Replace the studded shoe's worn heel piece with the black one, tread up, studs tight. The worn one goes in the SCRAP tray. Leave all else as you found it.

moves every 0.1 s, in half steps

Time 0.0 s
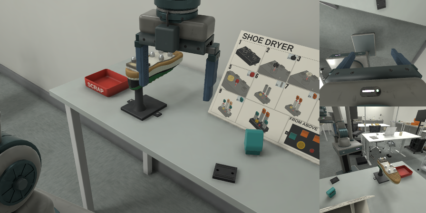C531 R507565370500600500590500457110e438484322

hold
B505500501
B517500504
B533500509
B548501514
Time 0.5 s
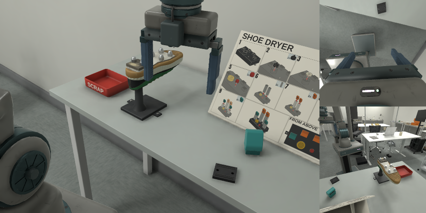C531 R510565378500600500591500458110e440484327

B557501517
B560501517
B556501514
B546501512
B531500508
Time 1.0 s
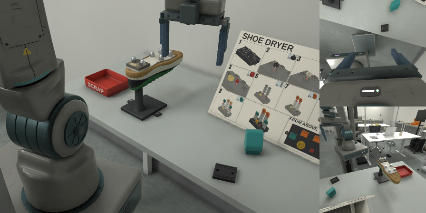C531 R519565407500600499593500463110e452484353

hold
hold
hold
hold
hold
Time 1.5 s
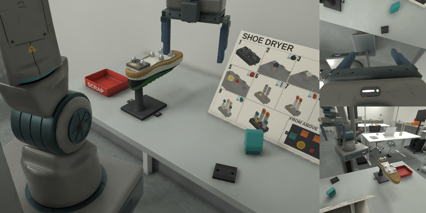C531 R519565408500600500593500463110e453484356

hold
hold
R489502529500526500492
R478506560500556500480
R469508590500580500500
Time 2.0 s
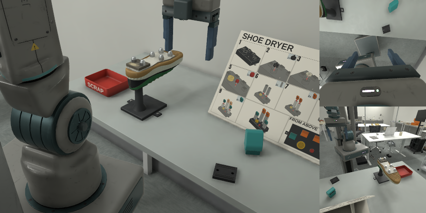C531 R516566415500600500581500442090e453484358

R464508601500592500488
R462508607502598501500
R460510611502600501488
R461510609502602501500
R461510609500602500489
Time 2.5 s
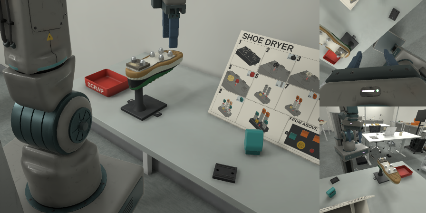C531 R506568442500600500510500401055e457484373

R461508609500602500500
R461510609502600501488
R461510609503602499500
R462510607501600498489
R461514605500598500500
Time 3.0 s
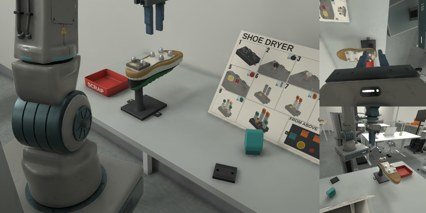C531 R497570469500600499431500428032e461486391

R464524597502590501495
R474542577502574501500
R482558553501552498500
R491564528501528498500
R496556509500512500500
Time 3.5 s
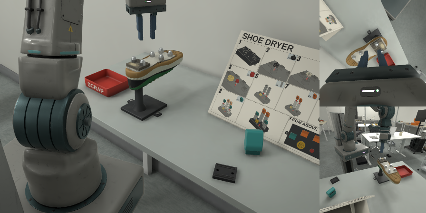C531 R491582484500600500405500468027e461492407

R499532502502504501500
hold
hold
R501498498
hold
hold
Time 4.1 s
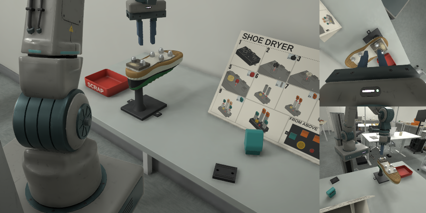C531 R491585484500600500405500469027e462493409

hold
R493524495
R484546491
R481564489
R482564490
R490558493
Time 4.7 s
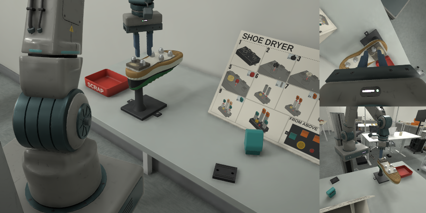C531 R488596482500600500405500469027e461494411

R495546497
R500526500
hold
hold
hold
hold
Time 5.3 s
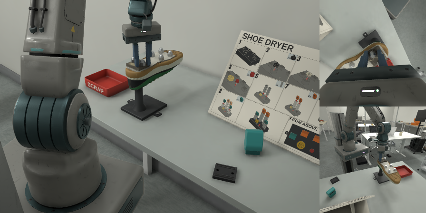C531 R487602482500600500405500469027e462495414

R500500500500500500473
hold
hold
hold
R500500500500492500500
R500500500500454500500
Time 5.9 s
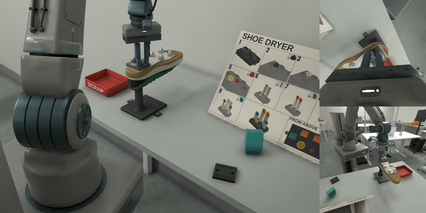C531 R488602482500600500406500465015e462495414

R500500500500408500500
R498500499500380500500
R498500499500376500500
R498500499500376500500
R498500499500376500500
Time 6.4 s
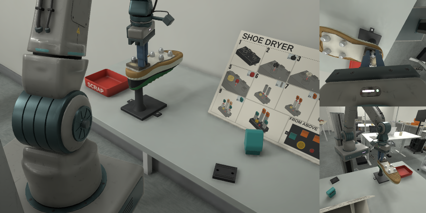C531 R488602482500600500480500402015e466495412

R497500498500374500500
R497500498500374500500
R498500496500376500500
R498500496500376500500
R498500496500374500500
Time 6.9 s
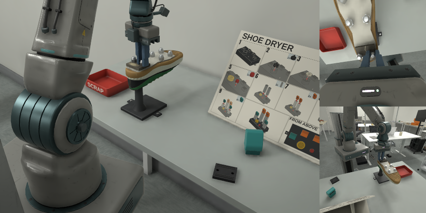C531 R488602482500600500576500435015e472495411

R498500496500374500500
R498500496500376500500
R498500496500376500500
R499500494500376500500
R499500494500376500500
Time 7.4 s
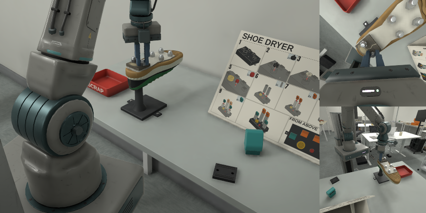C531 R487602482500600500593500536015e478496409

R499500494500376500500e535506488
R499500494500374500500
R499500494500374500500
R501500496500376500500
R501498496500376500500
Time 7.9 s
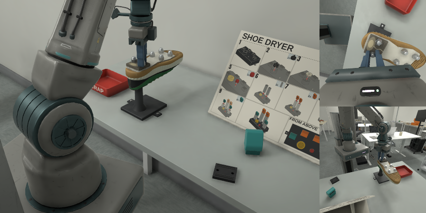C531 R487602482500600500513500599015e486498407

R501498496500376500500
R499498497502376501500
R499498497502384501500
R499498497502422501500
hold
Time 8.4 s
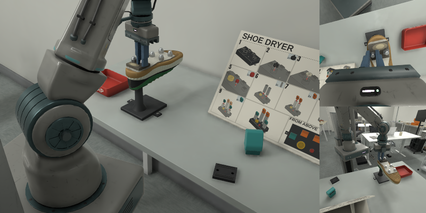C531 R487602482500600500432500574015e495501405

R499498497500494500500
hold
hold
R499498497500502500511
R499500497
hold
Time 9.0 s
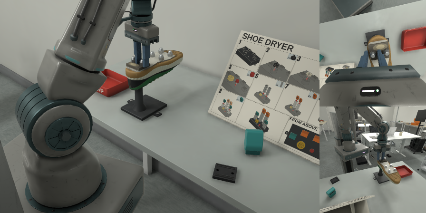C531 R487601481500600500432500573026e495501405

hold
R502500501500526500500
R500500500500572500500
R500500500500610500500
R500500500500624500500
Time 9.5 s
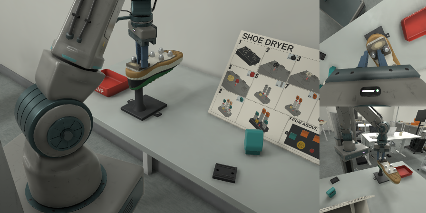C531 R487602481500600500467500594026e491499406

R500500500499626502500
R500498500497626501500
R500500500498628499500
R500500500498628499500e473492508
R500500500500626500500
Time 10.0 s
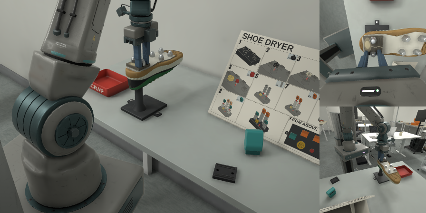C531 R487602481500600500569500573026e482496408

R502498501500626500500
R500500500500626500500
R500500500500626500500
R501500498500626500500
R500500500499628502500
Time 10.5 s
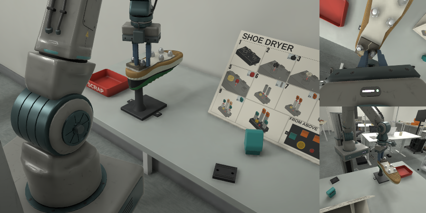C531 R488602482500600500596500473026e475495410

R500500500499628502500
R502500501500626500500
R500500500498626499500
R498500499500626500500
R500500500500626500500e482500505
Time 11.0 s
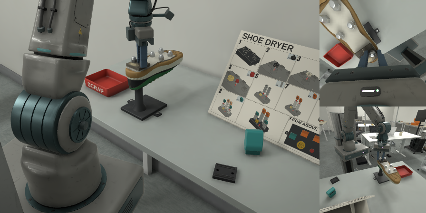C531 R487602482500600500520500402026e468495412

R500500500500626500500
R500500500500626500500
R500500500500628500500
R500500500500628500500
R500500500500626500500
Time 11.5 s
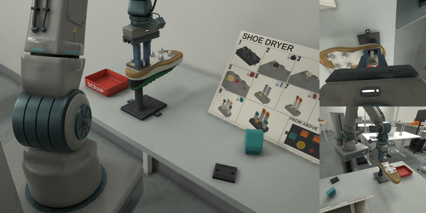C531 R487602481500600500422500437026e463495413

R500500500500600500473
R500498500500554500500
hold
hold
R499498497500474500500
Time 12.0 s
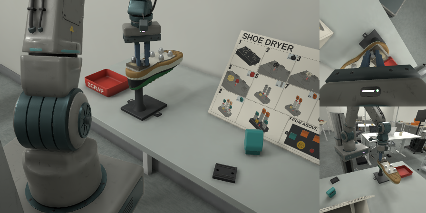C531 R487602482500600500402500478016e460495414

R499498497500428500500
R499498497500390500500
R498498499500374500500
R498498499500370500500
R498498499500370500500
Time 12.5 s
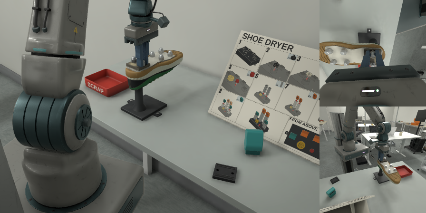C531 R488602482500600500451500413016e465495413

R498498499500370500500
R499498497500370500500
R499498497500372500500e531500490
R499498497500372500500
R499498497500370500500
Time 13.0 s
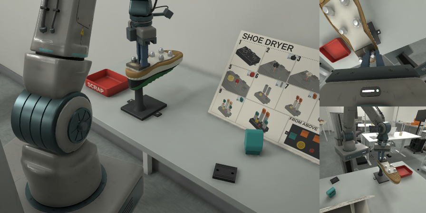C531 R488602482500600500555500417016e471495411

R498498496500370500500
R498498496500372500500
R498498496500372500500
R498498496500370500500
R499498497500370500500
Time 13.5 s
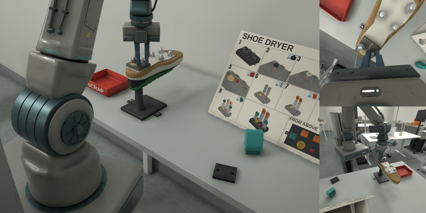C531 R488602482500600500599500511016e477496409

R499498497500370500500
R499498497500372500500
R499498497500372500500
R499498497502372501500
R499498497502370501500e541512487
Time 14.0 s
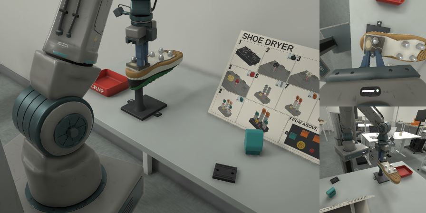C531 R487601482500600500537500593016e484497408

R499496497502370501500
R499496497502370501500
R499496497502372501500
R498496499502398501500
R498496499502444501500
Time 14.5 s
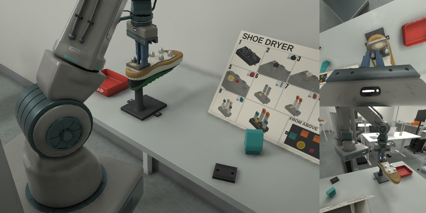C531 R488601482500600499438501579016e494501406

R498496499502480501500
hold
hold
R498498499500500500511
R498498499500508500500
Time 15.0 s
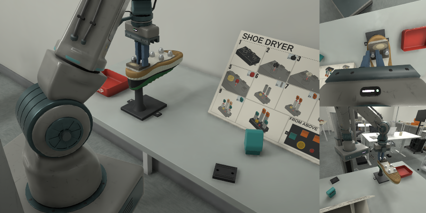C531 R488601482500600500432501573018e495501406

R498498499500548500500
R500500500500592500500
R500500500500620500500
R500500500500626500500
R503500499500628500500
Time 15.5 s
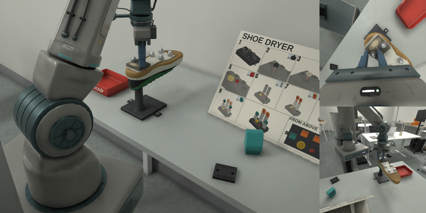C531 R487601482500600500499500600027e488498407

R503500499500626500500
R500500500498626499500
R500500500497626501500
R500500500500628500500e475494507
R500498500500628500500
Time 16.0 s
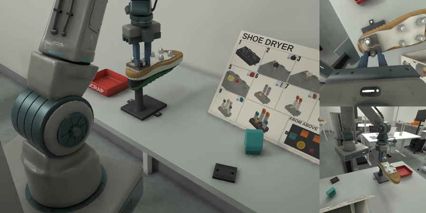C531 R487601482500600500588500547027e479496408

R500500500500626500500
R499500502500626500500
R500500500500626500500
R501498498500626500500
R501500498499626502500
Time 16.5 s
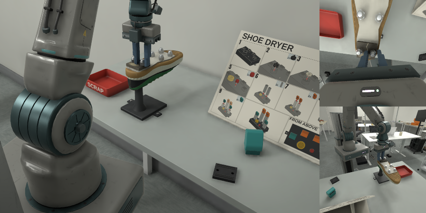C531 R487601482500600500582500443027e473495410

R500500500499626502500
R500500500500628500500
R500500500498628499500
R500500500500626500500
R500500500500626500500e484500506
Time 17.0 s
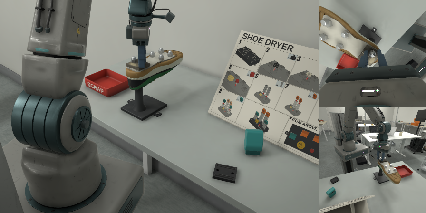C531 R487601482500600500488500401027e466495412

R501500498500626500500
R501500498500626500500
R500500500500626500500
R500500500500620500473
R500500500500578500500
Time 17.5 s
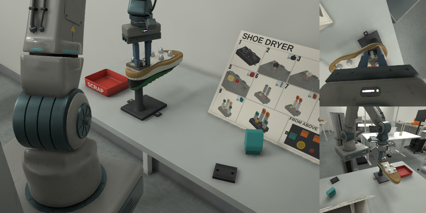C531 R488601482500600500407500464017e461495414

R500500500500534500500
hold
R500500500500492500500
R500500500500450500500
R500500500500406500500
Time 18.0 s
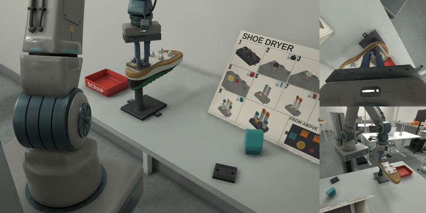C531 R488601482500600500406500467016e461495414

R500500500500378500500
R498500499500374500500
R498500499500374500500
R498500499500374500500
R498500499500372500500
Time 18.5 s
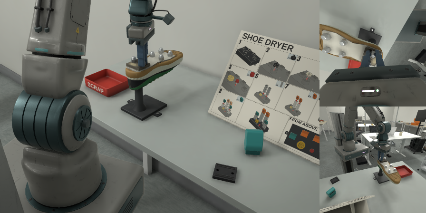C531 R488601482500600500483500401016e466495412

R498500499500372500500
R497498498500372500500
R497498498500374500500
R497498498500374500500
R498498496500374500500
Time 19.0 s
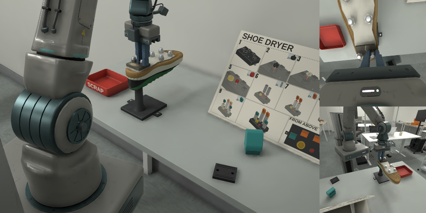C531 R488601482500600500580500440016e472495410

R498498496500372500500e531504490
R498498496500372500500
R498498496500374500500
R499498497500374500500
R499498497500374500500
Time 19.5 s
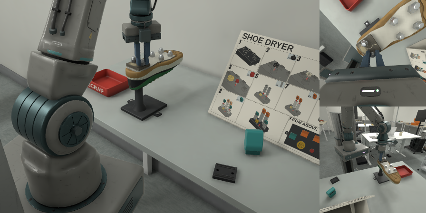C531 R487601482500600500590500543016e479496409

R499498497500372500500
R499498497500372500500
R501498498500374500500
R501498498500374500500
R501498498500374500500
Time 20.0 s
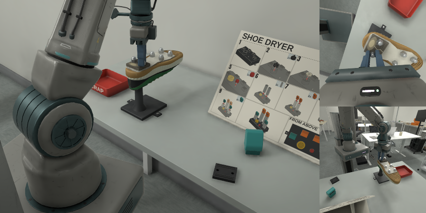C531 R487601482500600500504500600016e487498407

R501498498502374501500e544516489
R501498498502382501500
R502498501502422501500
R502498501502466501500
hold
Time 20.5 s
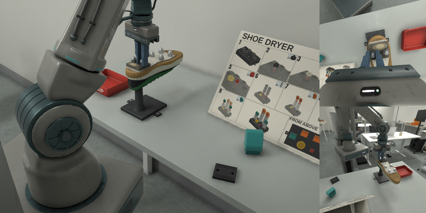C531 R487601482500600499432500573016e495501405

hold
R502498501501502498511
R502500501501510498500
R500500500500550500500
R498502499499594502500
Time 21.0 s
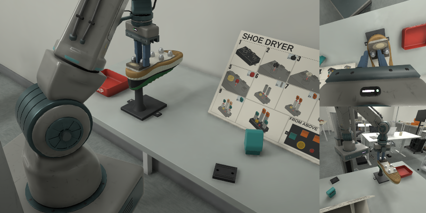C531 R488601482500600500441501580027e494501406

R498500499500620500500
R500500500500626500500
R500500500500628500500
R500500500500628500500
R500498500498626499500
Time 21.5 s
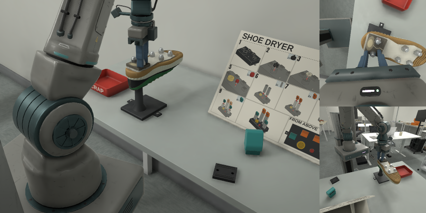C531 R488601482500600500542500591027e484497407

R500498500498626499500
R500500500500626500500
R500500500500626500500
R500500500499626502500e481496506
R500500500499626502500
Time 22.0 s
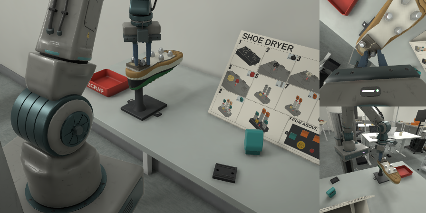C531 R487601482500600500600500506027e476495409

R501500498500628500500
R500500500498628499500
R500500500498626499500
R500500500500626500500
R500500500500626500500
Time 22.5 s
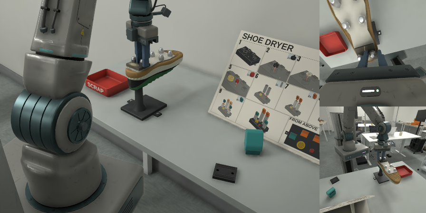C531 R488601482500600500551500414027e470495411

R500498500500626500500
R500500500500626500500
R501500498500628500500
R499500497500628500500e482500505
R500500500500626500500
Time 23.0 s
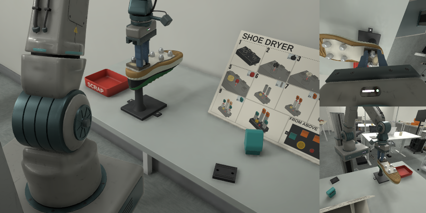C531 R487601482500600500447500415027e464495413

R500500500500626500500
R500500500500618500473
R500500500500578500500
R500500500500534500500
hold
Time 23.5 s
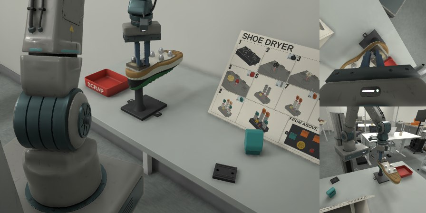C531 R487601482500600500402500478016e460495414

R500500500500492500500
R500500500500450500500
R500500500500406500500
R500500500500378500500
R498500499500374500500
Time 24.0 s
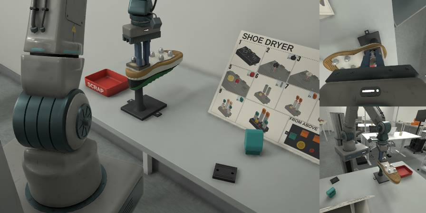C531 R488601482500600500427500432016e463495413

R498500499500374500500
R498500499500374500500
R498500499500372500500
R498500499500372500500
R498500499500372500500
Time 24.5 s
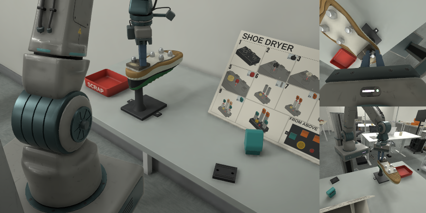C531 R488601482500600500527500404016e469495411

R497500498500374500500
R497498498500374500500
R498498496500374500500e531502490
R498498496500372500500
R498498496500372500500
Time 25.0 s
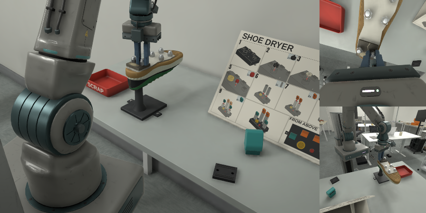C531 R488601482500600500598500479016e475495410

R499498497500374500500
R499498497500374500500
R499498497500374500500
R499498497500372500500
R499498497500372500500
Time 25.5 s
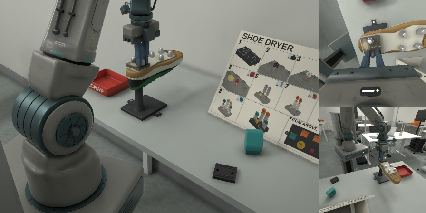C531 R487601482500600500564500577016e482496408

R499498497500374500500
R501498498500374500500
R501498498500374500500
R500498500502372501500
R500498500502382501500
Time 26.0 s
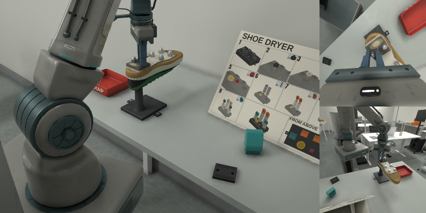C531 R487601482500600500461500592016e491499406

R500498500502422501500
hold
R500498500500494500500
hold
hold
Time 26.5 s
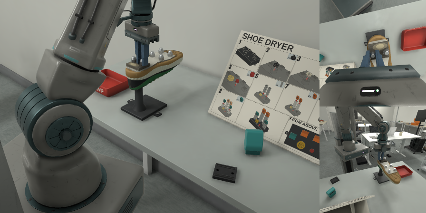C531 R487601482500600500432500573016e494500406

R500498500502500501511
R500500500500508500500
R500500500500548500500
R500500500500594500500e475492505
R500500500500620500500
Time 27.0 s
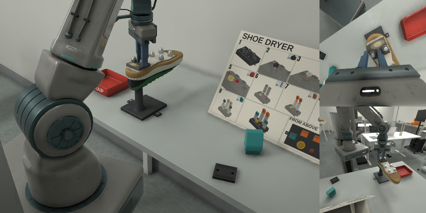C531 R488601482500600500467500594027e491499406

R500500500500626500500
R500500500497626501500
R498500499497628501500
R501500498498628499500
R500500500500626500500
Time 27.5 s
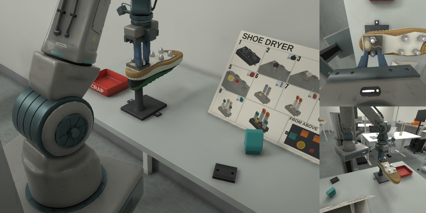C531 R487601482500600500569500573027e482497408

R500500500500626500500
R500500500500626500500
R500500500498626499500
R500498500498626499500
R502498501500626500500
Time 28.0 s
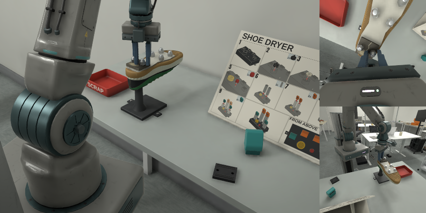C531 R487601482500600500596500473027e474495410

R500500500500626500500
R501500498500628500500e482498505
R500500500500628500500
R501500498500626500500
R498500499500626500500
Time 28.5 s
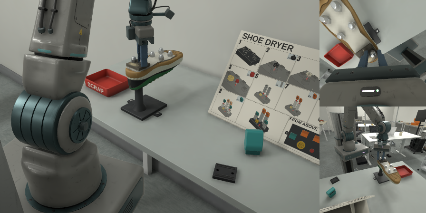C531 R488601482500600500521500402027e469495411

R500500500500626500500
R500500500500626500500
R500500500500626500500
R500500500500628500500
R500500500500628500500
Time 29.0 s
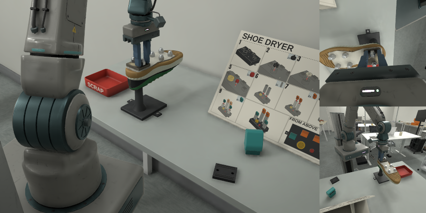C531 R487601482500600500422500437027e463495413

R500500500500618500473
R500500500500578500500
hold
R499500497500506500500
R499500497500492500500
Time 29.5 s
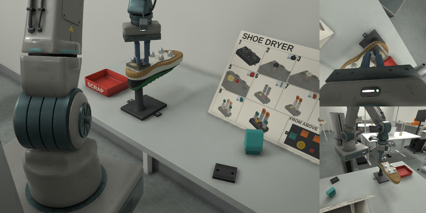C531 R487601482500600500403500478016e460495414

R501500498500452500500
R501500498500408500500
R498498499500380500500
R498498499500374500500e530498489
R498498499500374500500
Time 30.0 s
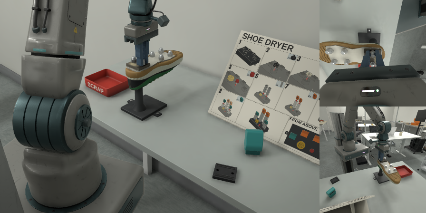C531 R488601482500600500451500413016e464495413

R498498499500374500500
R498498499500374500500
R498498499500374500500
R498498499500374500500
R498496499500374500500
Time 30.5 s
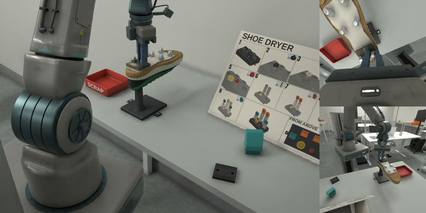C531 R488601482500600500553500415016e470495411

R498496499500374500500
R498496499500376500500
R499496497500376500500
R499496497500374500500
R499496497500374500500
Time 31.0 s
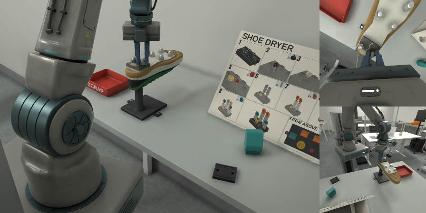C531 R488601482500600500600500506016e476495409

R499494497500374500500
R498494499500374500500
R498494499500374500500
R498494499502376501500
R498494499502376501500e536506486
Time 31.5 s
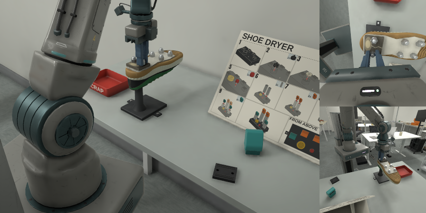C531 R487601482500600500542500591016e482497408

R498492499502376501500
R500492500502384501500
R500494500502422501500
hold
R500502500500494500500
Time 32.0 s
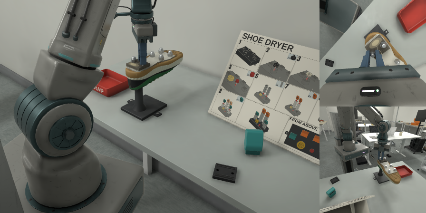C531 R488600482500600500477500597016e489498406

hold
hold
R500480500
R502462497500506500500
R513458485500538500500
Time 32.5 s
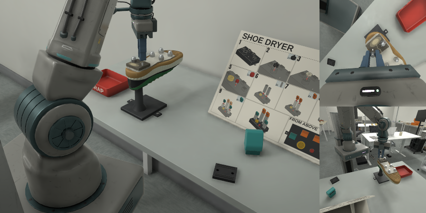C531 R488595482500600500480500598016e488497404

R525472474500576500500
R534486465500602500500
R536494462498610499500
R537498460497612501500
R538500459499612502500
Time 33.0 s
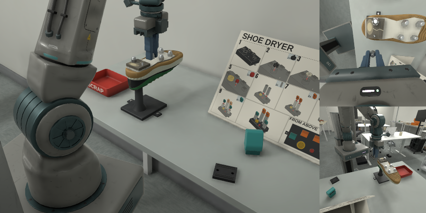C531 R496593473500600500563500577016e481492399

R538502459500612500500
R537504460498612499500
R536510462498612499500
R536518462500610500500
R536532462500608500500
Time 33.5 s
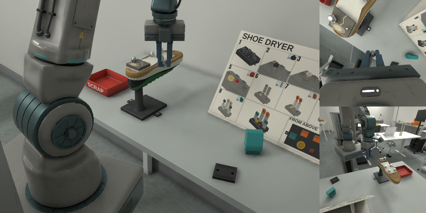C531 R505595463500600500600500492015e476490395

R532546464499600502500
R524560473499576502500e523510513
R517566483500548500500
R508568491501524498500
R502568497
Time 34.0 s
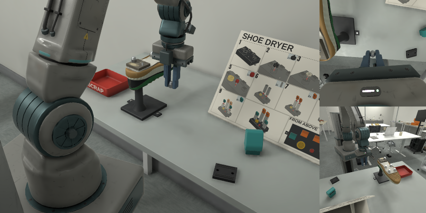C531 R510611458500600500584500446015e481493399

R500566500498502499500
R500566500
R499566502
R498564499
R501564498
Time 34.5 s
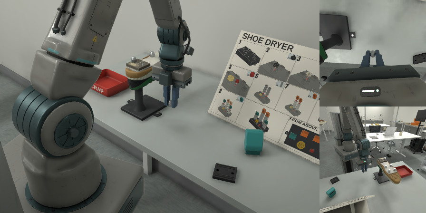C531 R510627458500600500584500446015e488499408

R500564500
R501566498
R499564497
R498560499
R500552500
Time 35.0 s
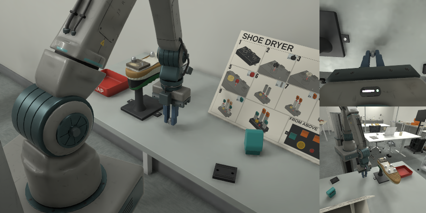C531 R510643458500600500584500446015e493507418

R500540500
R500528500
R500514500
hold
hold
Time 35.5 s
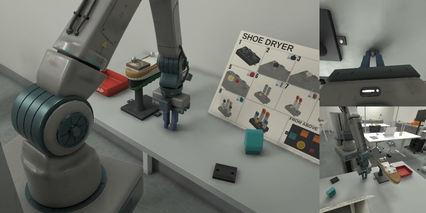C531 R510647458500600500584500446016e495511422

R500504500500500500514
hold
hold
hold
R500492500
R500468500
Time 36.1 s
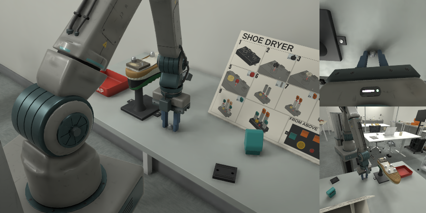C531 R510646458500600500584500446030e495511421

R500440500500504500500
R500416500500512500500
R499400502500520500500
R501388503500526500500
R499382502500532500500
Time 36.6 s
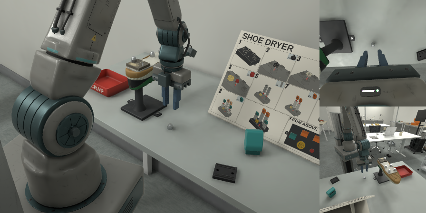C531 R510623458500600500576500434030e487499410

R499382502500536500500
R490384510500546500500
R480390522500566500500e452472460
R465408537499586502500
R454432549499600502500
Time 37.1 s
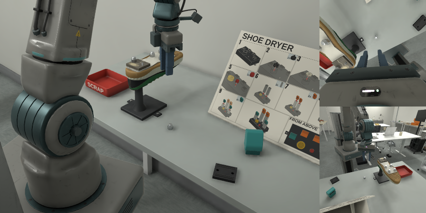C531 R505597463500600500530500405030e474490398

R443458558499608502500
R438478564500612500500
R436492565500616500497
R434498566500616500497
R434500566500616500500
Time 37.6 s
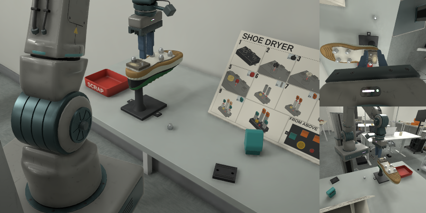C531 R489593479500600499438500421027e467492405

R437502566501614498500
R448514554500594500500
R466534535502560501500
R485546514502530501500
R496544502
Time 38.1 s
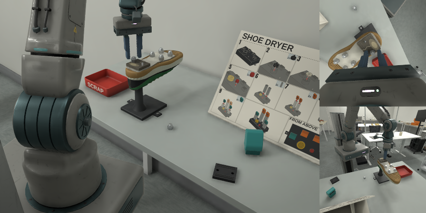C531 R480599488500600500405500469027e462496415

R500528500
R500514500
hold
R500500500
hold
R502500501500500500473
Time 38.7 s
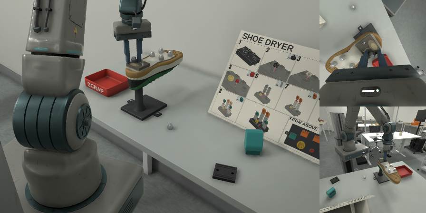C531 R480602488500600500405500468026e462497417

hold
R498500499
hold
R498500499500492500500e508500498
R498500499500452500500
R498500499500406500500
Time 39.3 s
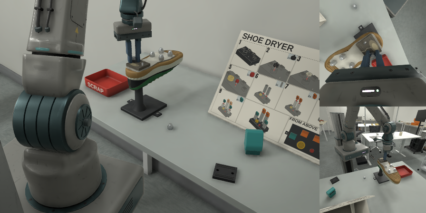C531 R480602488500600500409500459015e464497416

R498500499500378500500
R498500499500374500500
R498500499500374500500
R497500498500372500500
R497500498500372500500
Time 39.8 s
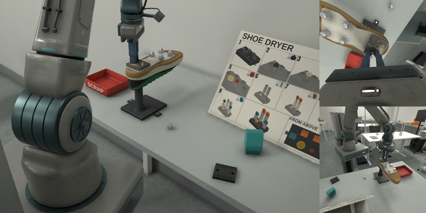C531 R480602489500600500491500400015e469497415

R497500498500372500500
R497498498500372500500e535504492
R498498496500372500500
R496498495500372500500
R496498495500372500500
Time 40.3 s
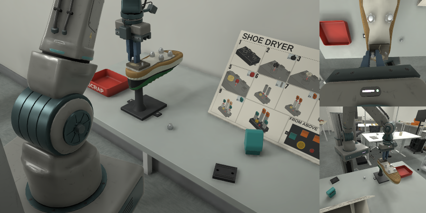C531 R480602489501600500584500446016e477498414

R496498495499372502500
R496498495499374502500
R497498493500374500500
R499498494500372500500e542512492
R499498494499372502500
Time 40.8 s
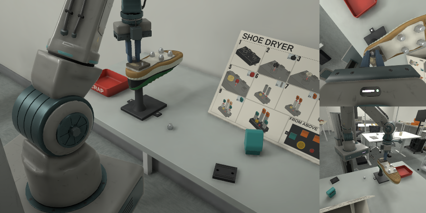C531 R480602489501600500587499550016e485500412

R499498494499372502500
R499498494500372500500
R499498494500372500500
R499498494500374500500e548524494
R499498494500374500500
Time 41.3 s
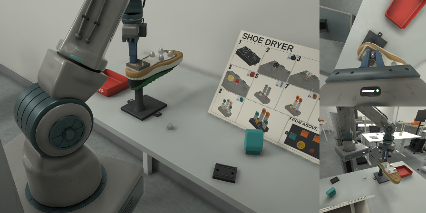C531 R480602489501600500496500600015e496505411

R498498496502374501500
R498498496502380501500
R499498497501420503500
hold
R499498497500494500500
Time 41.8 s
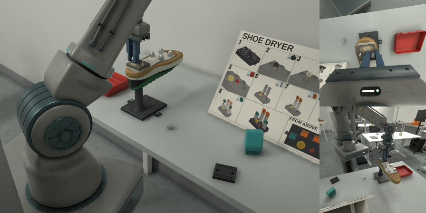C531 R480602489500600500427500568016e504510411

hold
hold
R499498497500500500511
R499500497500508500500
R499500497500548500500
R500500500499594502500
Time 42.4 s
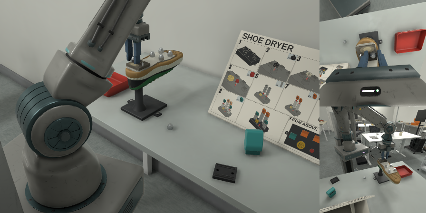C531 R480602488500600500435500576027e503509411

R499500502500620500500e459474503
R500500500498626499500
R500500500498626499500
R500498500500628500500
R500498500500628500500
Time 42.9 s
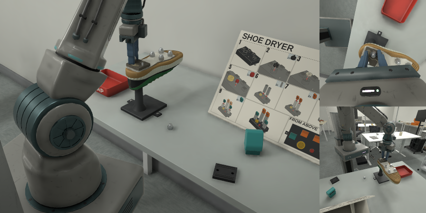C531 R480602488500600500535500594027e491502412

R500500500499626502500
R502500501497626501500
R502500501498626499500e468490504
R500498500498626499500
R501500498500626500500
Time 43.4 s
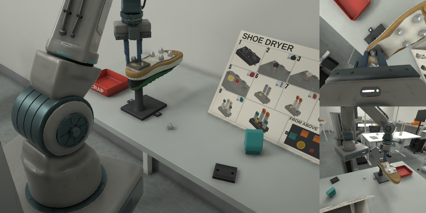C531 R480602488500600500599500513027e482499413

R500500500500626500500
R500500500500626500500
R500500500500626500500
R500500500500628500500
R500500500498628499500
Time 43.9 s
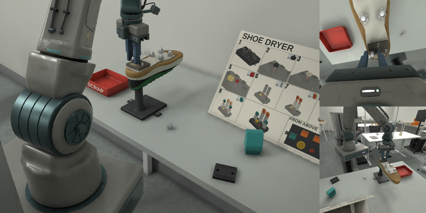C531 R480602488500600500557500418027e473497414

R500500500500626500500e478498507
R500500500500626500500
R501500498500626500500
R500498500500626500500
R500498500500626500500
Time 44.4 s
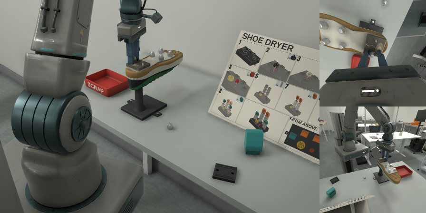C531 R480602488500600500454500411027e467497416

R500500500500628500500
R500500500500620500473
R500500500500578500500
R501500498500532500500
hold
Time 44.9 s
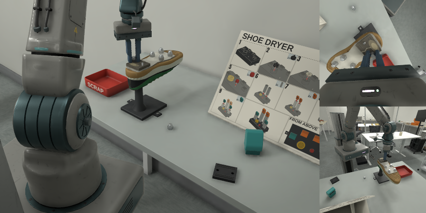C531 R480602488500600500404500471016e462497417

R498500499500492500500
R498500499500450500500
R498500499500404500500e526500494
R498500499500378500500
R498500499500372500500
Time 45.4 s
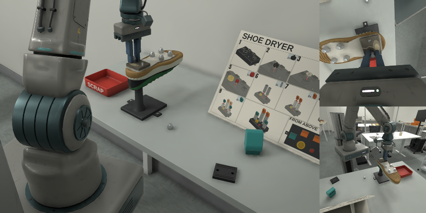C531 R480602488500600500431500427016e466497416

R498500499500372500500
R498500499500370500500
R498500499500370500500
R498500499500370500500
R497498498500372500500
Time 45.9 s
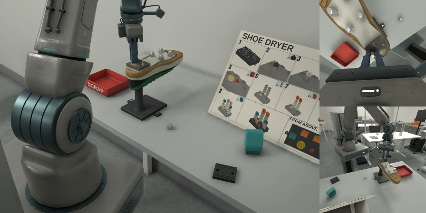C531 R480602489500600500533500406016e472497415

R497498498500370500500e536506493
R498498496500370500500
R498498496499370502500
R498498496499372502500
R498498496500372500500
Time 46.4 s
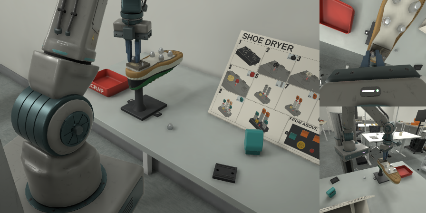C531 R480601489500600500599500486016e480499413

R498498496500372500500
R498498496500370500500
R499498497500370500500e543516494
R499498497500370500500
R499498497500372500500
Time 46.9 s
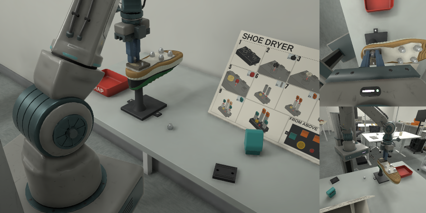C531 R480601489501600500558499581016e489502412

R499498497500372500500
R499498497501370503500
R499498497501370503500
R498498499502370501500e554530496
R498498499502380501500
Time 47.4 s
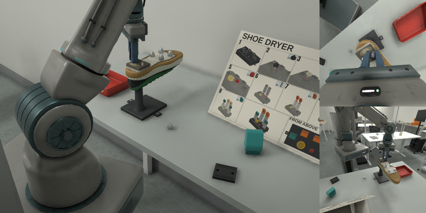C531 R480601489500600500455500589016e500507411

R498498499502420501500
hold
hold
hold
R498498499500500500511
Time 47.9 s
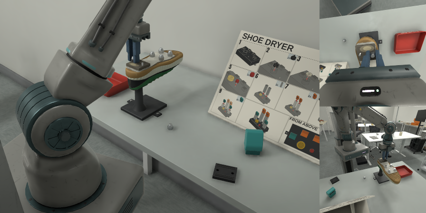C531 R480601489500600500427500568016e504510411

R498500499500508500500
R500500500500548500500
R502502501500594500500
R500500500500620500500
R500498500500626500500
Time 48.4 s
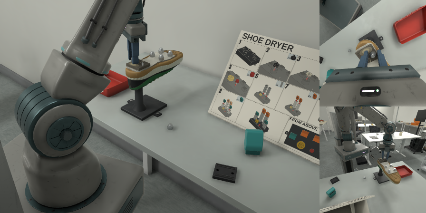C531 R480601489500600500470500595027e498506411

R500498500500626500500e460478501
R500498500500628500500
R500500500499626502500
R501500498497626501500
R500500500498626499500
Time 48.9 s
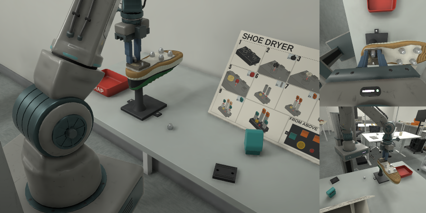C531 R480601488500600500571500571027e488501412

R500500500498628499500
R500500500500626500500
R503500499500626500500e471492504
R501500498498626499500
R500500500498626499500
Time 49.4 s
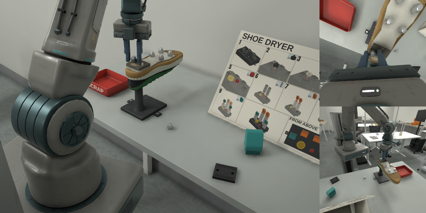C531 R480601488500600500595500470027e479498413

R499500502500626500500
R500498500500628500500
R501500498500628500500
R500500500500626500500e478496504
R500500500500626500500
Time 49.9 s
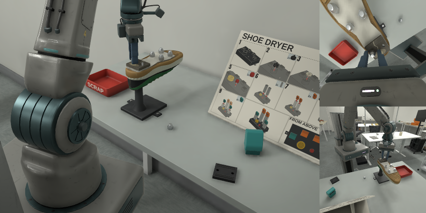C531 R480602488500600500517500401027e471497415

R500498500500626500500
R500500500500626500500
R500500500500626500500
R501500498500628500500
R500500500500620500473
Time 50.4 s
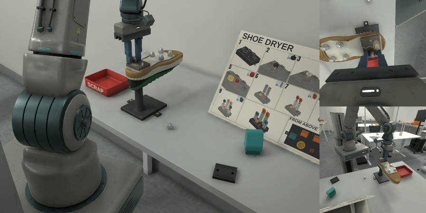C531 R480601488500600500420500440027e464496416

R498500499500578500500
R500500500500532500500
hold
R498500499500492500500
R498500499500450500500
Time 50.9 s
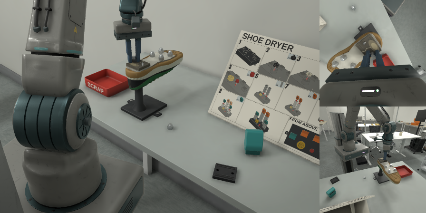C531 R480601488500600500405500469016e462496417

R498500499500406500500e526500494
R498500499500378500500
R498500499500372500500
R498500499500372500500
R498500499500372500500
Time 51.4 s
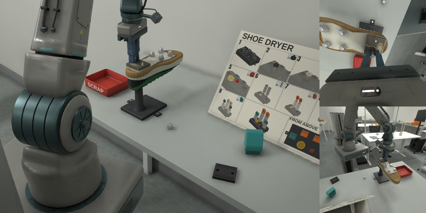C531 R480601488500600500468500405016e468497415

R498500499500370500500
R498500499500370500500
R497500498500372500500
R497500498500372500500
R497498498500372500500e537506492
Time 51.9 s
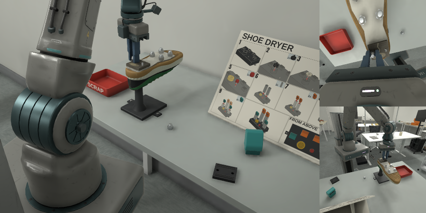C531 R480601489500600500570500428016e474497414

R498498496500370500500
R498498496500370500500
R499498497500370500500
R499498497499372502500
R499498497499372502500
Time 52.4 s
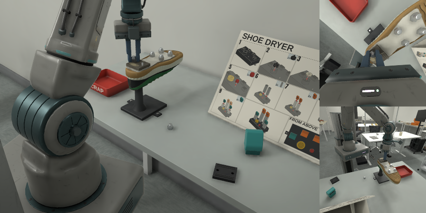C531 R480601489501600500596499529016e483499413

R499498497500372500500
R499498497502372501500
R499498497502374501500e548520494
R499498497502374501500
R501498498502372501500
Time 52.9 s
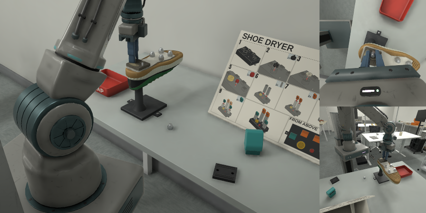C531 R480601489500600500518500598016e493503412

R501498498500372500500
R500498500502374501500
R500498500502382501500
R500498500502422501500
R500498500502466501500
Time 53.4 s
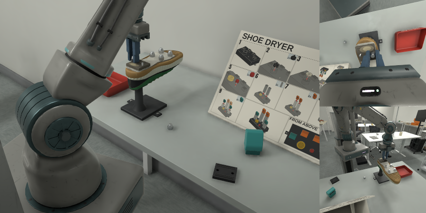C531 R480601489500600500428500570016e503509411

hold
hold
R500498500500500500511
R500500500500508500500
R500500500500550500500
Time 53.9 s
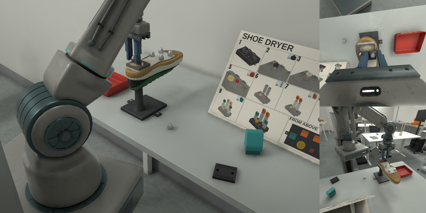C531 R480601489500600500427501569027e503509411

R500502500500594500500e471480499
R500500500500620500500
R500500500500626500500
R500498500500628500500
R498498499498626499500
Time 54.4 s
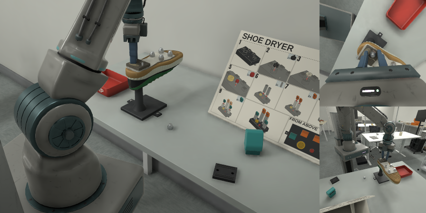C531 R480601489500600500514500599027e493503411

R500500500497626501500
R500500500500626500500e465486505
R500500500500626500500
R501500498498626499500
R500500500498628499500
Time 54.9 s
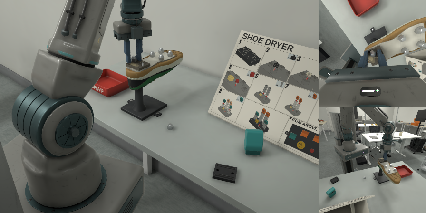C531 R480601488500600500594500534027e484500413

R500500500500628500500
R500498500500626500500
R501500498500626500500
R500500500500626500500
R500500500500626500500e476496503
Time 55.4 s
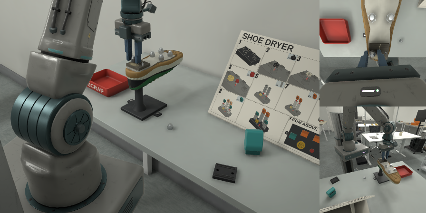C531 R480601488500600500573500432027e475497414

R500498500500626500500
R500500500500626500500
R498500499500626500500
R500500500500626500500
R503500499500628500500
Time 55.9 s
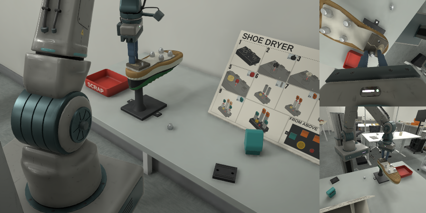C531 R480601488500600500474500403027e468497415

R500500500500628500500
R498500499500626500500
R500500500500618500473e482500505
R500500500500578500500
R499500497500534500500
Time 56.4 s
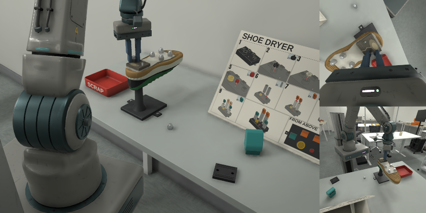C531 R480601488500600500405500468016e463497416

R499500497500506500500
R499500497500492500500
R499500497500450500500
R499498497500404500500
R499498497499378502500
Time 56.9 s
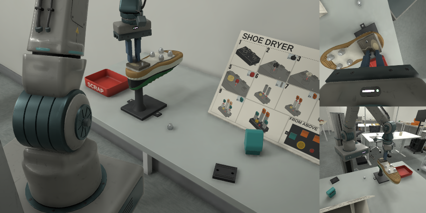C531 R480601488500600501417501444016e464496416

R498498499499372502500
R498498499500370500500
R498498499500370500500
R498498499500370500500
R498498499500372500500
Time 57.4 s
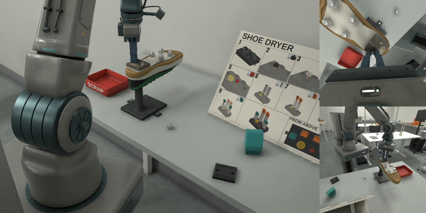C531 R480601489500600500512500401016e470497415

R498498499500372500500e535504492
R498498499500372500500
R499498497500372500500
R499498497500372500500
R499498497500372500500
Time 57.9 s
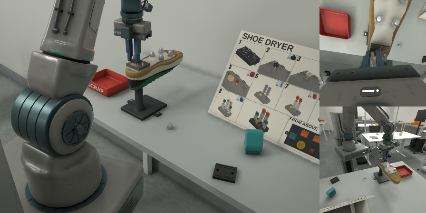C531 R480601489500600500594500465016e478498413

R499498497502372501500
R499498497502372501500
R499498497500372500500e542512492
R499498497500374500500
R499498497500374500500
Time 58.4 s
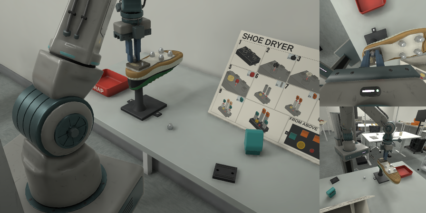C531 R480601489500600500574500567016e487501412

R498498499500372500500
R498498499502372501500
R498498499502372501500
R498498499502374501500e551526494
R498498499502374501500
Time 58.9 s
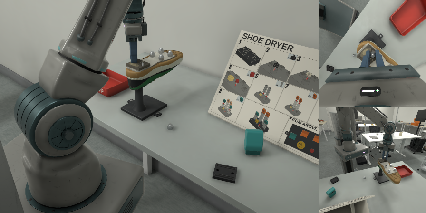C531 R480601489501600500475500597016e497505411

R500496500502382501500
R500496500502420501500
hold
hold
hold
R500498500500500500511
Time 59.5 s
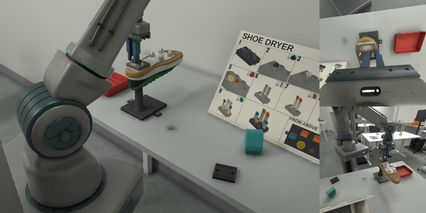C531 R480601489500600500427500568016e503510411

R500498500500508500500
R500500500500548500500
R500500500500594500500
R500500500500622500500
R500500500500626500500e458474500
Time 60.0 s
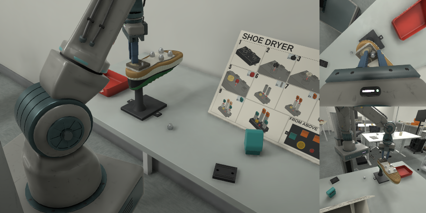C531 R480601489500600500481500598027e498506411

R500498500500626500500
R498498499497626501500
R500500500497626501500
R500500500498626499500
R501500498500628500500
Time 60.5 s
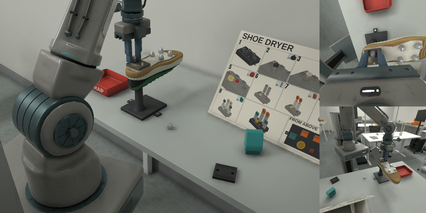C531 R480601489500600500578500562027e487501412

R499498497500628500500e466488503
R500500500498626499500
R502500501498626499500
R500500500500626500500
R499500497500626500500
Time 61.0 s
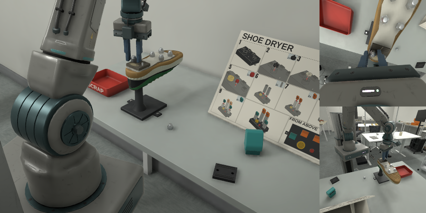C531 R480601488500600500591500459027e478498413

R500500500500626500500
R499500502500626500500
R500500500500626500500e478498504
R501500498500626500500
R501500498500628500500
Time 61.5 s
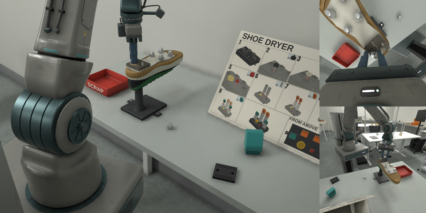C531 R480601488500600500506500400027e471497414

R500498500500628500500
R500498500500626500500
R500500500500626500500
R500500500500626500500
R500500500500618500473
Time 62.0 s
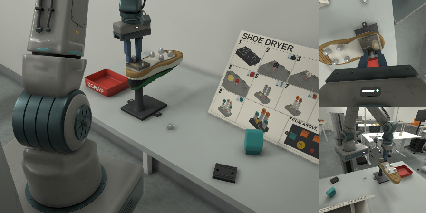C531 R480601488500600500414500448022e464496416

R500500500500578500500
R498500499500534500500
hold
R498500499500492500500
R498500499500452500500e518500495
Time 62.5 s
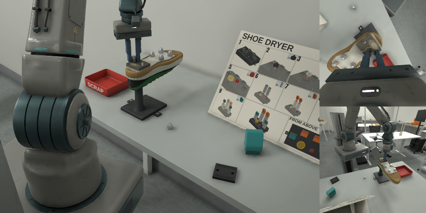C531 R480601488500600500406500467017e461496416

R498500499499408502500
R498498499499382502500
R498498499500376500500
R498498499500376500500
R498498499500376500500
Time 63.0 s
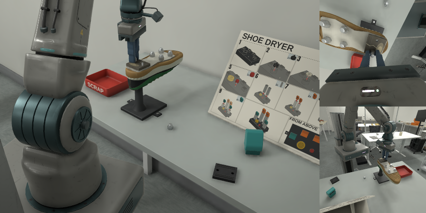C531 R480601489500600500477500403017e468497415

R498498499500378500500
R498498499500378500500
R498498499500376500500
R498496499500376500500
R498496499500376500500e535504492
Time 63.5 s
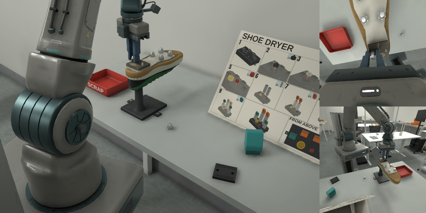C531 R480601489500600500573500432017e474497414

R498496499500376500500
R498496499500376500500
R498496499500378500500
R499496497502378501500
R499494497502378501500
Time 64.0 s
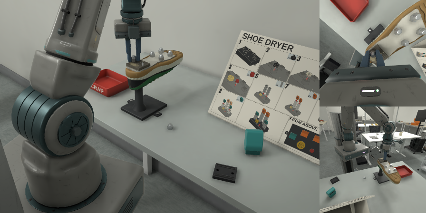C531 R480601489500600500595500530017e482499413

R499494497500378500500
R499494497500376500500
R501494498500376500500e545516495
R500494500500378500500
R500494500500378500500
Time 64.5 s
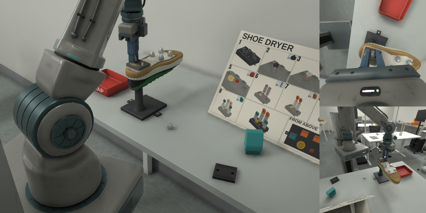C531 R480601489500600500521500598017e491502412

R500492500502384501500
R500492500502424501500
R500492500502468501500
hold
hold
R500496500500500500510
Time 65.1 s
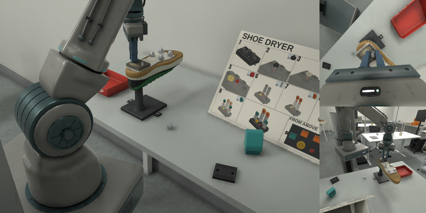C531 R480601489500600500477500597017e497505411

R500500500500508500500
R500500500500548500500
R501500498500590500500
R501500498498616499500
R499500497498622499500e463484504
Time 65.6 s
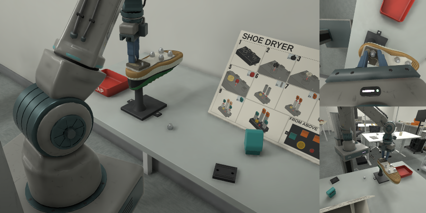C531 R480601488500600500537500593027e491502412

R498500499500622500500
R500502500500622500500
R501500498500622500500
R500500500499622502500
R498500499499620502500
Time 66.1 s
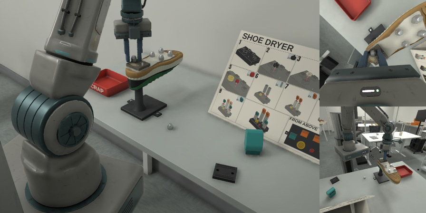C531 R480601488500600500599500514027e482499413

R498500499498612499473
R500500500498574499500
R500500500500532500500
hold
R500500500500494500500
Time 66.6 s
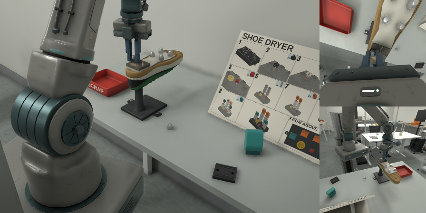C531 R480601488500600500596500471016e478498413

R500498500500456500500
R500498500500418500500e528508495
R500498500500394500500
R500498500502390501500
R499496502502388501500
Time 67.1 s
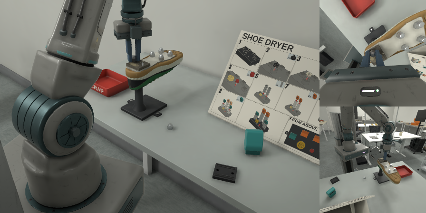C531 R480601488500600500590500544016e483499412

R497496501502388501500
R497498501500388500500
R497500501500388500500
R499500502502388501500
R497500501502388501500e545520495
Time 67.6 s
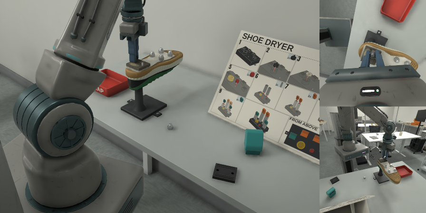C531 R480600489500600500515500599016e491502411

R498498499502388501500
R498498499500390500500
R498498499499390502500
R497500501499396502500
R498500499501430503500
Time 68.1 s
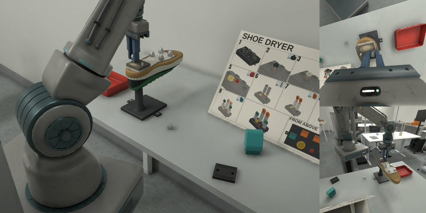C531 R480600489500600500430501572016e501508411

hold
hold
hold
R498482499
R501464498500506500500
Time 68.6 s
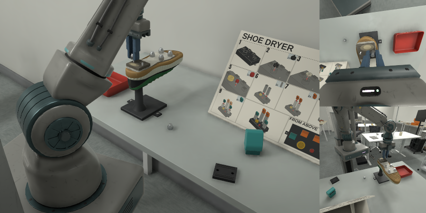C531 R480598489500600500427500568016e503508410

R518460491500538500500
R535470481498576499500
R547484474498602499500
R549494471498610499500e473472472
R551500472500614500500e478476475
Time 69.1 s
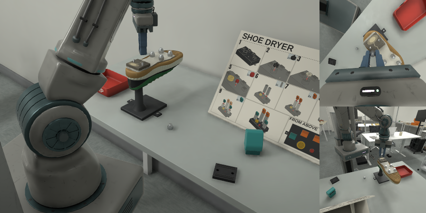C531 R489593483500600500490500599016e497501404

R554500472500614500500
R551500472498614499500
R549500471497614501500
R549502471497614501500
R552504470500614500500
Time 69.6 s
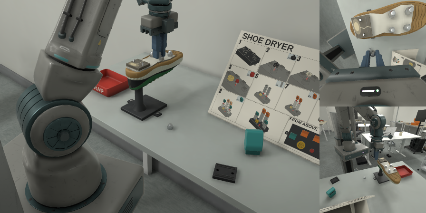C531 R502593476500600500578500563016e491496399

R551510472500612500500
R548516473498610499500
R548528473498610499500e501502503
R548540473498608499500
R543556474500594500500
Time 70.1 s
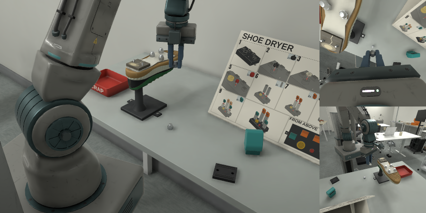C531 R514600470500600500596500474016e489496399

R533566481500574500500
R521570488500550500500
R512570494500528500500
R505568496500512500500
R501566498
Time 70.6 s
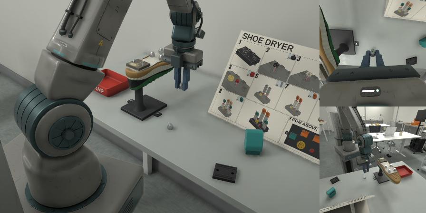C531 R518617467500600500583500445016e494500406

R500566500
R498566499
R498566499
R501566498
R500566500
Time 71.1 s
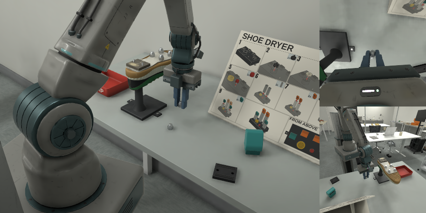C531 R518633467500600500583500445016e499508413

R500564500
R498558499e521534526
R501552498e517532524
R500542500e512524521
R500528500e506518516
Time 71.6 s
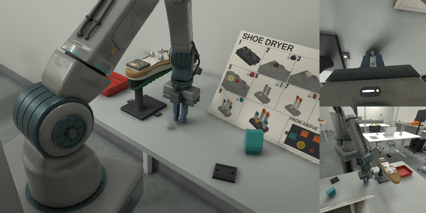C531 R518647467499600500583501445016e503516420

R500514500e503508507
Re502504501
hold
hold
R501504498500500500514
hold
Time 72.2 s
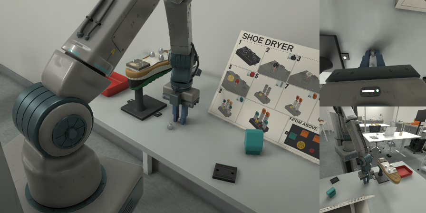C531 R518647468500600500584500445029e503516421

hold
hold
R504492498
R504470498
R502440501500500500503
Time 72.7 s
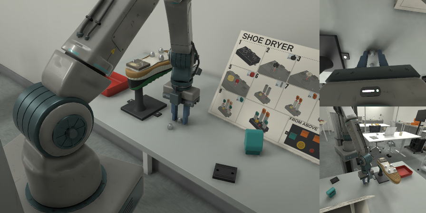C531 R519645467500600500583500445030e503515420

R499416502
R499402502500500500506
R500392500
R500384500500500500504
R499382502
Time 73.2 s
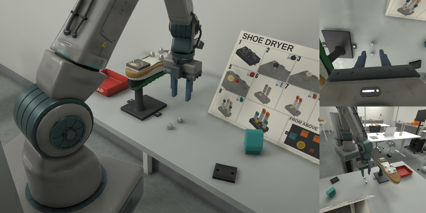C531 R518621467500600500583500445040e495503408

R492384504500502500507e463460452
R478390511
R455404522499506502511
R431426537499508502500
R411454548499510502510
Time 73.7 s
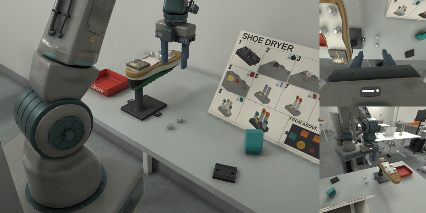C531 R510596471500600500581500442058e484494400

R401478551500512500500
R397494553500512500509
R397504553500512500500
R417522542500510500500
R451546525
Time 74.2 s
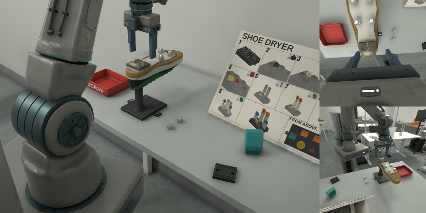C531 R486594484501600500575499434077e477495407

R482556509
R496550502
R499532502
R500514500
hold
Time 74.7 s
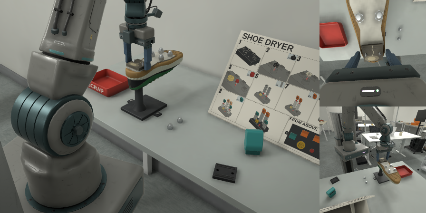C531 R484604485500600500575500434077e478498412

hold
hold
R500500500500500500460
R500500500500500500460
R500500500500500500460
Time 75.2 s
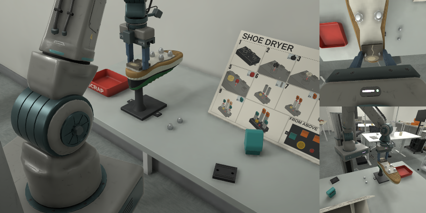C531 R484604485500600500575500434058e478498412

R500500500500500500490
R500500500500500500490
R500500500500500500490
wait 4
R500484500
R499466502
R494444508
R486438520e495492489
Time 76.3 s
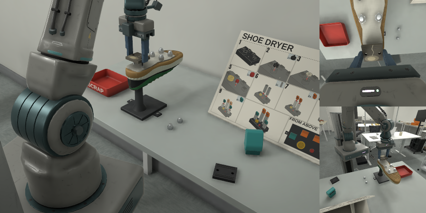C531 R483596486501600500575500434058e477496410

R463456547
R442484577
R427502595
R424504598
R427504595
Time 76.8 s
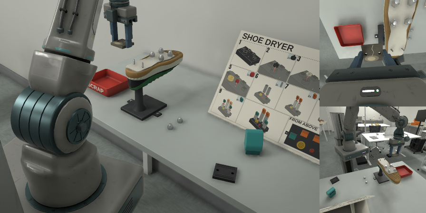C531 R468593505501600500575499434058e475503422

R428512594
R430530590
R435550584
R445574572
R457592555
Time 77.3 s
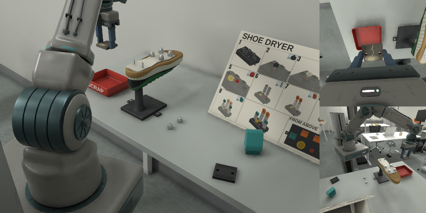C531 R451604526500600499575499433058e467519442

R474608533
R487612518e500558539
R495596507
R501570503
R500536500
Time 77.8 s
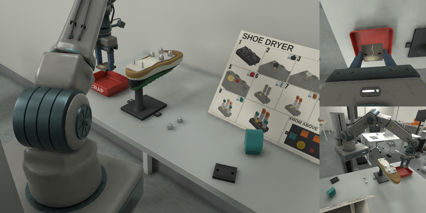C531 R449627530500600500575500433058e465532451

hold
hold
hold
hold
R500522500
R500544500
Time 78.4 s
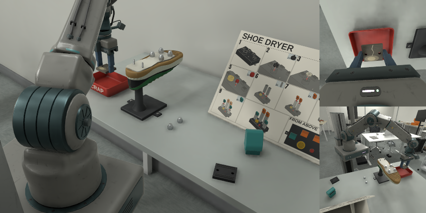C531 R449628530500600500575500433058e465533452

R499560497
R501560498
R501556498
R500552500
R500540500
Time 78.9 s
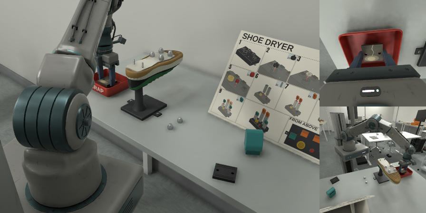C531 R449643530500600500575500433058e465541456

R500528500
R500514500
hold
hold
R498508499500500500520
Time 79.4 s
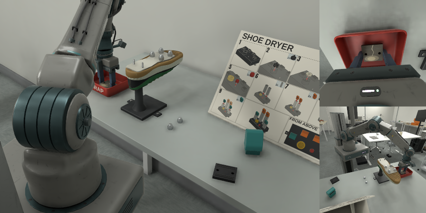C531 R449646530500600500575500433058e465543457

hold
hold
hold
R500494500
R500470500
R500438500
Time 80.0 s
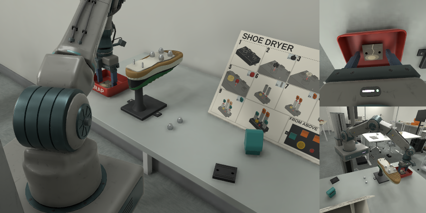C531 R449643530500600500575500433078e465541456

R500414500e508458479
R502400501
R502388501
R501376498
R502374494
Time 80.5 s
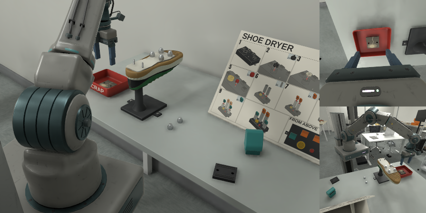C531 R449616530500600500575500433078e465529450

R513380485499498502500
R528390466499496502500
R545410441500494500500
R562438421500492500500
R571466408500492500500e541430419
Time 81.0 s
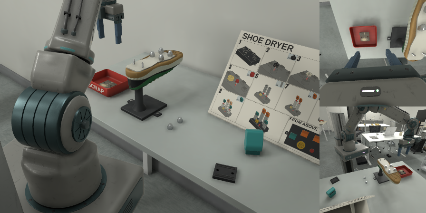C531 R459594517500600501578501437078e469513436

R576486404497492501500e541438419
R578494401498492499500e534444419
R576498402500490500500e524450419
R576500402500490500500
R577498403500492500500
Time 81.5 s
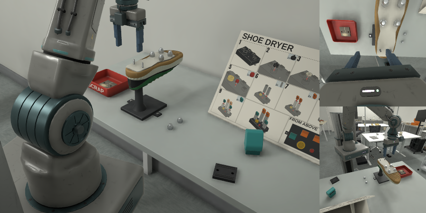C531 R478593492500600501583500444078e477499415

R578498401500492500500
R578498401500492500500
R578500401498490499500
R577500403498490499500
R576498402500490500500
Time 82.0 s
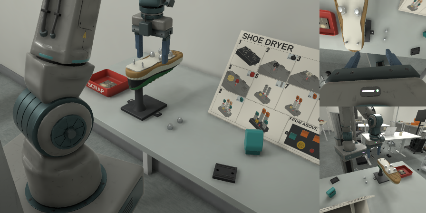C531 R498593468500600501587500450078e477491397

R577498400500492500500
R578498401500492500500
R577500403498492499500
R577500403498490499500
R577500400498490499500
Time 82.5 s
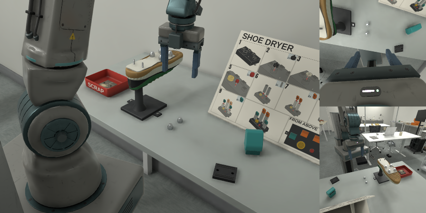C531 R517593444500600500590500457078e474487385

R577500400500490500500
R577500400500492500500
R576506402498492499500
R577518403498490499500
R571538408498490499500
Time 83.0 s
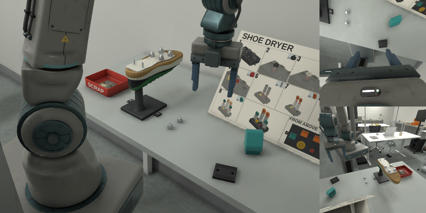C531 R536595419500600500594500465078e476487378

R565560416498492499500
R552582432498494499500e571524489
R540600450
R524614468500498500500
R511620484
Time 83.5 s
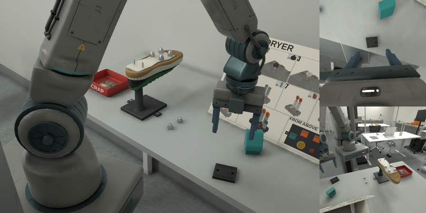C531 R547618406499600500595501468078e494493377

R503610495
R501588498
R498556499
R498526499
hold
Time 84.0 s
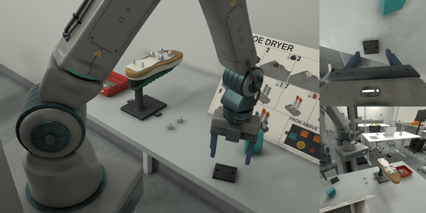C531 R547634406500600500595500468078e508501381

hold
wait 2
R494522501
R490544500500498500500
R490558500
R494554501
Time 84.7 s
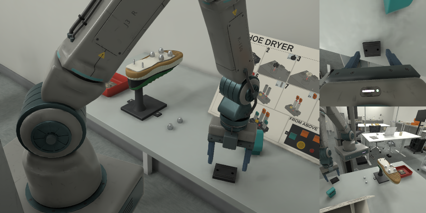C531 R546641406500600500595500469078e512505384

R496546499
R498534499498500499500
R500518500
hold
hold
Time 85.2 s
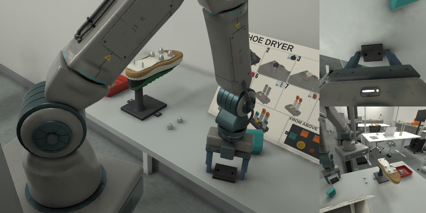C531 R545647406500600500595500469077e516509387

R500506500500500500460
R500506500500500500460
R500506500500500500460
R499506502500500500490
R499506502500500500490
R499506502500500500490
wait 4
R500484500
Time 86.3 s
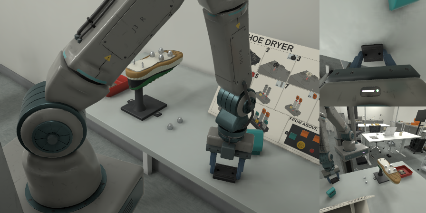C531 R545647406500600500595500469058e516509386

R500462500
R500430500500502500500
R500408500500504500500
R502390501500504500500
R499384502500504500500
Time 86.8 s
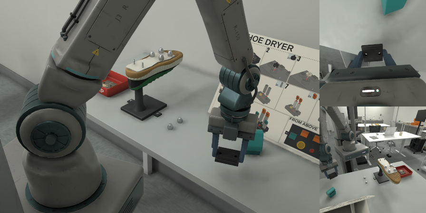C531 R545630406500600500595500468058e504499381

R498382503502504501500
R494382508502504501500
R484386523500506500500
R471396538499508502500
R456416560499510502500
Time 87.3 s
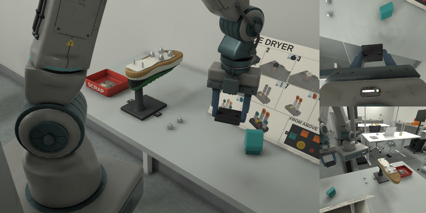C531 R542601410501600500593499463058e482488376

R445438576501512503500
R434464588500512500500
R429482595500512500500
R428496594500512500500
R429500595502512501500
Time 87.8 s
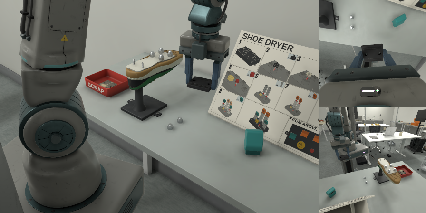C531 R526592430501600499589499453058e473486380

R428502596502512501500
R428500596502512501500
R427500595502512501500e514508529
R428500594500512500500
R428500594499512502500
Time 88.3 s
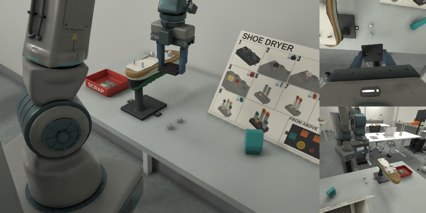C531 R508593454501600500583499444058e475488387

R427500595499512502500
R427502595502512501500
R428502594502512501500
R431502593500512500500
R435506586500512500500
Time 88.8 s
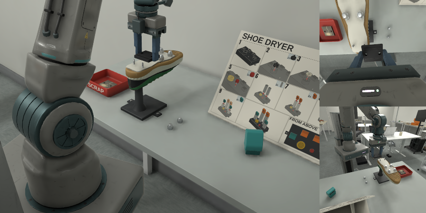C531 R490593477500600499577500436058e478493402

R455522559
R478534528
R495528507
hold
hold
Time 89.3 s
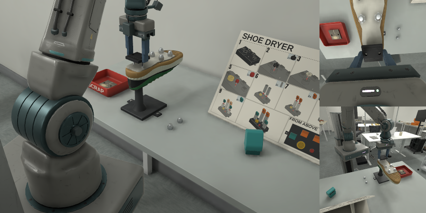C531 R484598485500600500575500434058e479496409

hold
hold
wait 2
R502506501
R502514501500502500500
R502516501
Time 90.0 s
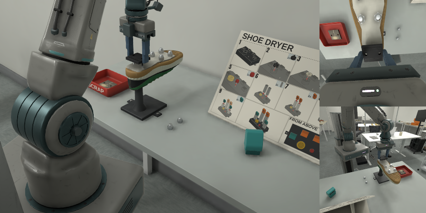C531 R484599485500600500575500433058e479497410

R501514498
hold
hold
hold
R500508500
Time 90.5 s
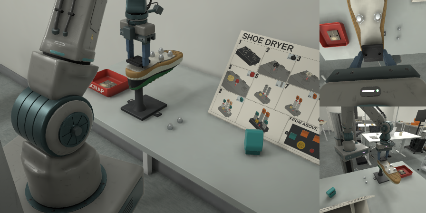C531 R484601485500600500574500433058e479497411

R500518500
R500522500
R500518500
hold
hold
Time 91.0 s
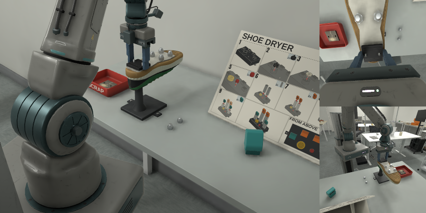C531 R484604485501600500574499433058e480498412

R500506500500500500512
hold
hold
hold
R499502502
R499480502
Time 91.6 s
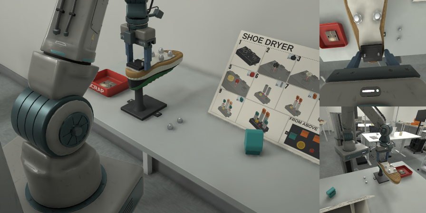C531 R484604485500600500574500433069e480498412

R501456498500498500494
R517438483500496500500e496478461
R536440462500494500484
R562462438500490500500
R576486422500486500489
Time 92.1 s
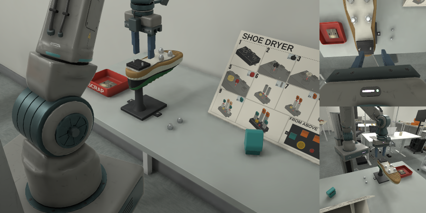C531 R490593478500600500577500437052e478493402

R583510412500486500500
R583526416500486500494
R568556430500488500500
R551586448500490500500
R529612469
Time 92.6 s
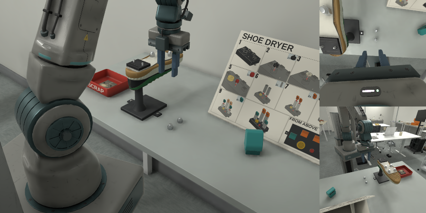C531 R508603460500600501584500446035e483492395

R513620485
R502622497498500499500e558548557
R498618499
R500602500
R498578499
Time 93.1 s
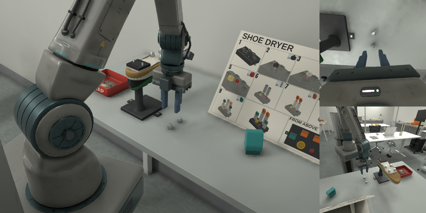C531 R510632458500600500584500446035e496503408

R498544499
hold
hold
hold
hold
hold
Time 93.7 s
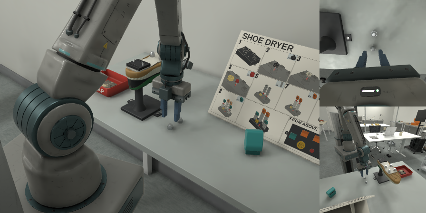C531 R510637458500600500584500446035e497506412

hold
R501516498
R501532498
R501544498
R500540500
R500534500
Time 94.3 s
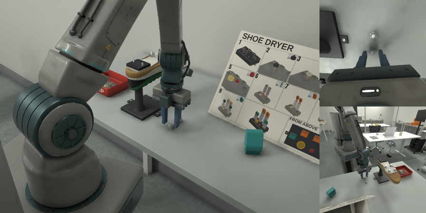C531 R510644458500600500584500446035e499510416

R500524500
R501514498
hold
hold
R500502500500500500465
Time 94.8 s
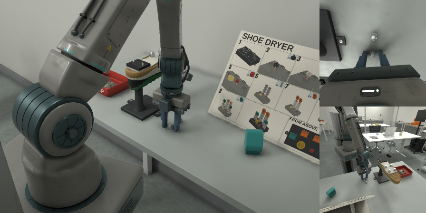C531 R510647458500600500584500446034e500512418

hold
hold
hold
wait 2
R500480500
R500456500500496500500
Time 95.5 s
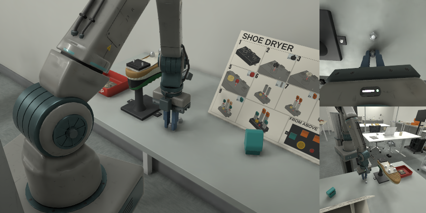C531 R510645458500600500584500446016e500511418

R500422500500486500500
R500402500500474500500
R502386501500464500500
R499380502499460502500
R499376502499458502500e468454427
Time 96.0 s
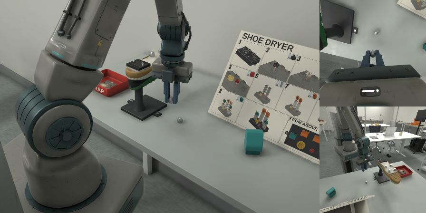C531 R510619458500600500595500470016e493499402

R498378503501454503500
R490386510502432501500
R480402522500410500500
R470428533500392500500
R467454538500384500500
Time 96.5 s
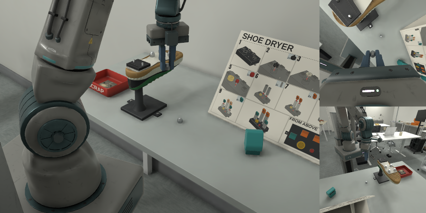C531 R506595462500600500592500539016e486492390

R465474539502380501500
R462486541502380501500e535518510
R460494543500382500500e543524515
R460498543501382498500
R459500545503382499500
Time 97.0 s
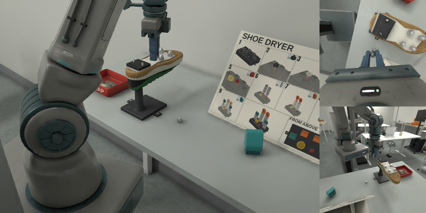C531 R496592473501600500514500599016e494496393

R460502543502382501500
R462506541502384501500
R464510538502392501500
R473522528502422501500
R484534516500456500500
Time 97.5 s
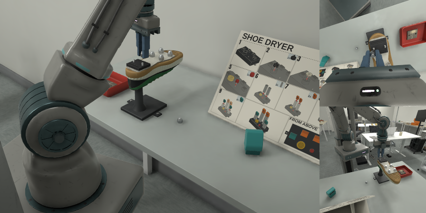C531 R488595482500600500435500576016e504505401

R494528505
hold
hold
R503500499500500500500
hold
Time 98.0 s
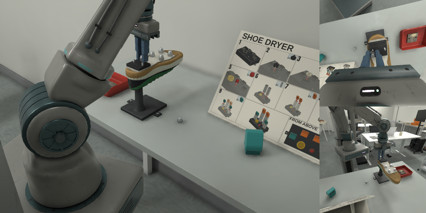C531 R488598482500600500432500573015e505507403

hold
hold
R498504499
R499510497
R499514497
R501512498
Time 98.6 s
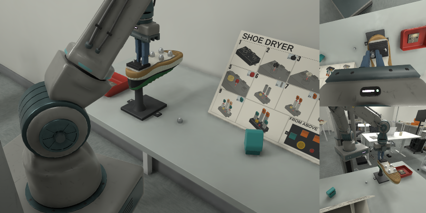C531 R488600482500600500432500573016e506507403

R500512500
R500512500
R500512500
hold
R501504498500500500500
hold
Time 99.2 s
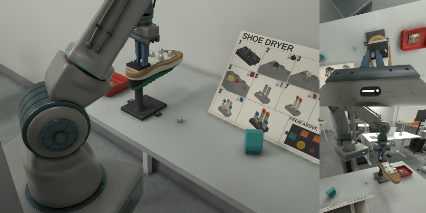C531 R488601482500600500432500573016e506507404

hold
R500504500500548500500e486492503
R500502500498596499500
R500502500498626499500
R500502500498628499500
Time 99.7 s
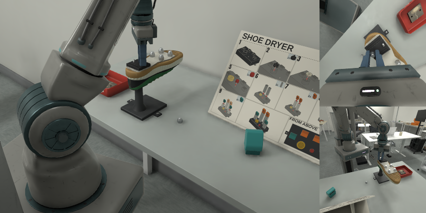C531 R488601482500600500488500599016e500504404

R500502500498628499500
R500502500497626501500e460480509
R500502500497626501500
R500502500497626501500
R500502500497628501500
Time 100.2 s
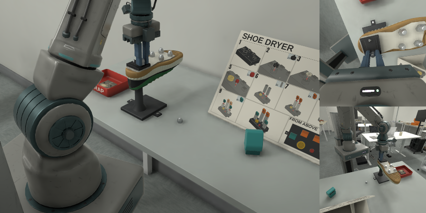C531 R488601482500600500582500557016e489499406

R501502498497628501500
R501502498497628501500e470492508
R501502498499626502500
R501502498499626502500
R501502498497626501500
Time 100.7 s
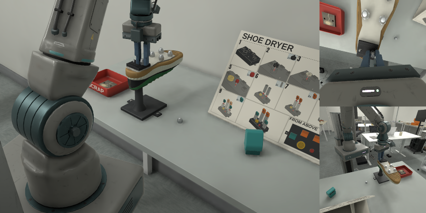C531 R488601482500600501588500453016e481496408

R501502498497626501500
R501502498499626502500
R501502498500628500500e480498508
R501502498500628500500
R501502498499626502500
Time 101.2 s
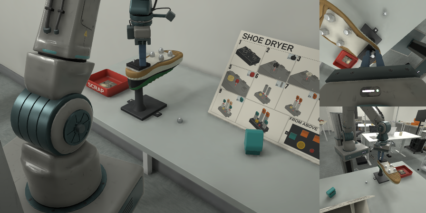C531 R488601482500600500499500400016e474495410

R501502498499626502500
R501502498500626500500
R501502498498628499500
R501502498500628500500
R501502498500618500500
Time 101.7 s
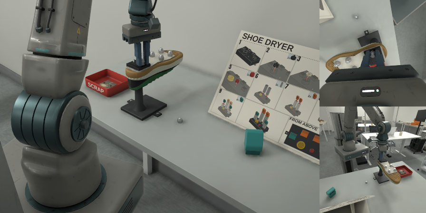C531 R488601482500600500411500455016e467495412

R501502498500578500500e492502504
hold
hold
hold
R503502499500500500511
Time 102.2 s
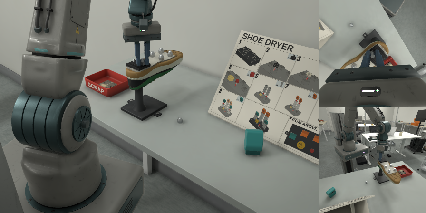C531 R488601482500600500402500478017e466495412

R503500499
hold
hold
R498500499500472500500
R500500500500426500500
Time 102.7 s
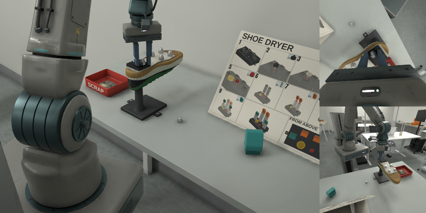C531 R488601482500600500406500467026e467495412

R500498500500390500500
R500498500500376500500
R500500500500374500500
R500500500500372500500
R500500500500372500500
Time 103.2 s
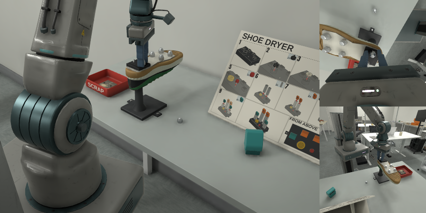C531 R488601482500600500484500401026e472495410

R500500500500374500500
R500500500500374500500e532504493
R499498502500374500500
R502498501500372500500
R500500500500372500500
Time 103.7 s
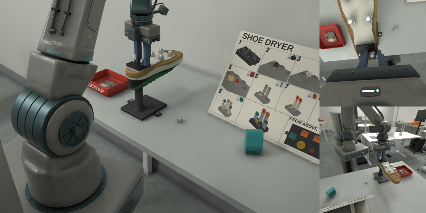C531 R488601482500600500580500440026e478496409

R500500500500374500500
R500500500502374501500
R500500500502374501500
R498500499500374500500e538512490
R498500499500374500500
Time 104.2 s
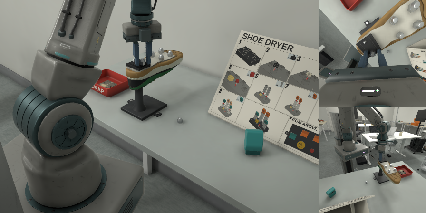C531 R488601482500600500590500543026e486498407

R500500500502374501500
R500500500502372501500
R500500500503372499500
R500500500501374498500
R500500500500374500500
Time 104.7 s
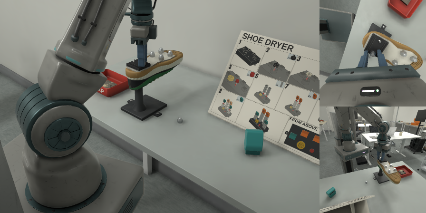C531 R488601482500600500504500600026e496501405

R499500502500374500500e552530495
R500500500502374501500
R500500500502400501473
R500500500500446500500
hold
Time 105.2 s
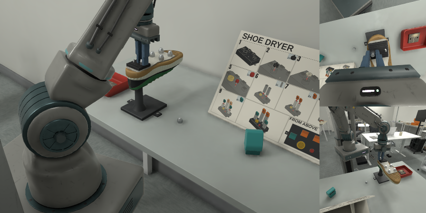C531 R488601482500600500432500573016e506508404

hold
R500500500500526500500
R500500500500572500500
R500500500500610500500
R500500500498626499500
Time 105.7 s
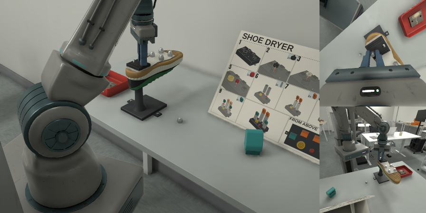C531 R488601482500600500477500597016e501504404

R500500500498626499500e455476508
R500500500497626501500
R500500500499626502500
R500500500498628499500
R500500500498628499500
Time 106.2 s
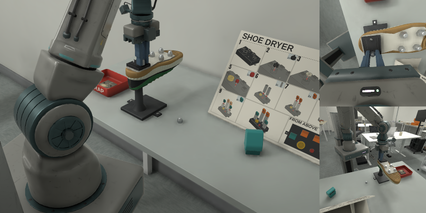C531 R488601482500600500576500565016e490499406

R500500500497626501500
R500500500499626502500
R500500500500626500500e473492508
R500500500500626500500
R500500500499626502500
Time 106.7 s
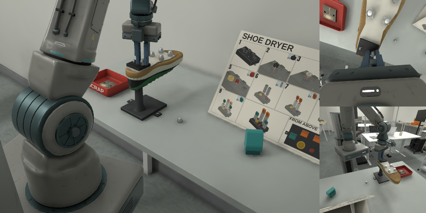C531 R488601482500600500593500463016e481496408

R500500500497628501500
R500500500499628502500
R500500500500626500500
R500500500500626500500
R500502500500626500500e481500506
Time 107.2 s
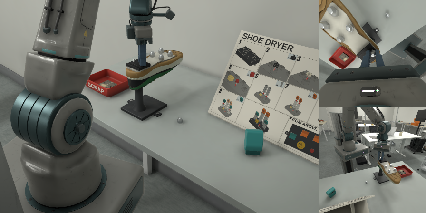C531 R487601482500600500510500400016e474495410

R501500498498626499500
R501502498500626500500
R501502498500628500500
R501502498499628502500
R501502498499626502500
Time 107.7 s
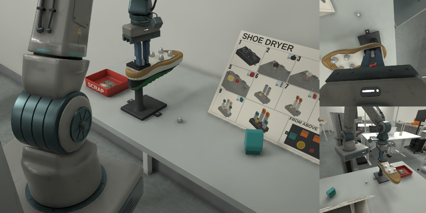C531 R487601482500600500416500446016e468495411

R501502498500600500500
R501502498498554499500
hold
R501500498500502500500
hold
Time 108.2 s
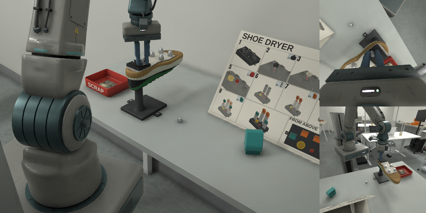C531 R487601482500600500402500478016e465495412

hold
R501500498500498500511
hold
hold
hold
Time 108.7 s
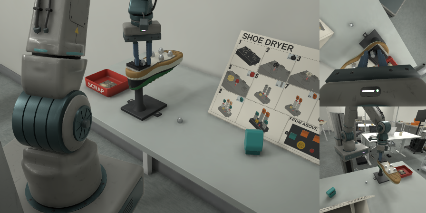C531 R488601482500600500403500478027e465495412

R499500502500492500500
R500500500500452500500
R500498500500406500500
R500498500500380500500e527500492
R500500500500374500500
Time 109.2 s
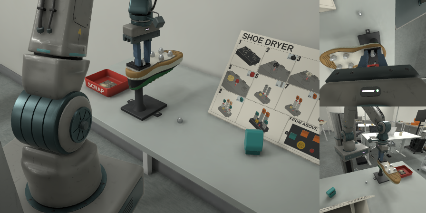C531 R487601482500600500435500424027e468495411

R500502500500374500500
R500500500500374500500
R500498500500374500500
R500500500500372500500
R500500500500372500500
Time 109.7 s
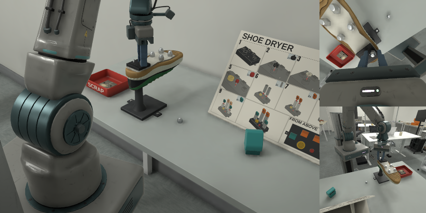C531 R488601482500600500537500407027e474495410

R500500500500374500500e533506491
R500500500500374500500
R500500500500374500500
R500500500500372500500
R500500500502374501500
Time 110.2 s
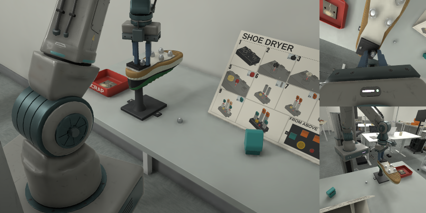C531 R488601482500600500600500490027e482497408

R500500500502374501500
R500500500500374500500
R500500500500372500500e542514492
R500500500500374500500
R501500498502374501500
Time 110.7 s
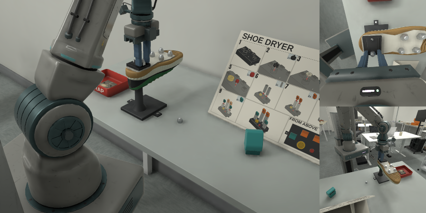C531 R488601482500600500555500583027e491499406

R500500500502374501500
R500500500502372501500
R500500500503374499500
R500500500503374499500e552528492
R498500499500382500473
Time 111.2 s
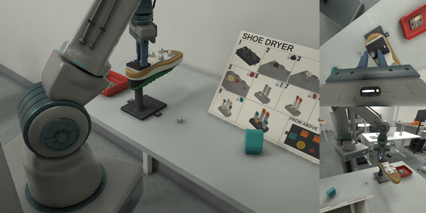C531 R488601482500600500451500587027e502504404

R502502501500422500500
R500502500500466500500
hold
R500502500500508500500
R500502500500550500500
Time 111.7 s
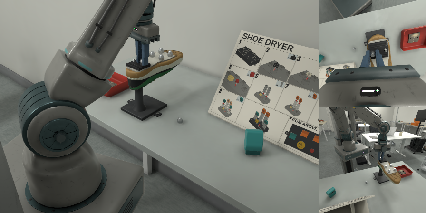C531 R488601482500600500434500575016e506507404

R500502500500596500500
R500502500498622499500
R500502500497626501500
R500502500497626501500e458480508
R500502500498626499500
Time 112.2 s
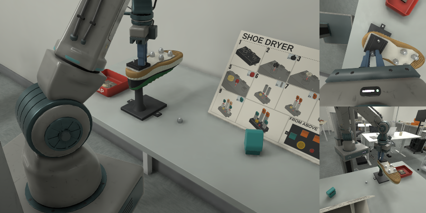C531 R488601482500600500531500595016e495501405

R500502500498628499500
R500502500498628499500
R500502500498626499500
R500502500497626501500
R500502500497626501500e473494508
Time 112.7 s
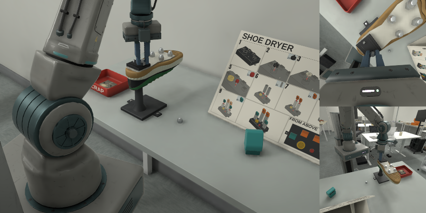C531 R488601482500600500599500516016e484497407

R500502500499628502500
R500502500500628500500
R500502500500626500500
R500502500499626502500
R500502500499626502500
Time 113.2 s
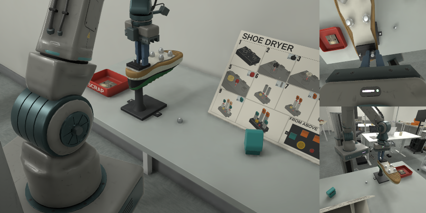C531 R488601482500600500560500420016e477496409

R500502500497626501500
R500502500498626499500e480498508
R500502500498628499500
R500502500500628500500
R500502500500626500500
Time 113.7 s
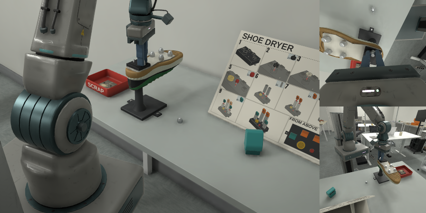C531 R487601482500600500456500410016e471495411

R500502500500626500500
R500502500500626500500
R500502500500618500500
R500502500500578500500
R500502500500534500500
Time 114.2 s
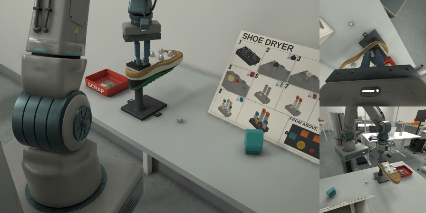C531 R487601482500600500403500477016e465495412

hold
hold
R500502500500498500511
hold
hold
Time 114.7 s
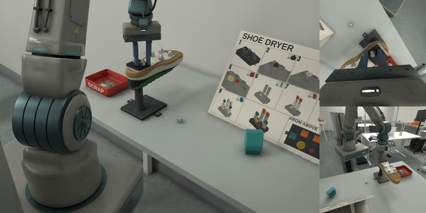C531 R487601482500600500403500478027e465495412

R500500500500500500500
R500498500500492500500
R500498500500452500500
R500498500500406500500e523500492
R501500498500380500500
R501500498500374500500
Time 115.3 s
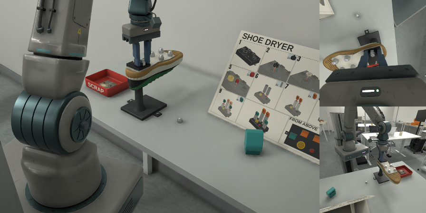C531 R488601482500600500427500432027e469495411

R500500500500372500500
R500500500500372500500
R502500501500374500500
R500500500500374500500
R500500500500374500500
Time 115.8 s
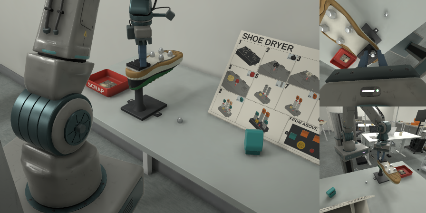C531 R488601482500600500527500404027e474495410

R500500500500374500500e533504491
R500500500502374501500
R500500500502372501500
R500500500500372500500
R500500500500374500500
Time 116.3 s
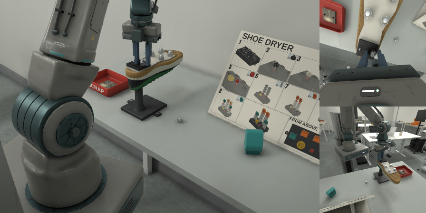C531 R488601482500600500598500480027e482496408

R500500500500374500500
R501500498500374500500
R500500500500374500500e540514491
R500500500502374501500
R500500500502374501500
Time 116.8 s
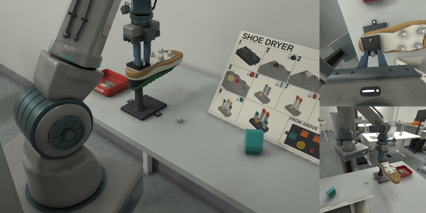C531 R488601482500600500564500577027e491499406

R500500500503372499500
R500500500501372498500
R501502498500374500500
R500500500500374500500e553530493
R500500500502382501473
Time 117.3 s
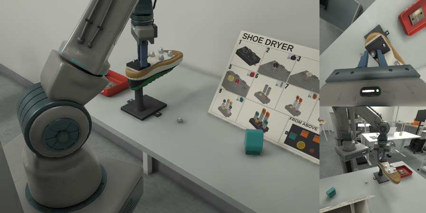C531 R488601482500600500461500592027e501505405

R500500500502422501500
R500502500500468500500
R500502500500494500500
R500502500500508500500
R500502500500548500500
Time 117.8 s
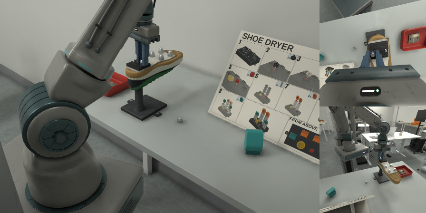C531 R488601482500600500433500574016e506507404

R500502500500594500500
R500502500498622499500
R500502500498628499500
R500502500498628499500
R500502500498626499500e461482507
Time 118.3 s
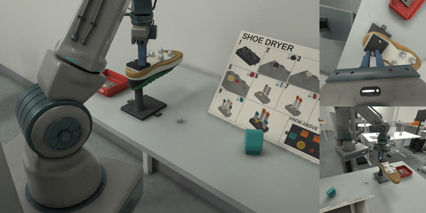C531 R488601482500600500521500598016e494501405

R500502500497626501500
R500502500499626502500
R500502500497628501500
R500502500498628499500
R500502500498626499500
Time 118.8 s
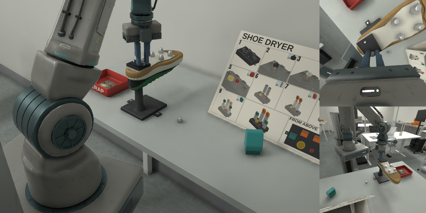C531 R488601482500600500596500526016e485497407

R500502500500626500500
R500502500500626500500
R500502500500626500500e477496508
R500502500499626502500
R500502500499628502500
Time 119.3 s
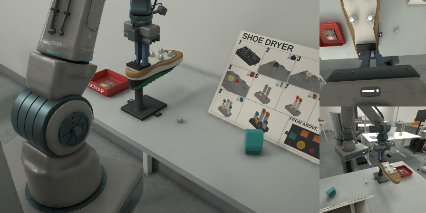C531 R487601482500600500568500427016e477496409

R500502500497628501500
R500502500498626499500
R500502500498626499500
R500502500500626500500
R500502500500626500500
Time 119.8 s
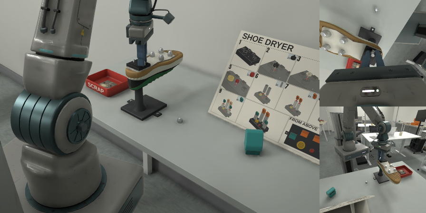C531 R487601482500600500467500406016e470495411

R500502500500626500500e483500507
R500502500500628500500
R500502500500620500500
R500502500500578500500
R500502500500532500500
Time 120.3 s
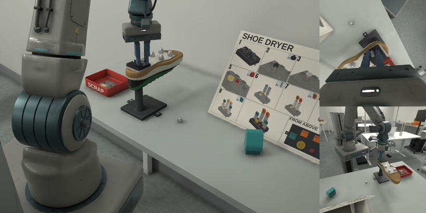C531 R487601482500600500403500475016e466495412

R500502500500506500500
hold
hold
R500502500500498500511
hold
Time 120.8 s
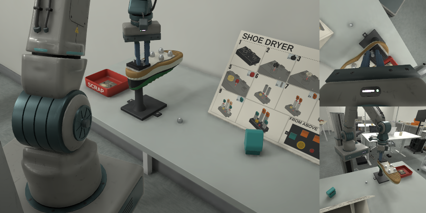C531 R487601482500600500402500478018e465495412

hold
hold
R501498498500474500500
R500498500500428500500
R500498500500390500500
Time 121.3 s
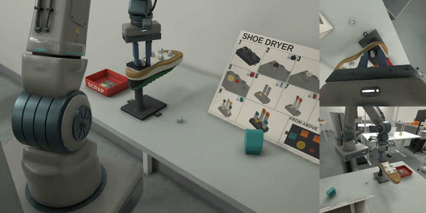C531 R487601482500600500409500458027e466495412

R500500500500374500500
R501500498500374500500
R500500500500374500500
R500500500500374500500e530504492
R500500500500372500500
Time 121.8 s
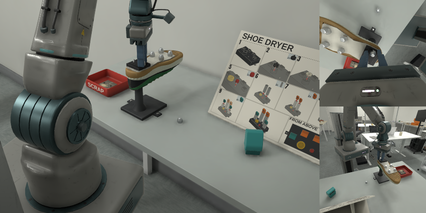C531 R487601482500600500494500400027e472495410

R502500501500372500500
R500500500500374500500
R500500500500374500500
R500500500500374500500
R500500500502372501500
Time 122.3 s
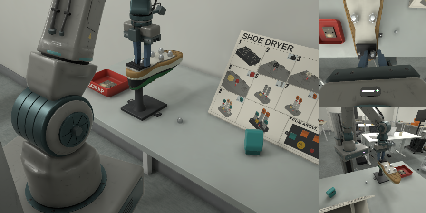C531 R488601482500600500586500449027e479496409

R500500500502374501500
R501500498500374500500e537510492
R500500500500374500500
R500500500500372500500
R500500500502374501500
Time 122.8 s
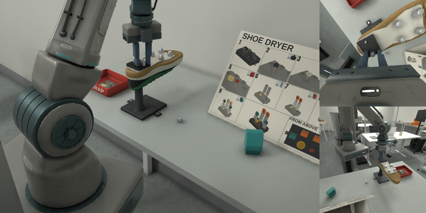C531 R488601482500600500585500553027e487498407

R498500499500374500500
R500502500500374500500
R500500500503372499500e547520491
R501500498502374501500
R501500498502374501500
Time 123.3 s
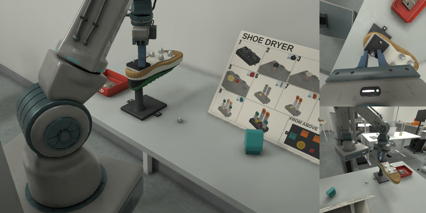C531 R488601482500600500492500600027e498503405

R500500500502374501500
R499500502502400501473
R500500500500446500500
hold
hold
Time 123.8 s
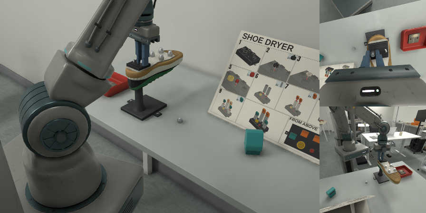C531 R488601482500600500432500573016e505507404

R500500500500526500500
R500500500500572500500
R500502500498610499500e461476504
R500502500498624499500
R500502500498626499500
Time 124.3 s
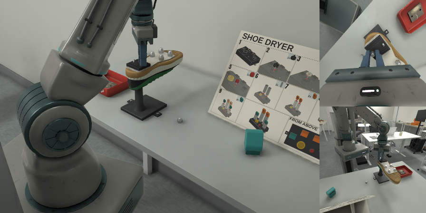C531 R488601482500600500488500599016e499503405

R500502500498626499500
R500502500497626501500
R500502500497626501500
R500502500497626501500
R500502500498626499500e468490507
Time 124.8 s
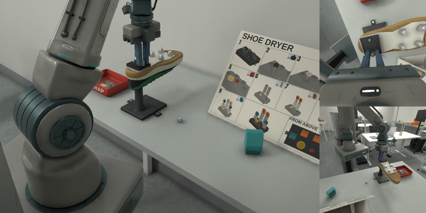C531 R488601482500600500582500557016e487498407

R500502500498626499500
R500502500500626500500
R500502500499626502500
R500502500499626502500
R500502500499626502500
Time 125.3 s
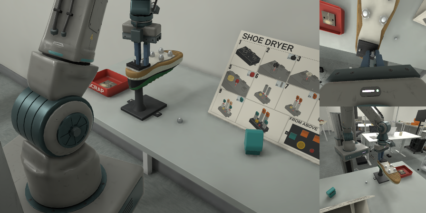C531 R488601482500600500589500454016e479496409

R500502500498626499500
R500502500498626499500
R500502500500626500500e480498508
R500502500500618500500
R500502500499602502500
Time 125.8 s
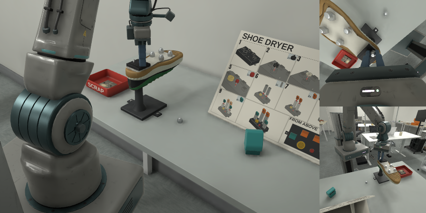C531 R487601482500600500502500400016e473495410

R500502500500584500500
R500502500500570500500
R500502500500560500500
R500502500500552500500
R500502500500538500500
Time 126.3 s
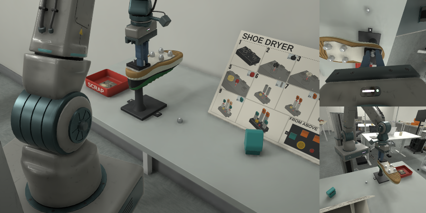C531 R487601482500600500447500415016e469495411

hold
hold
R501502498500504500500
hold
R501502498500504500511
hold
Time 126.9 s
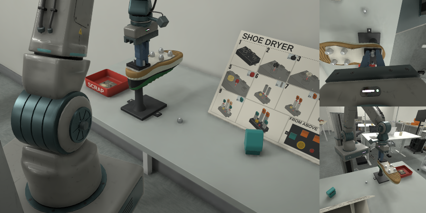C531 R487601482500600500441500420027e469495411

hold
hold
R500496500
R500476500
R503456499500494500500
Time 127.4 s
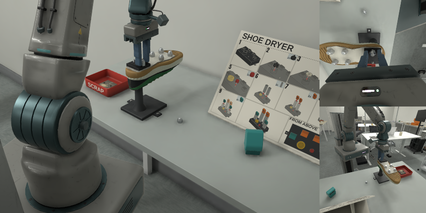C531 R488599482500600500440500420027e468494411

R521450490500466500500
R544462479500434500503
R564480471500408500500
R572492467500396500500
R573500465500390500500
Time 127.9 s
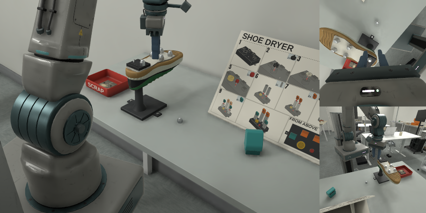C531 R500592476500600500501500400030e472492405

R573506465500388500503
R573520465500388500500e549508485
R570538466500392500500
R558568472500412500500
R541592480500436500500
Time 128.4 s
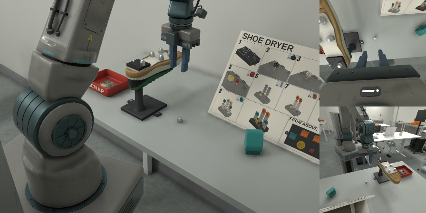C531 R517602468500600500577500436033e484495402

R521610490498464499500
R508614496
R499616497
R498610499
R500594500
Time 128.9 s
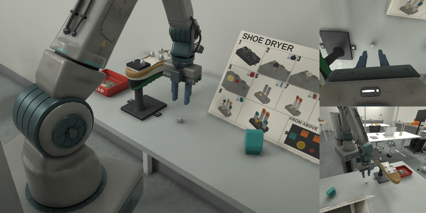C531 R518630468500600499583500445033e495505413

R500570500501500498500
R500538500
hold
hold
R500500500
hold
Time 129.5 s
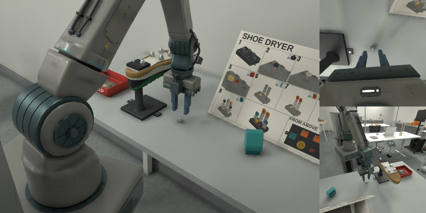C531 R519637468500600500583500445033e498510418

hold
hold
R498516499
R498532499
R498544499
R500540500
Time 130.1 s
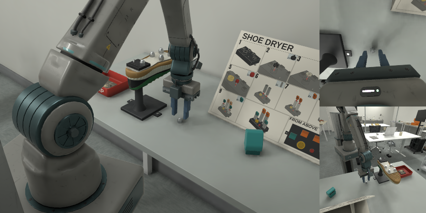C531 R518642468500600500583500445033e499513420

R500532500
R501524498
R500514500
hold
hold
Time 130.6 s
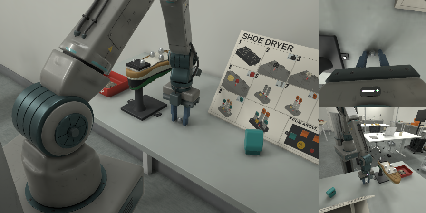C531 R518647467500600500583500445033e500516423

R500502500500500500467
hold
hold
hold
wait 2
R500480500
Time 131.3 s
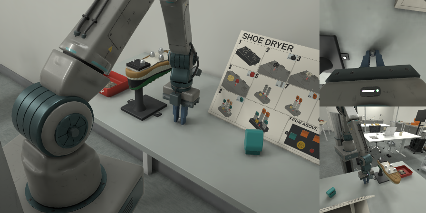C531 R518647467500600500583500445016e500516423

R500456500500496500500
R500422500500484500500
R500400500500472500500e486450439
R500384500500462500500
R500378500500458500500
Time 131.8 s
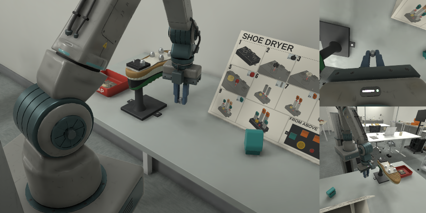C531 R518625467501600500593499463016e497506412

R496376502499452502500
R493378507499444502500
R478390514499422502500
R462406523502400501500
R448430530502386501500
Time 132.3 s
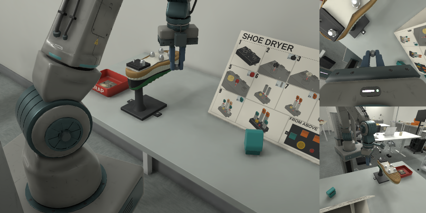C531 R513598470500600500596500527016e490496399

R443452533500382500500
R439474535500380500500
R438486537500380500500
R436494536502382501500e523514513
R435498538502382501500e527518517
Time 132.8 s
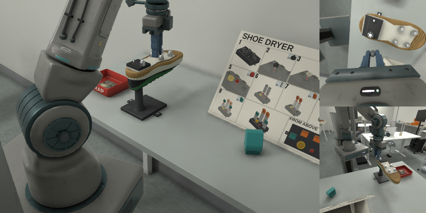C531 R497592479500600500527500596016e491497400

R435500538502380501500e528522522
R433500536502380501500e527526528
R434502535502384501500
R440508534502392501500
R458524525501424498500
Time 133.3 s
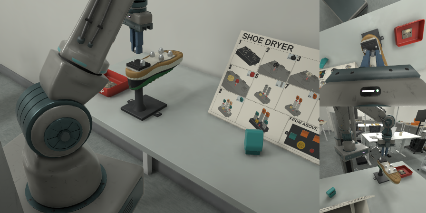C531 R482593488500600500435500576016e498503407

R476536513501458498500
R493528503500484500500
hold
R500502500
hold
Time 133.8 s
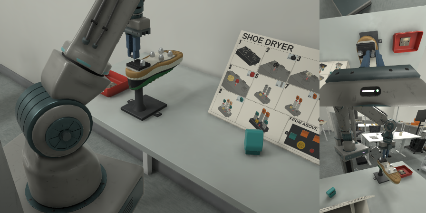C531 R480598489500600500426500568016e500506410

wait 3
R500504500
R502508501
R502512501
R500512500
R500510500
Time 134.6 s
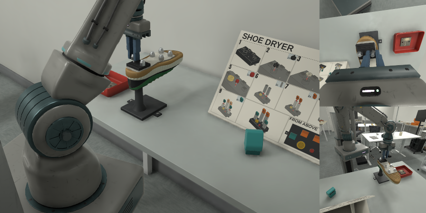C531 R480600489500600500427500568016e500507411

R500510500
hold
hold
R498502499
hold
hold
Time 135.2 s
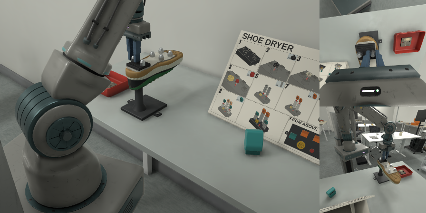C531 R480601489500600500427500568016e500507411

R500502500500548500500
R501502498500596500500
R501502498500626500500
R499502497498628499500
R499502497498628499500e461482504
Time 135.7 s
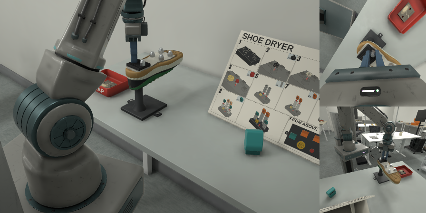C531 R481601489500600500503500600016e492503412

R499502497497626501500
R499502497499626502500
R498502499497626501500
R498502499497626501500
R498502499497628501500
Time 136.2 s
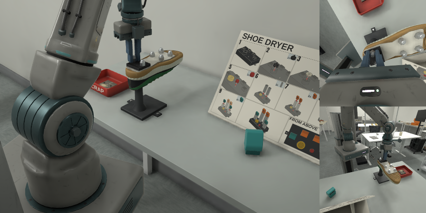C531 R480601488500600500590500544015e482499413

R498502499498628499500
R498502499500626500500
R498502499499626502500
R497502501499626502500e477496506
R497502501499628502500
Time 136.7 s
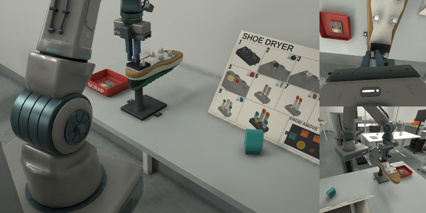C531 R480601488500600500581500441015e474497414

R497502501499628502500
R499502502499626502500
R499502502499626502500
R500502500500626500500
R500502500500626500500
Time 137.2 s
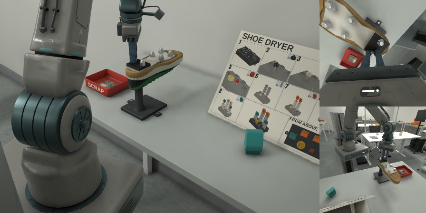C531 R480601489500600501485501401015e467497415

R500502500499626502500
R502502501499628502500e481502506
R502502501500628500500
R502500501500618500500
R500500500500578500500
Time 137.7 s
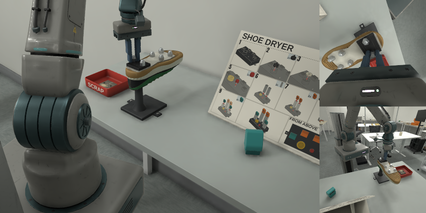C531 R480601489500600500407500464015e461497417

R500500500500534500500
hold
hold
R500500500500498500511
hold
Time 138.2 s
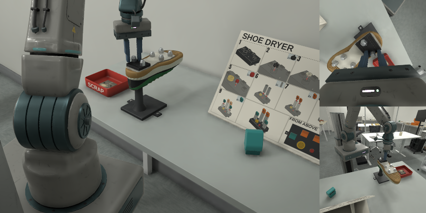C531 R480601489500600500405500470026e460497417

hold
hold
R501500498500492500500
R501500498500452500500
R500498500500408500500
R500498500500380500500
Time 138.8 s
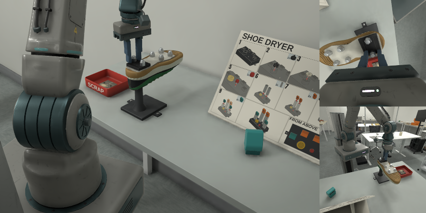C531 R480601489500600500424500435026e462497417

R500498500500374500500
R500500500500372500500
R500500500500374500500
R500500500500374500500
R501500498500374500500e533502494
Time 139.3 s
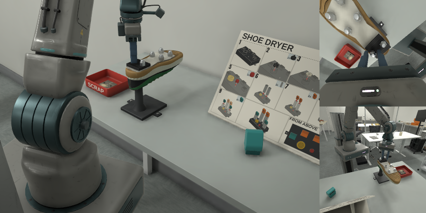C531 R480601489500600500523500403026e468497415

R500500500500372500500
R500500500500372500500
R500500500500374500500
R500500500500374500500
R500500500500374500500
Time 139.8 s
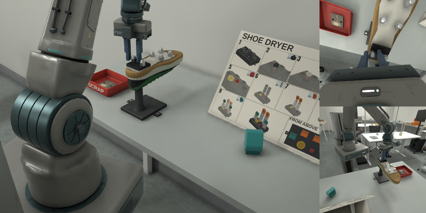C531 R480601489500600500597500476026e476498414

R500500500500374500500
R500498500500374500500
R501498498500372500500e539510493
R500500500500372500500
R500500500502374501500
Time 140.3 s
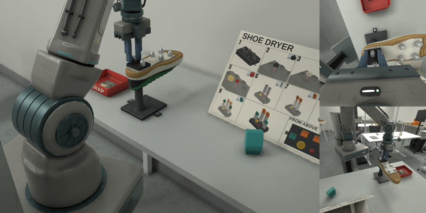C531 R480601489500600500566500575026e484500413

R500500500502374501500
R499500497500374500500
R501500498500374500500
R500500500502374501500
R500500500502374501500e551526494
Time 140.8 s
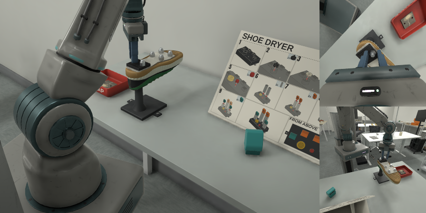C531 R480601489500600500464500593026e494504411

R500500500502380501473
R500500500500422500500
R500500500500466500500
hold
R500500500502508501500
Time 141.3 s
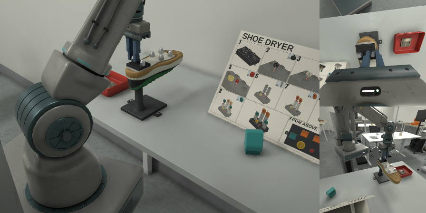C531 R480601489500600499426500567016e500507411

R500500500500550500500
R500500500500594500500
R500500500498622499500
R500500500498626499500
R500500500498626499500
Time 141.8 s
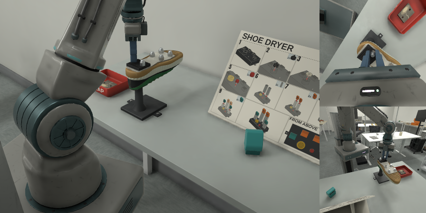C531 R480601489500600500502500600016e492503411

R500500500498626499500
R500500500498628499500e465486505
R500500500498628499500
R500500500497626501500
R500500500497626501500
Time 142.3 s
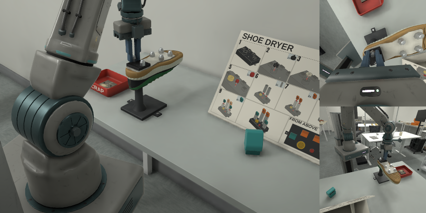C531 R480601489500600500590500544016e482499413

R500500500497626501500
R500500500500626500500
R500500500500626500500
R500500500500628500500
R498500499500628500500
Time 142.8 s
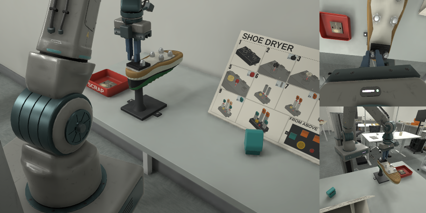C531 R480601489500600500580500440016e474497414

R498500499499626502500e478498504
R498500499499626502500
R498502499500626500500
R500500500500628500500
R500500500500628500500
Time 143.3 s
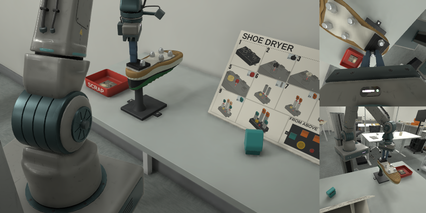C531 R480601489500600500484500401016e467497415

R500500500500626500500
R500500500500626500500
R500500500500626500500e481500506
R500500500500618500500
R500500500500578500500
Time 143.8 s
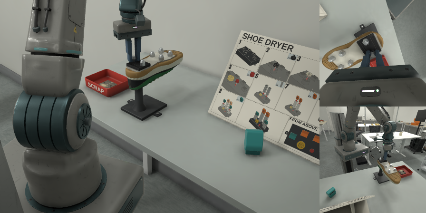C531 R480601488500600500407500464016e461497417

R500500500500534500500
hold
hold
R500500500500500500511
hold
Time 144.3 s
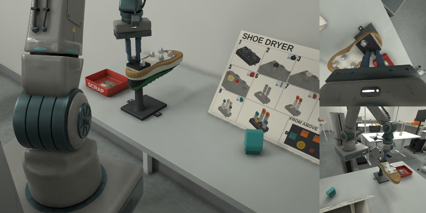C531 R480601488500600500404500471027e460497417

hold
hold
R500500500500492500500
R500500500500452500500
R500498500500406500500
R501498498500378500500
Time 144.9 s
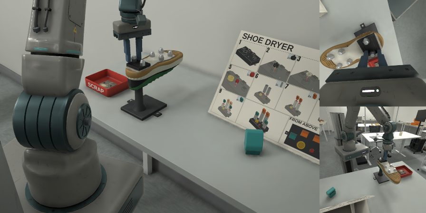C531 R480601489500600500418500443027e462497416

R501500498500374500500
R500502500500374500500
R499500502500374500500
R500500500499372502500
R500500500499372502500
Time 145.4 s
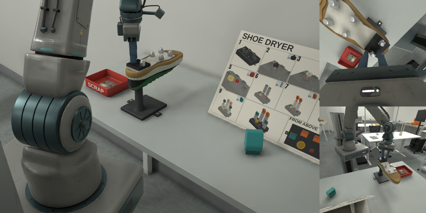C531 R480601489500600500513500401027e468497415

R500500500500374500500
R500500500502374501500
R500500500500374500500e535504492
R501500498500374500500
R500500500500374500500
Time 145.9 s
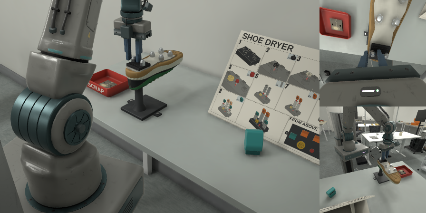C531 R480601489500600500594500465027e476498414

R498500499500372500500
R500500500502372501500
R502500501502374501500
R501500498500374500500
R500500500500374500500
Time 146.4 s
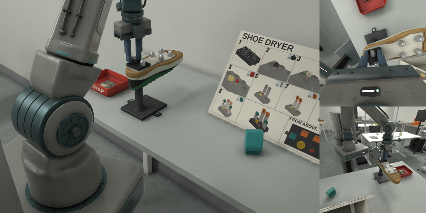C531 R480601489500600500574500567027e484500413

R500500500502374501500e542516495
R500500500502374501500
R500500500502372501500
R497500501501372498500
R500500500501374498500
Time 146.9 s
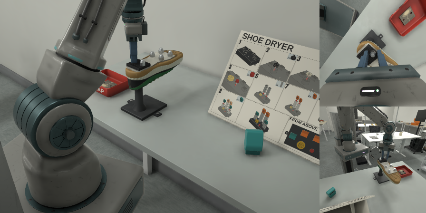C531 R480601489500600500474500597027e494504412

R500500500502382501473
R501500498502422501500e536520498
hold
R500500500500494500500
R500500500500508500500
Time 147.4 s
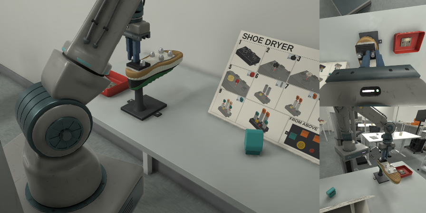C531 R480601489500600500426500568016e500507411

R500500500500550500500
R500500500500594500500
R500502500498620499500
R500502500497626501500
R500502500497628501500
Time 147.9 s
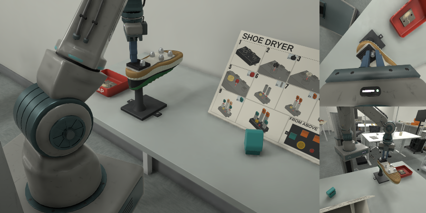C531 R480601489500600500491500600016e492503412

R500502500498628499500
R500502500498626499500
R501502498498626499500e468490504
R501502498498626499500
R501502498497626501500
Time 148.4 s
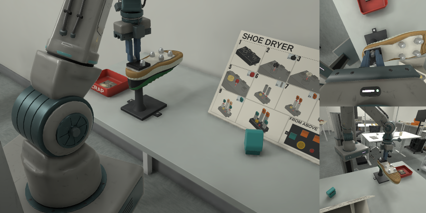C531 R480601489500600501584500553016e482499413

R501502498497626501500
R501502498497628501500
R499502497497628501500
R499502497499626502500
R499502497500626500500
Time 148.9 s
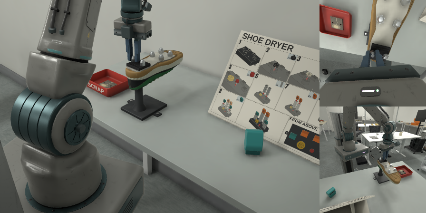C531 R480601489500600500586500450016e474497414

R498502499500626500500
R498502499499628502500
R498502499499626502500e481500506
R498502499499626502500
R498502499499626502500
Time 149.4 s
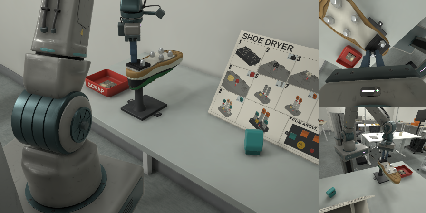C531 R480601489500600500495500400016e468497415

R498502499500628500500
R500502500500626500500
R500502500500626500500
R500502500500618500500
R500502500500578500500
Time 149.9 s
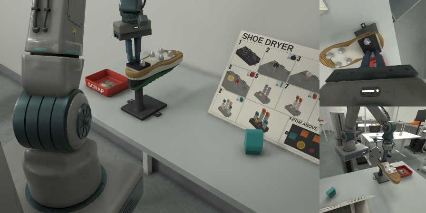C531 R480601488500600500410500457016e461497417

R500502500500534500500
hold
hold
R500502500500498500511
hold
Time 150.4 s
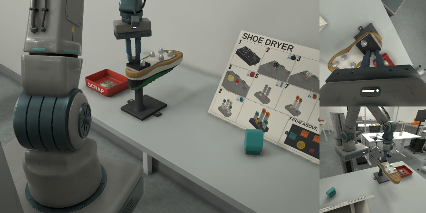C531 R480601488500600500404500471026e460497417

R500500500
hold
R500498500500492500500
R500498500500450500500
R500498500500406500500
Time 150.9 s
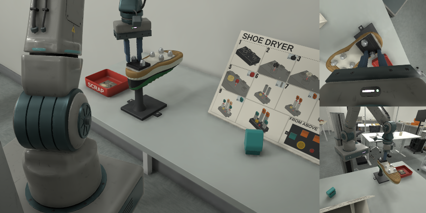C531 R480601488500600500409500460027e460497417

R500500500500380500500
R500500500500374500500e533500494
R500500500500372500500
R502500501500374500500
R500502500500374500500
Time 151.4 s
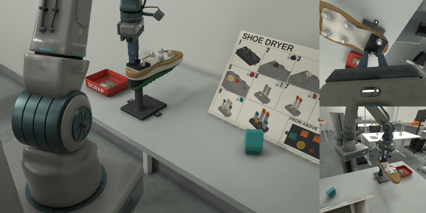C531 R480601488500600500491500400027e467496415

R499500502500374500500
R501500498500374500500
R500500500500374500500
R500500500500372500500
R500500500500372500500
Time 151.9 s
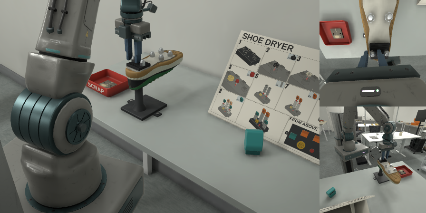C531 R480601489500600500584500446027e474497414

R500500500500374500500
R500500500500374500500
R500500500500374500500e538510495
R500500500500374500500
R500500500500374500500
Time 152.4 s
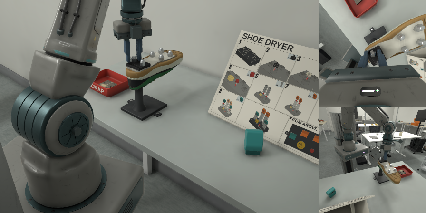C531 R480601489500600500587500549027e482499413

R500500500502372501500
R500500500502372501500
R501500498500374500500
R500500500500374500500
R498500499502374501500e548522494
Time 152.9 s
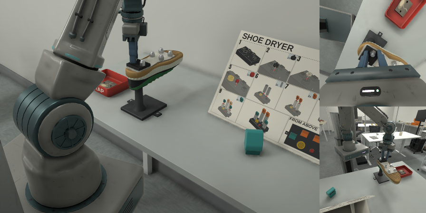C531 R480601489500600500496500600027e491502412

R500500500502374501500
R500500500502382501473
R500500500500422500500
R500500500500466500500
hold
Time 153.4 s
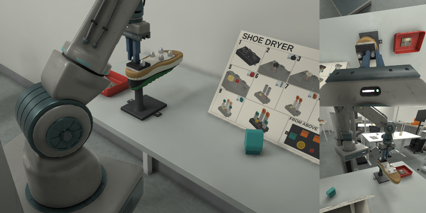C531 R480601489500600500426500568016e500507411

R500500500500508500500
R500502500500550500500
R500502500500594500500
R500502500500620500500
R500502500498626499500
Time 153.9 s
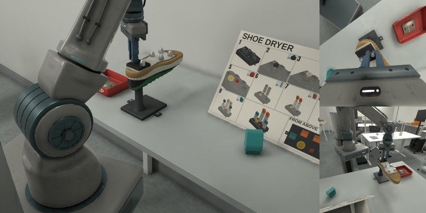C531 R480601489500600500470500595016e494504411

R500502500498628499500
R500502500498628499500e464486507
R500502500498626499500
R500502500497626501500
R501502498497626501500
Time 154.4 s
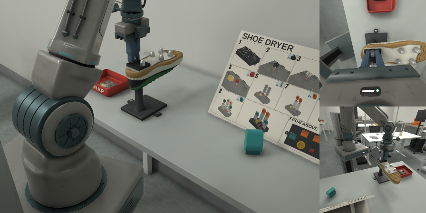C531 R480601489500600500571500570016e484500412

R501502498497626501500
R501502498498626499500
R501502498497628501500
R501502498497628501500
R501502498498626499500
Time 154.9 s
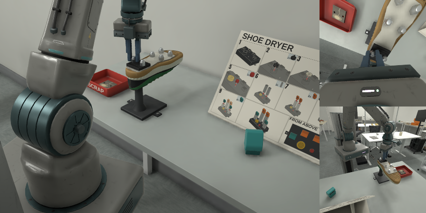C531 R480601489500600500595500469016e475498414

R498502499498626499500
R498502499500626500500e479498505
R498502499500626500500
R498502499499626502500
R500502500499626502500
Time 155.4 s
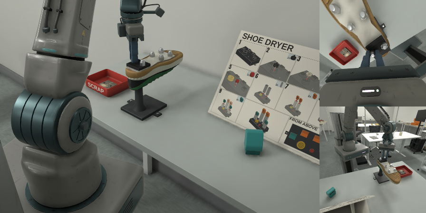C531 R480601489500600500517500401016e469497415

R500502500500628500500
R500502500500628500500
R500502500500626500500
R500502500500626500500
R500502500500618500500
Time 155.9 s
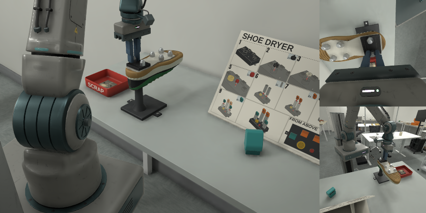C531 R480601488500600500420500439016e462497417

R500502500500578500500
R500502500500534500500
hold
hold
R500502500500498500511
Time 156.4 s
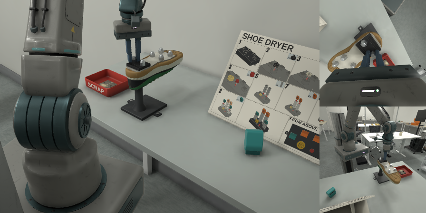C531 R480601488500600500404500471015e459497417

hold
R500500500
hold
R500498500500490500500
R500498500500450500500
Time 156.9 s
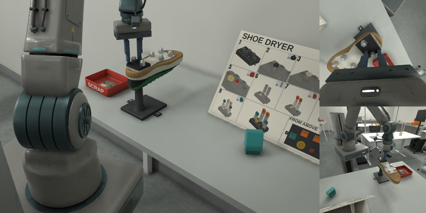C531 R480601488500600500405500469026e460497417

R500498500500406500500
R500500500500380500500e532500493
R500500500500374500500
R500500500500374500500
R500500500500374500500
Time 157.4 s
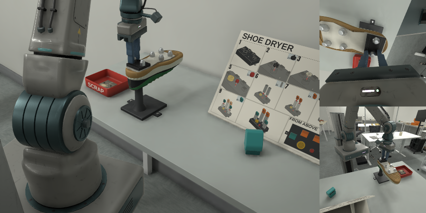C531 R480601488500600500470500405027e466497416

R500502500500374500500
R500500500500372500500
R500500500500372500500
R500500500500374500500
R500500500500374500500
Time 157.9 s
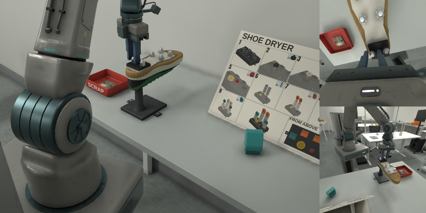C531 R480601489500600500571500429027e472497414

R500500500500374500500
R500500500500374500500
R500500500500374500500e538508495
R500500500500374500500
R501500498500372500500
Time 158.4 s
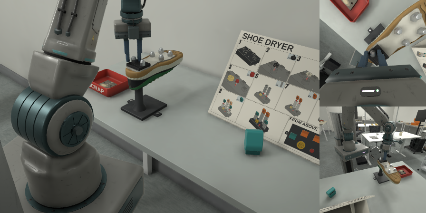C531 R480601489500600500596500529027e480499413

R500500500500372500500
R500500500502374501500
R500500500502374501500
R500502500500374500500
R500500500500374500500
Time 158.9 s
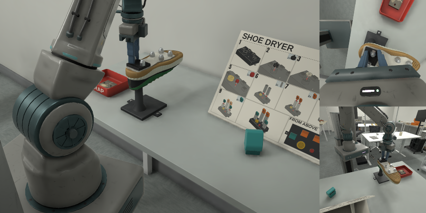C531 R480601489500600500518500598027e489502412

R500500500502374501500e549522495
R500500500502372501500
R500500500502380501473
R500500500500422500500
R500500500500468500500
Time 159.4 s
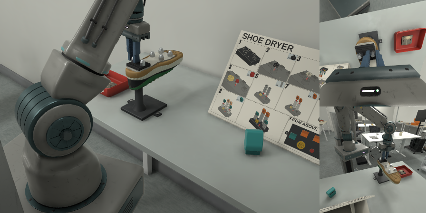C531 R480601489500600500428500570016e500507411

hold
R500500500500508500500
R500500500500548500500
R500500500500594500500
R500500500500620500500
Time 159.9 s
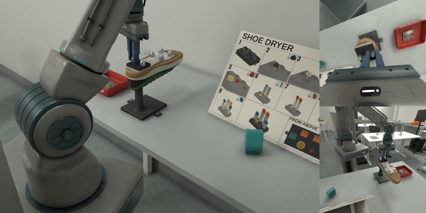C531 R480601489500600500450500587016e496505411

R500500500498626499500
R500500500498626499500
R500500500498626499500
R500500500498626499500e465488505
R500500500498626499500
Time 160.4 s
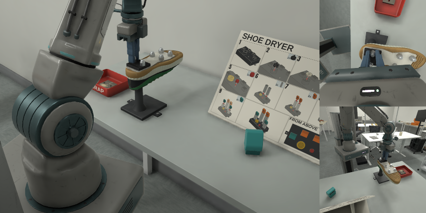C531 R480601489500600500553500584016e485500412

R500500500497626501500
R500500500497626501500
R500500500497626501500
R500502500500626500500
R500502500500626500500
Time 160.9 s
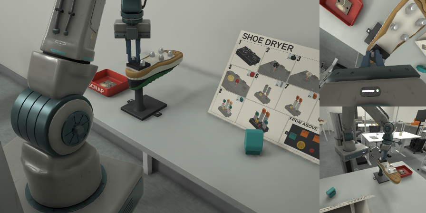C531 R480601489500600500600500492016e477498414

R500502500500626500500
R500502500500626500500
R500502500499626502500e479498505
R500502500499626502500
R500502500499624502500
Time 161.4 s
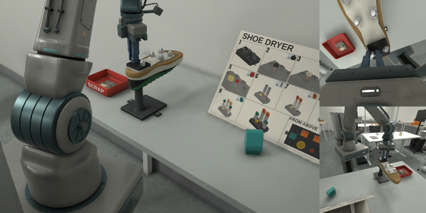C531 R480601489500600500539500408016e470497415

R500502500500610500500
R500502500500592500500
R500502500500576500500
R500502500500564500500
R500502500500554500500
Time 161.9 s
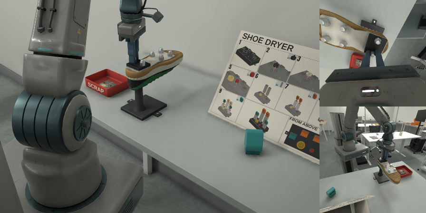C531 R480601489500600500464500407016e465497416

R500502500500544500500
R501502498500528500500
hold
hold
R501502498498502499511
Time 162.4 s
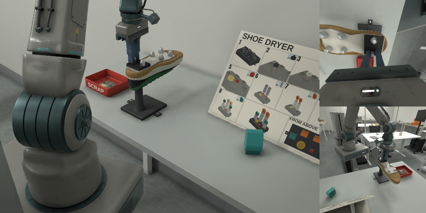C531 R480601489500600501447500415016e464497416

hold
R500500500500502500500
hold
R500496500
R500480500
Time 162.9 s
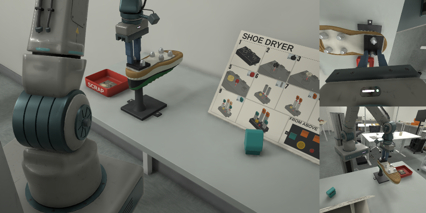C531 R480601488500600500446500416027e464497416

R500458500500500500516
R500436500
R499424497500500500532
R491414484
R482414466500500500525
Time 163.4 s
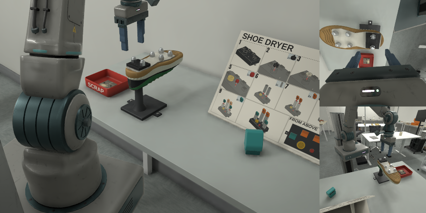C531 R480586487500600500446500416073e462493409

R471426443
R465442432499500502513
R467460436
R477470452
R488486475
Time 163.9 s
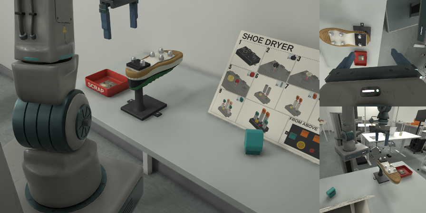C531 R473573473500600500446500416110e457486392

R497494491
hold
hold
R500500500
hold
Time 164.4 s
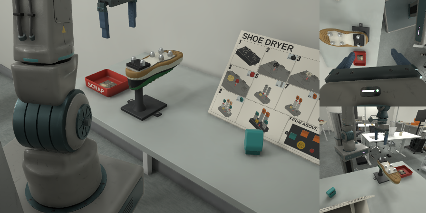C531 R472572472500600500446500416110e457486391

hold
hold
hold
hold
hold
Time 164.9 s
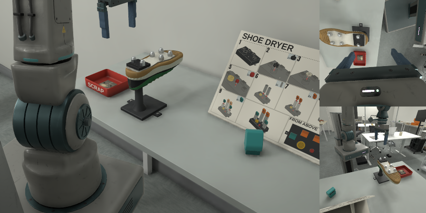C531 R472572472500600500446500416110e457486391

done
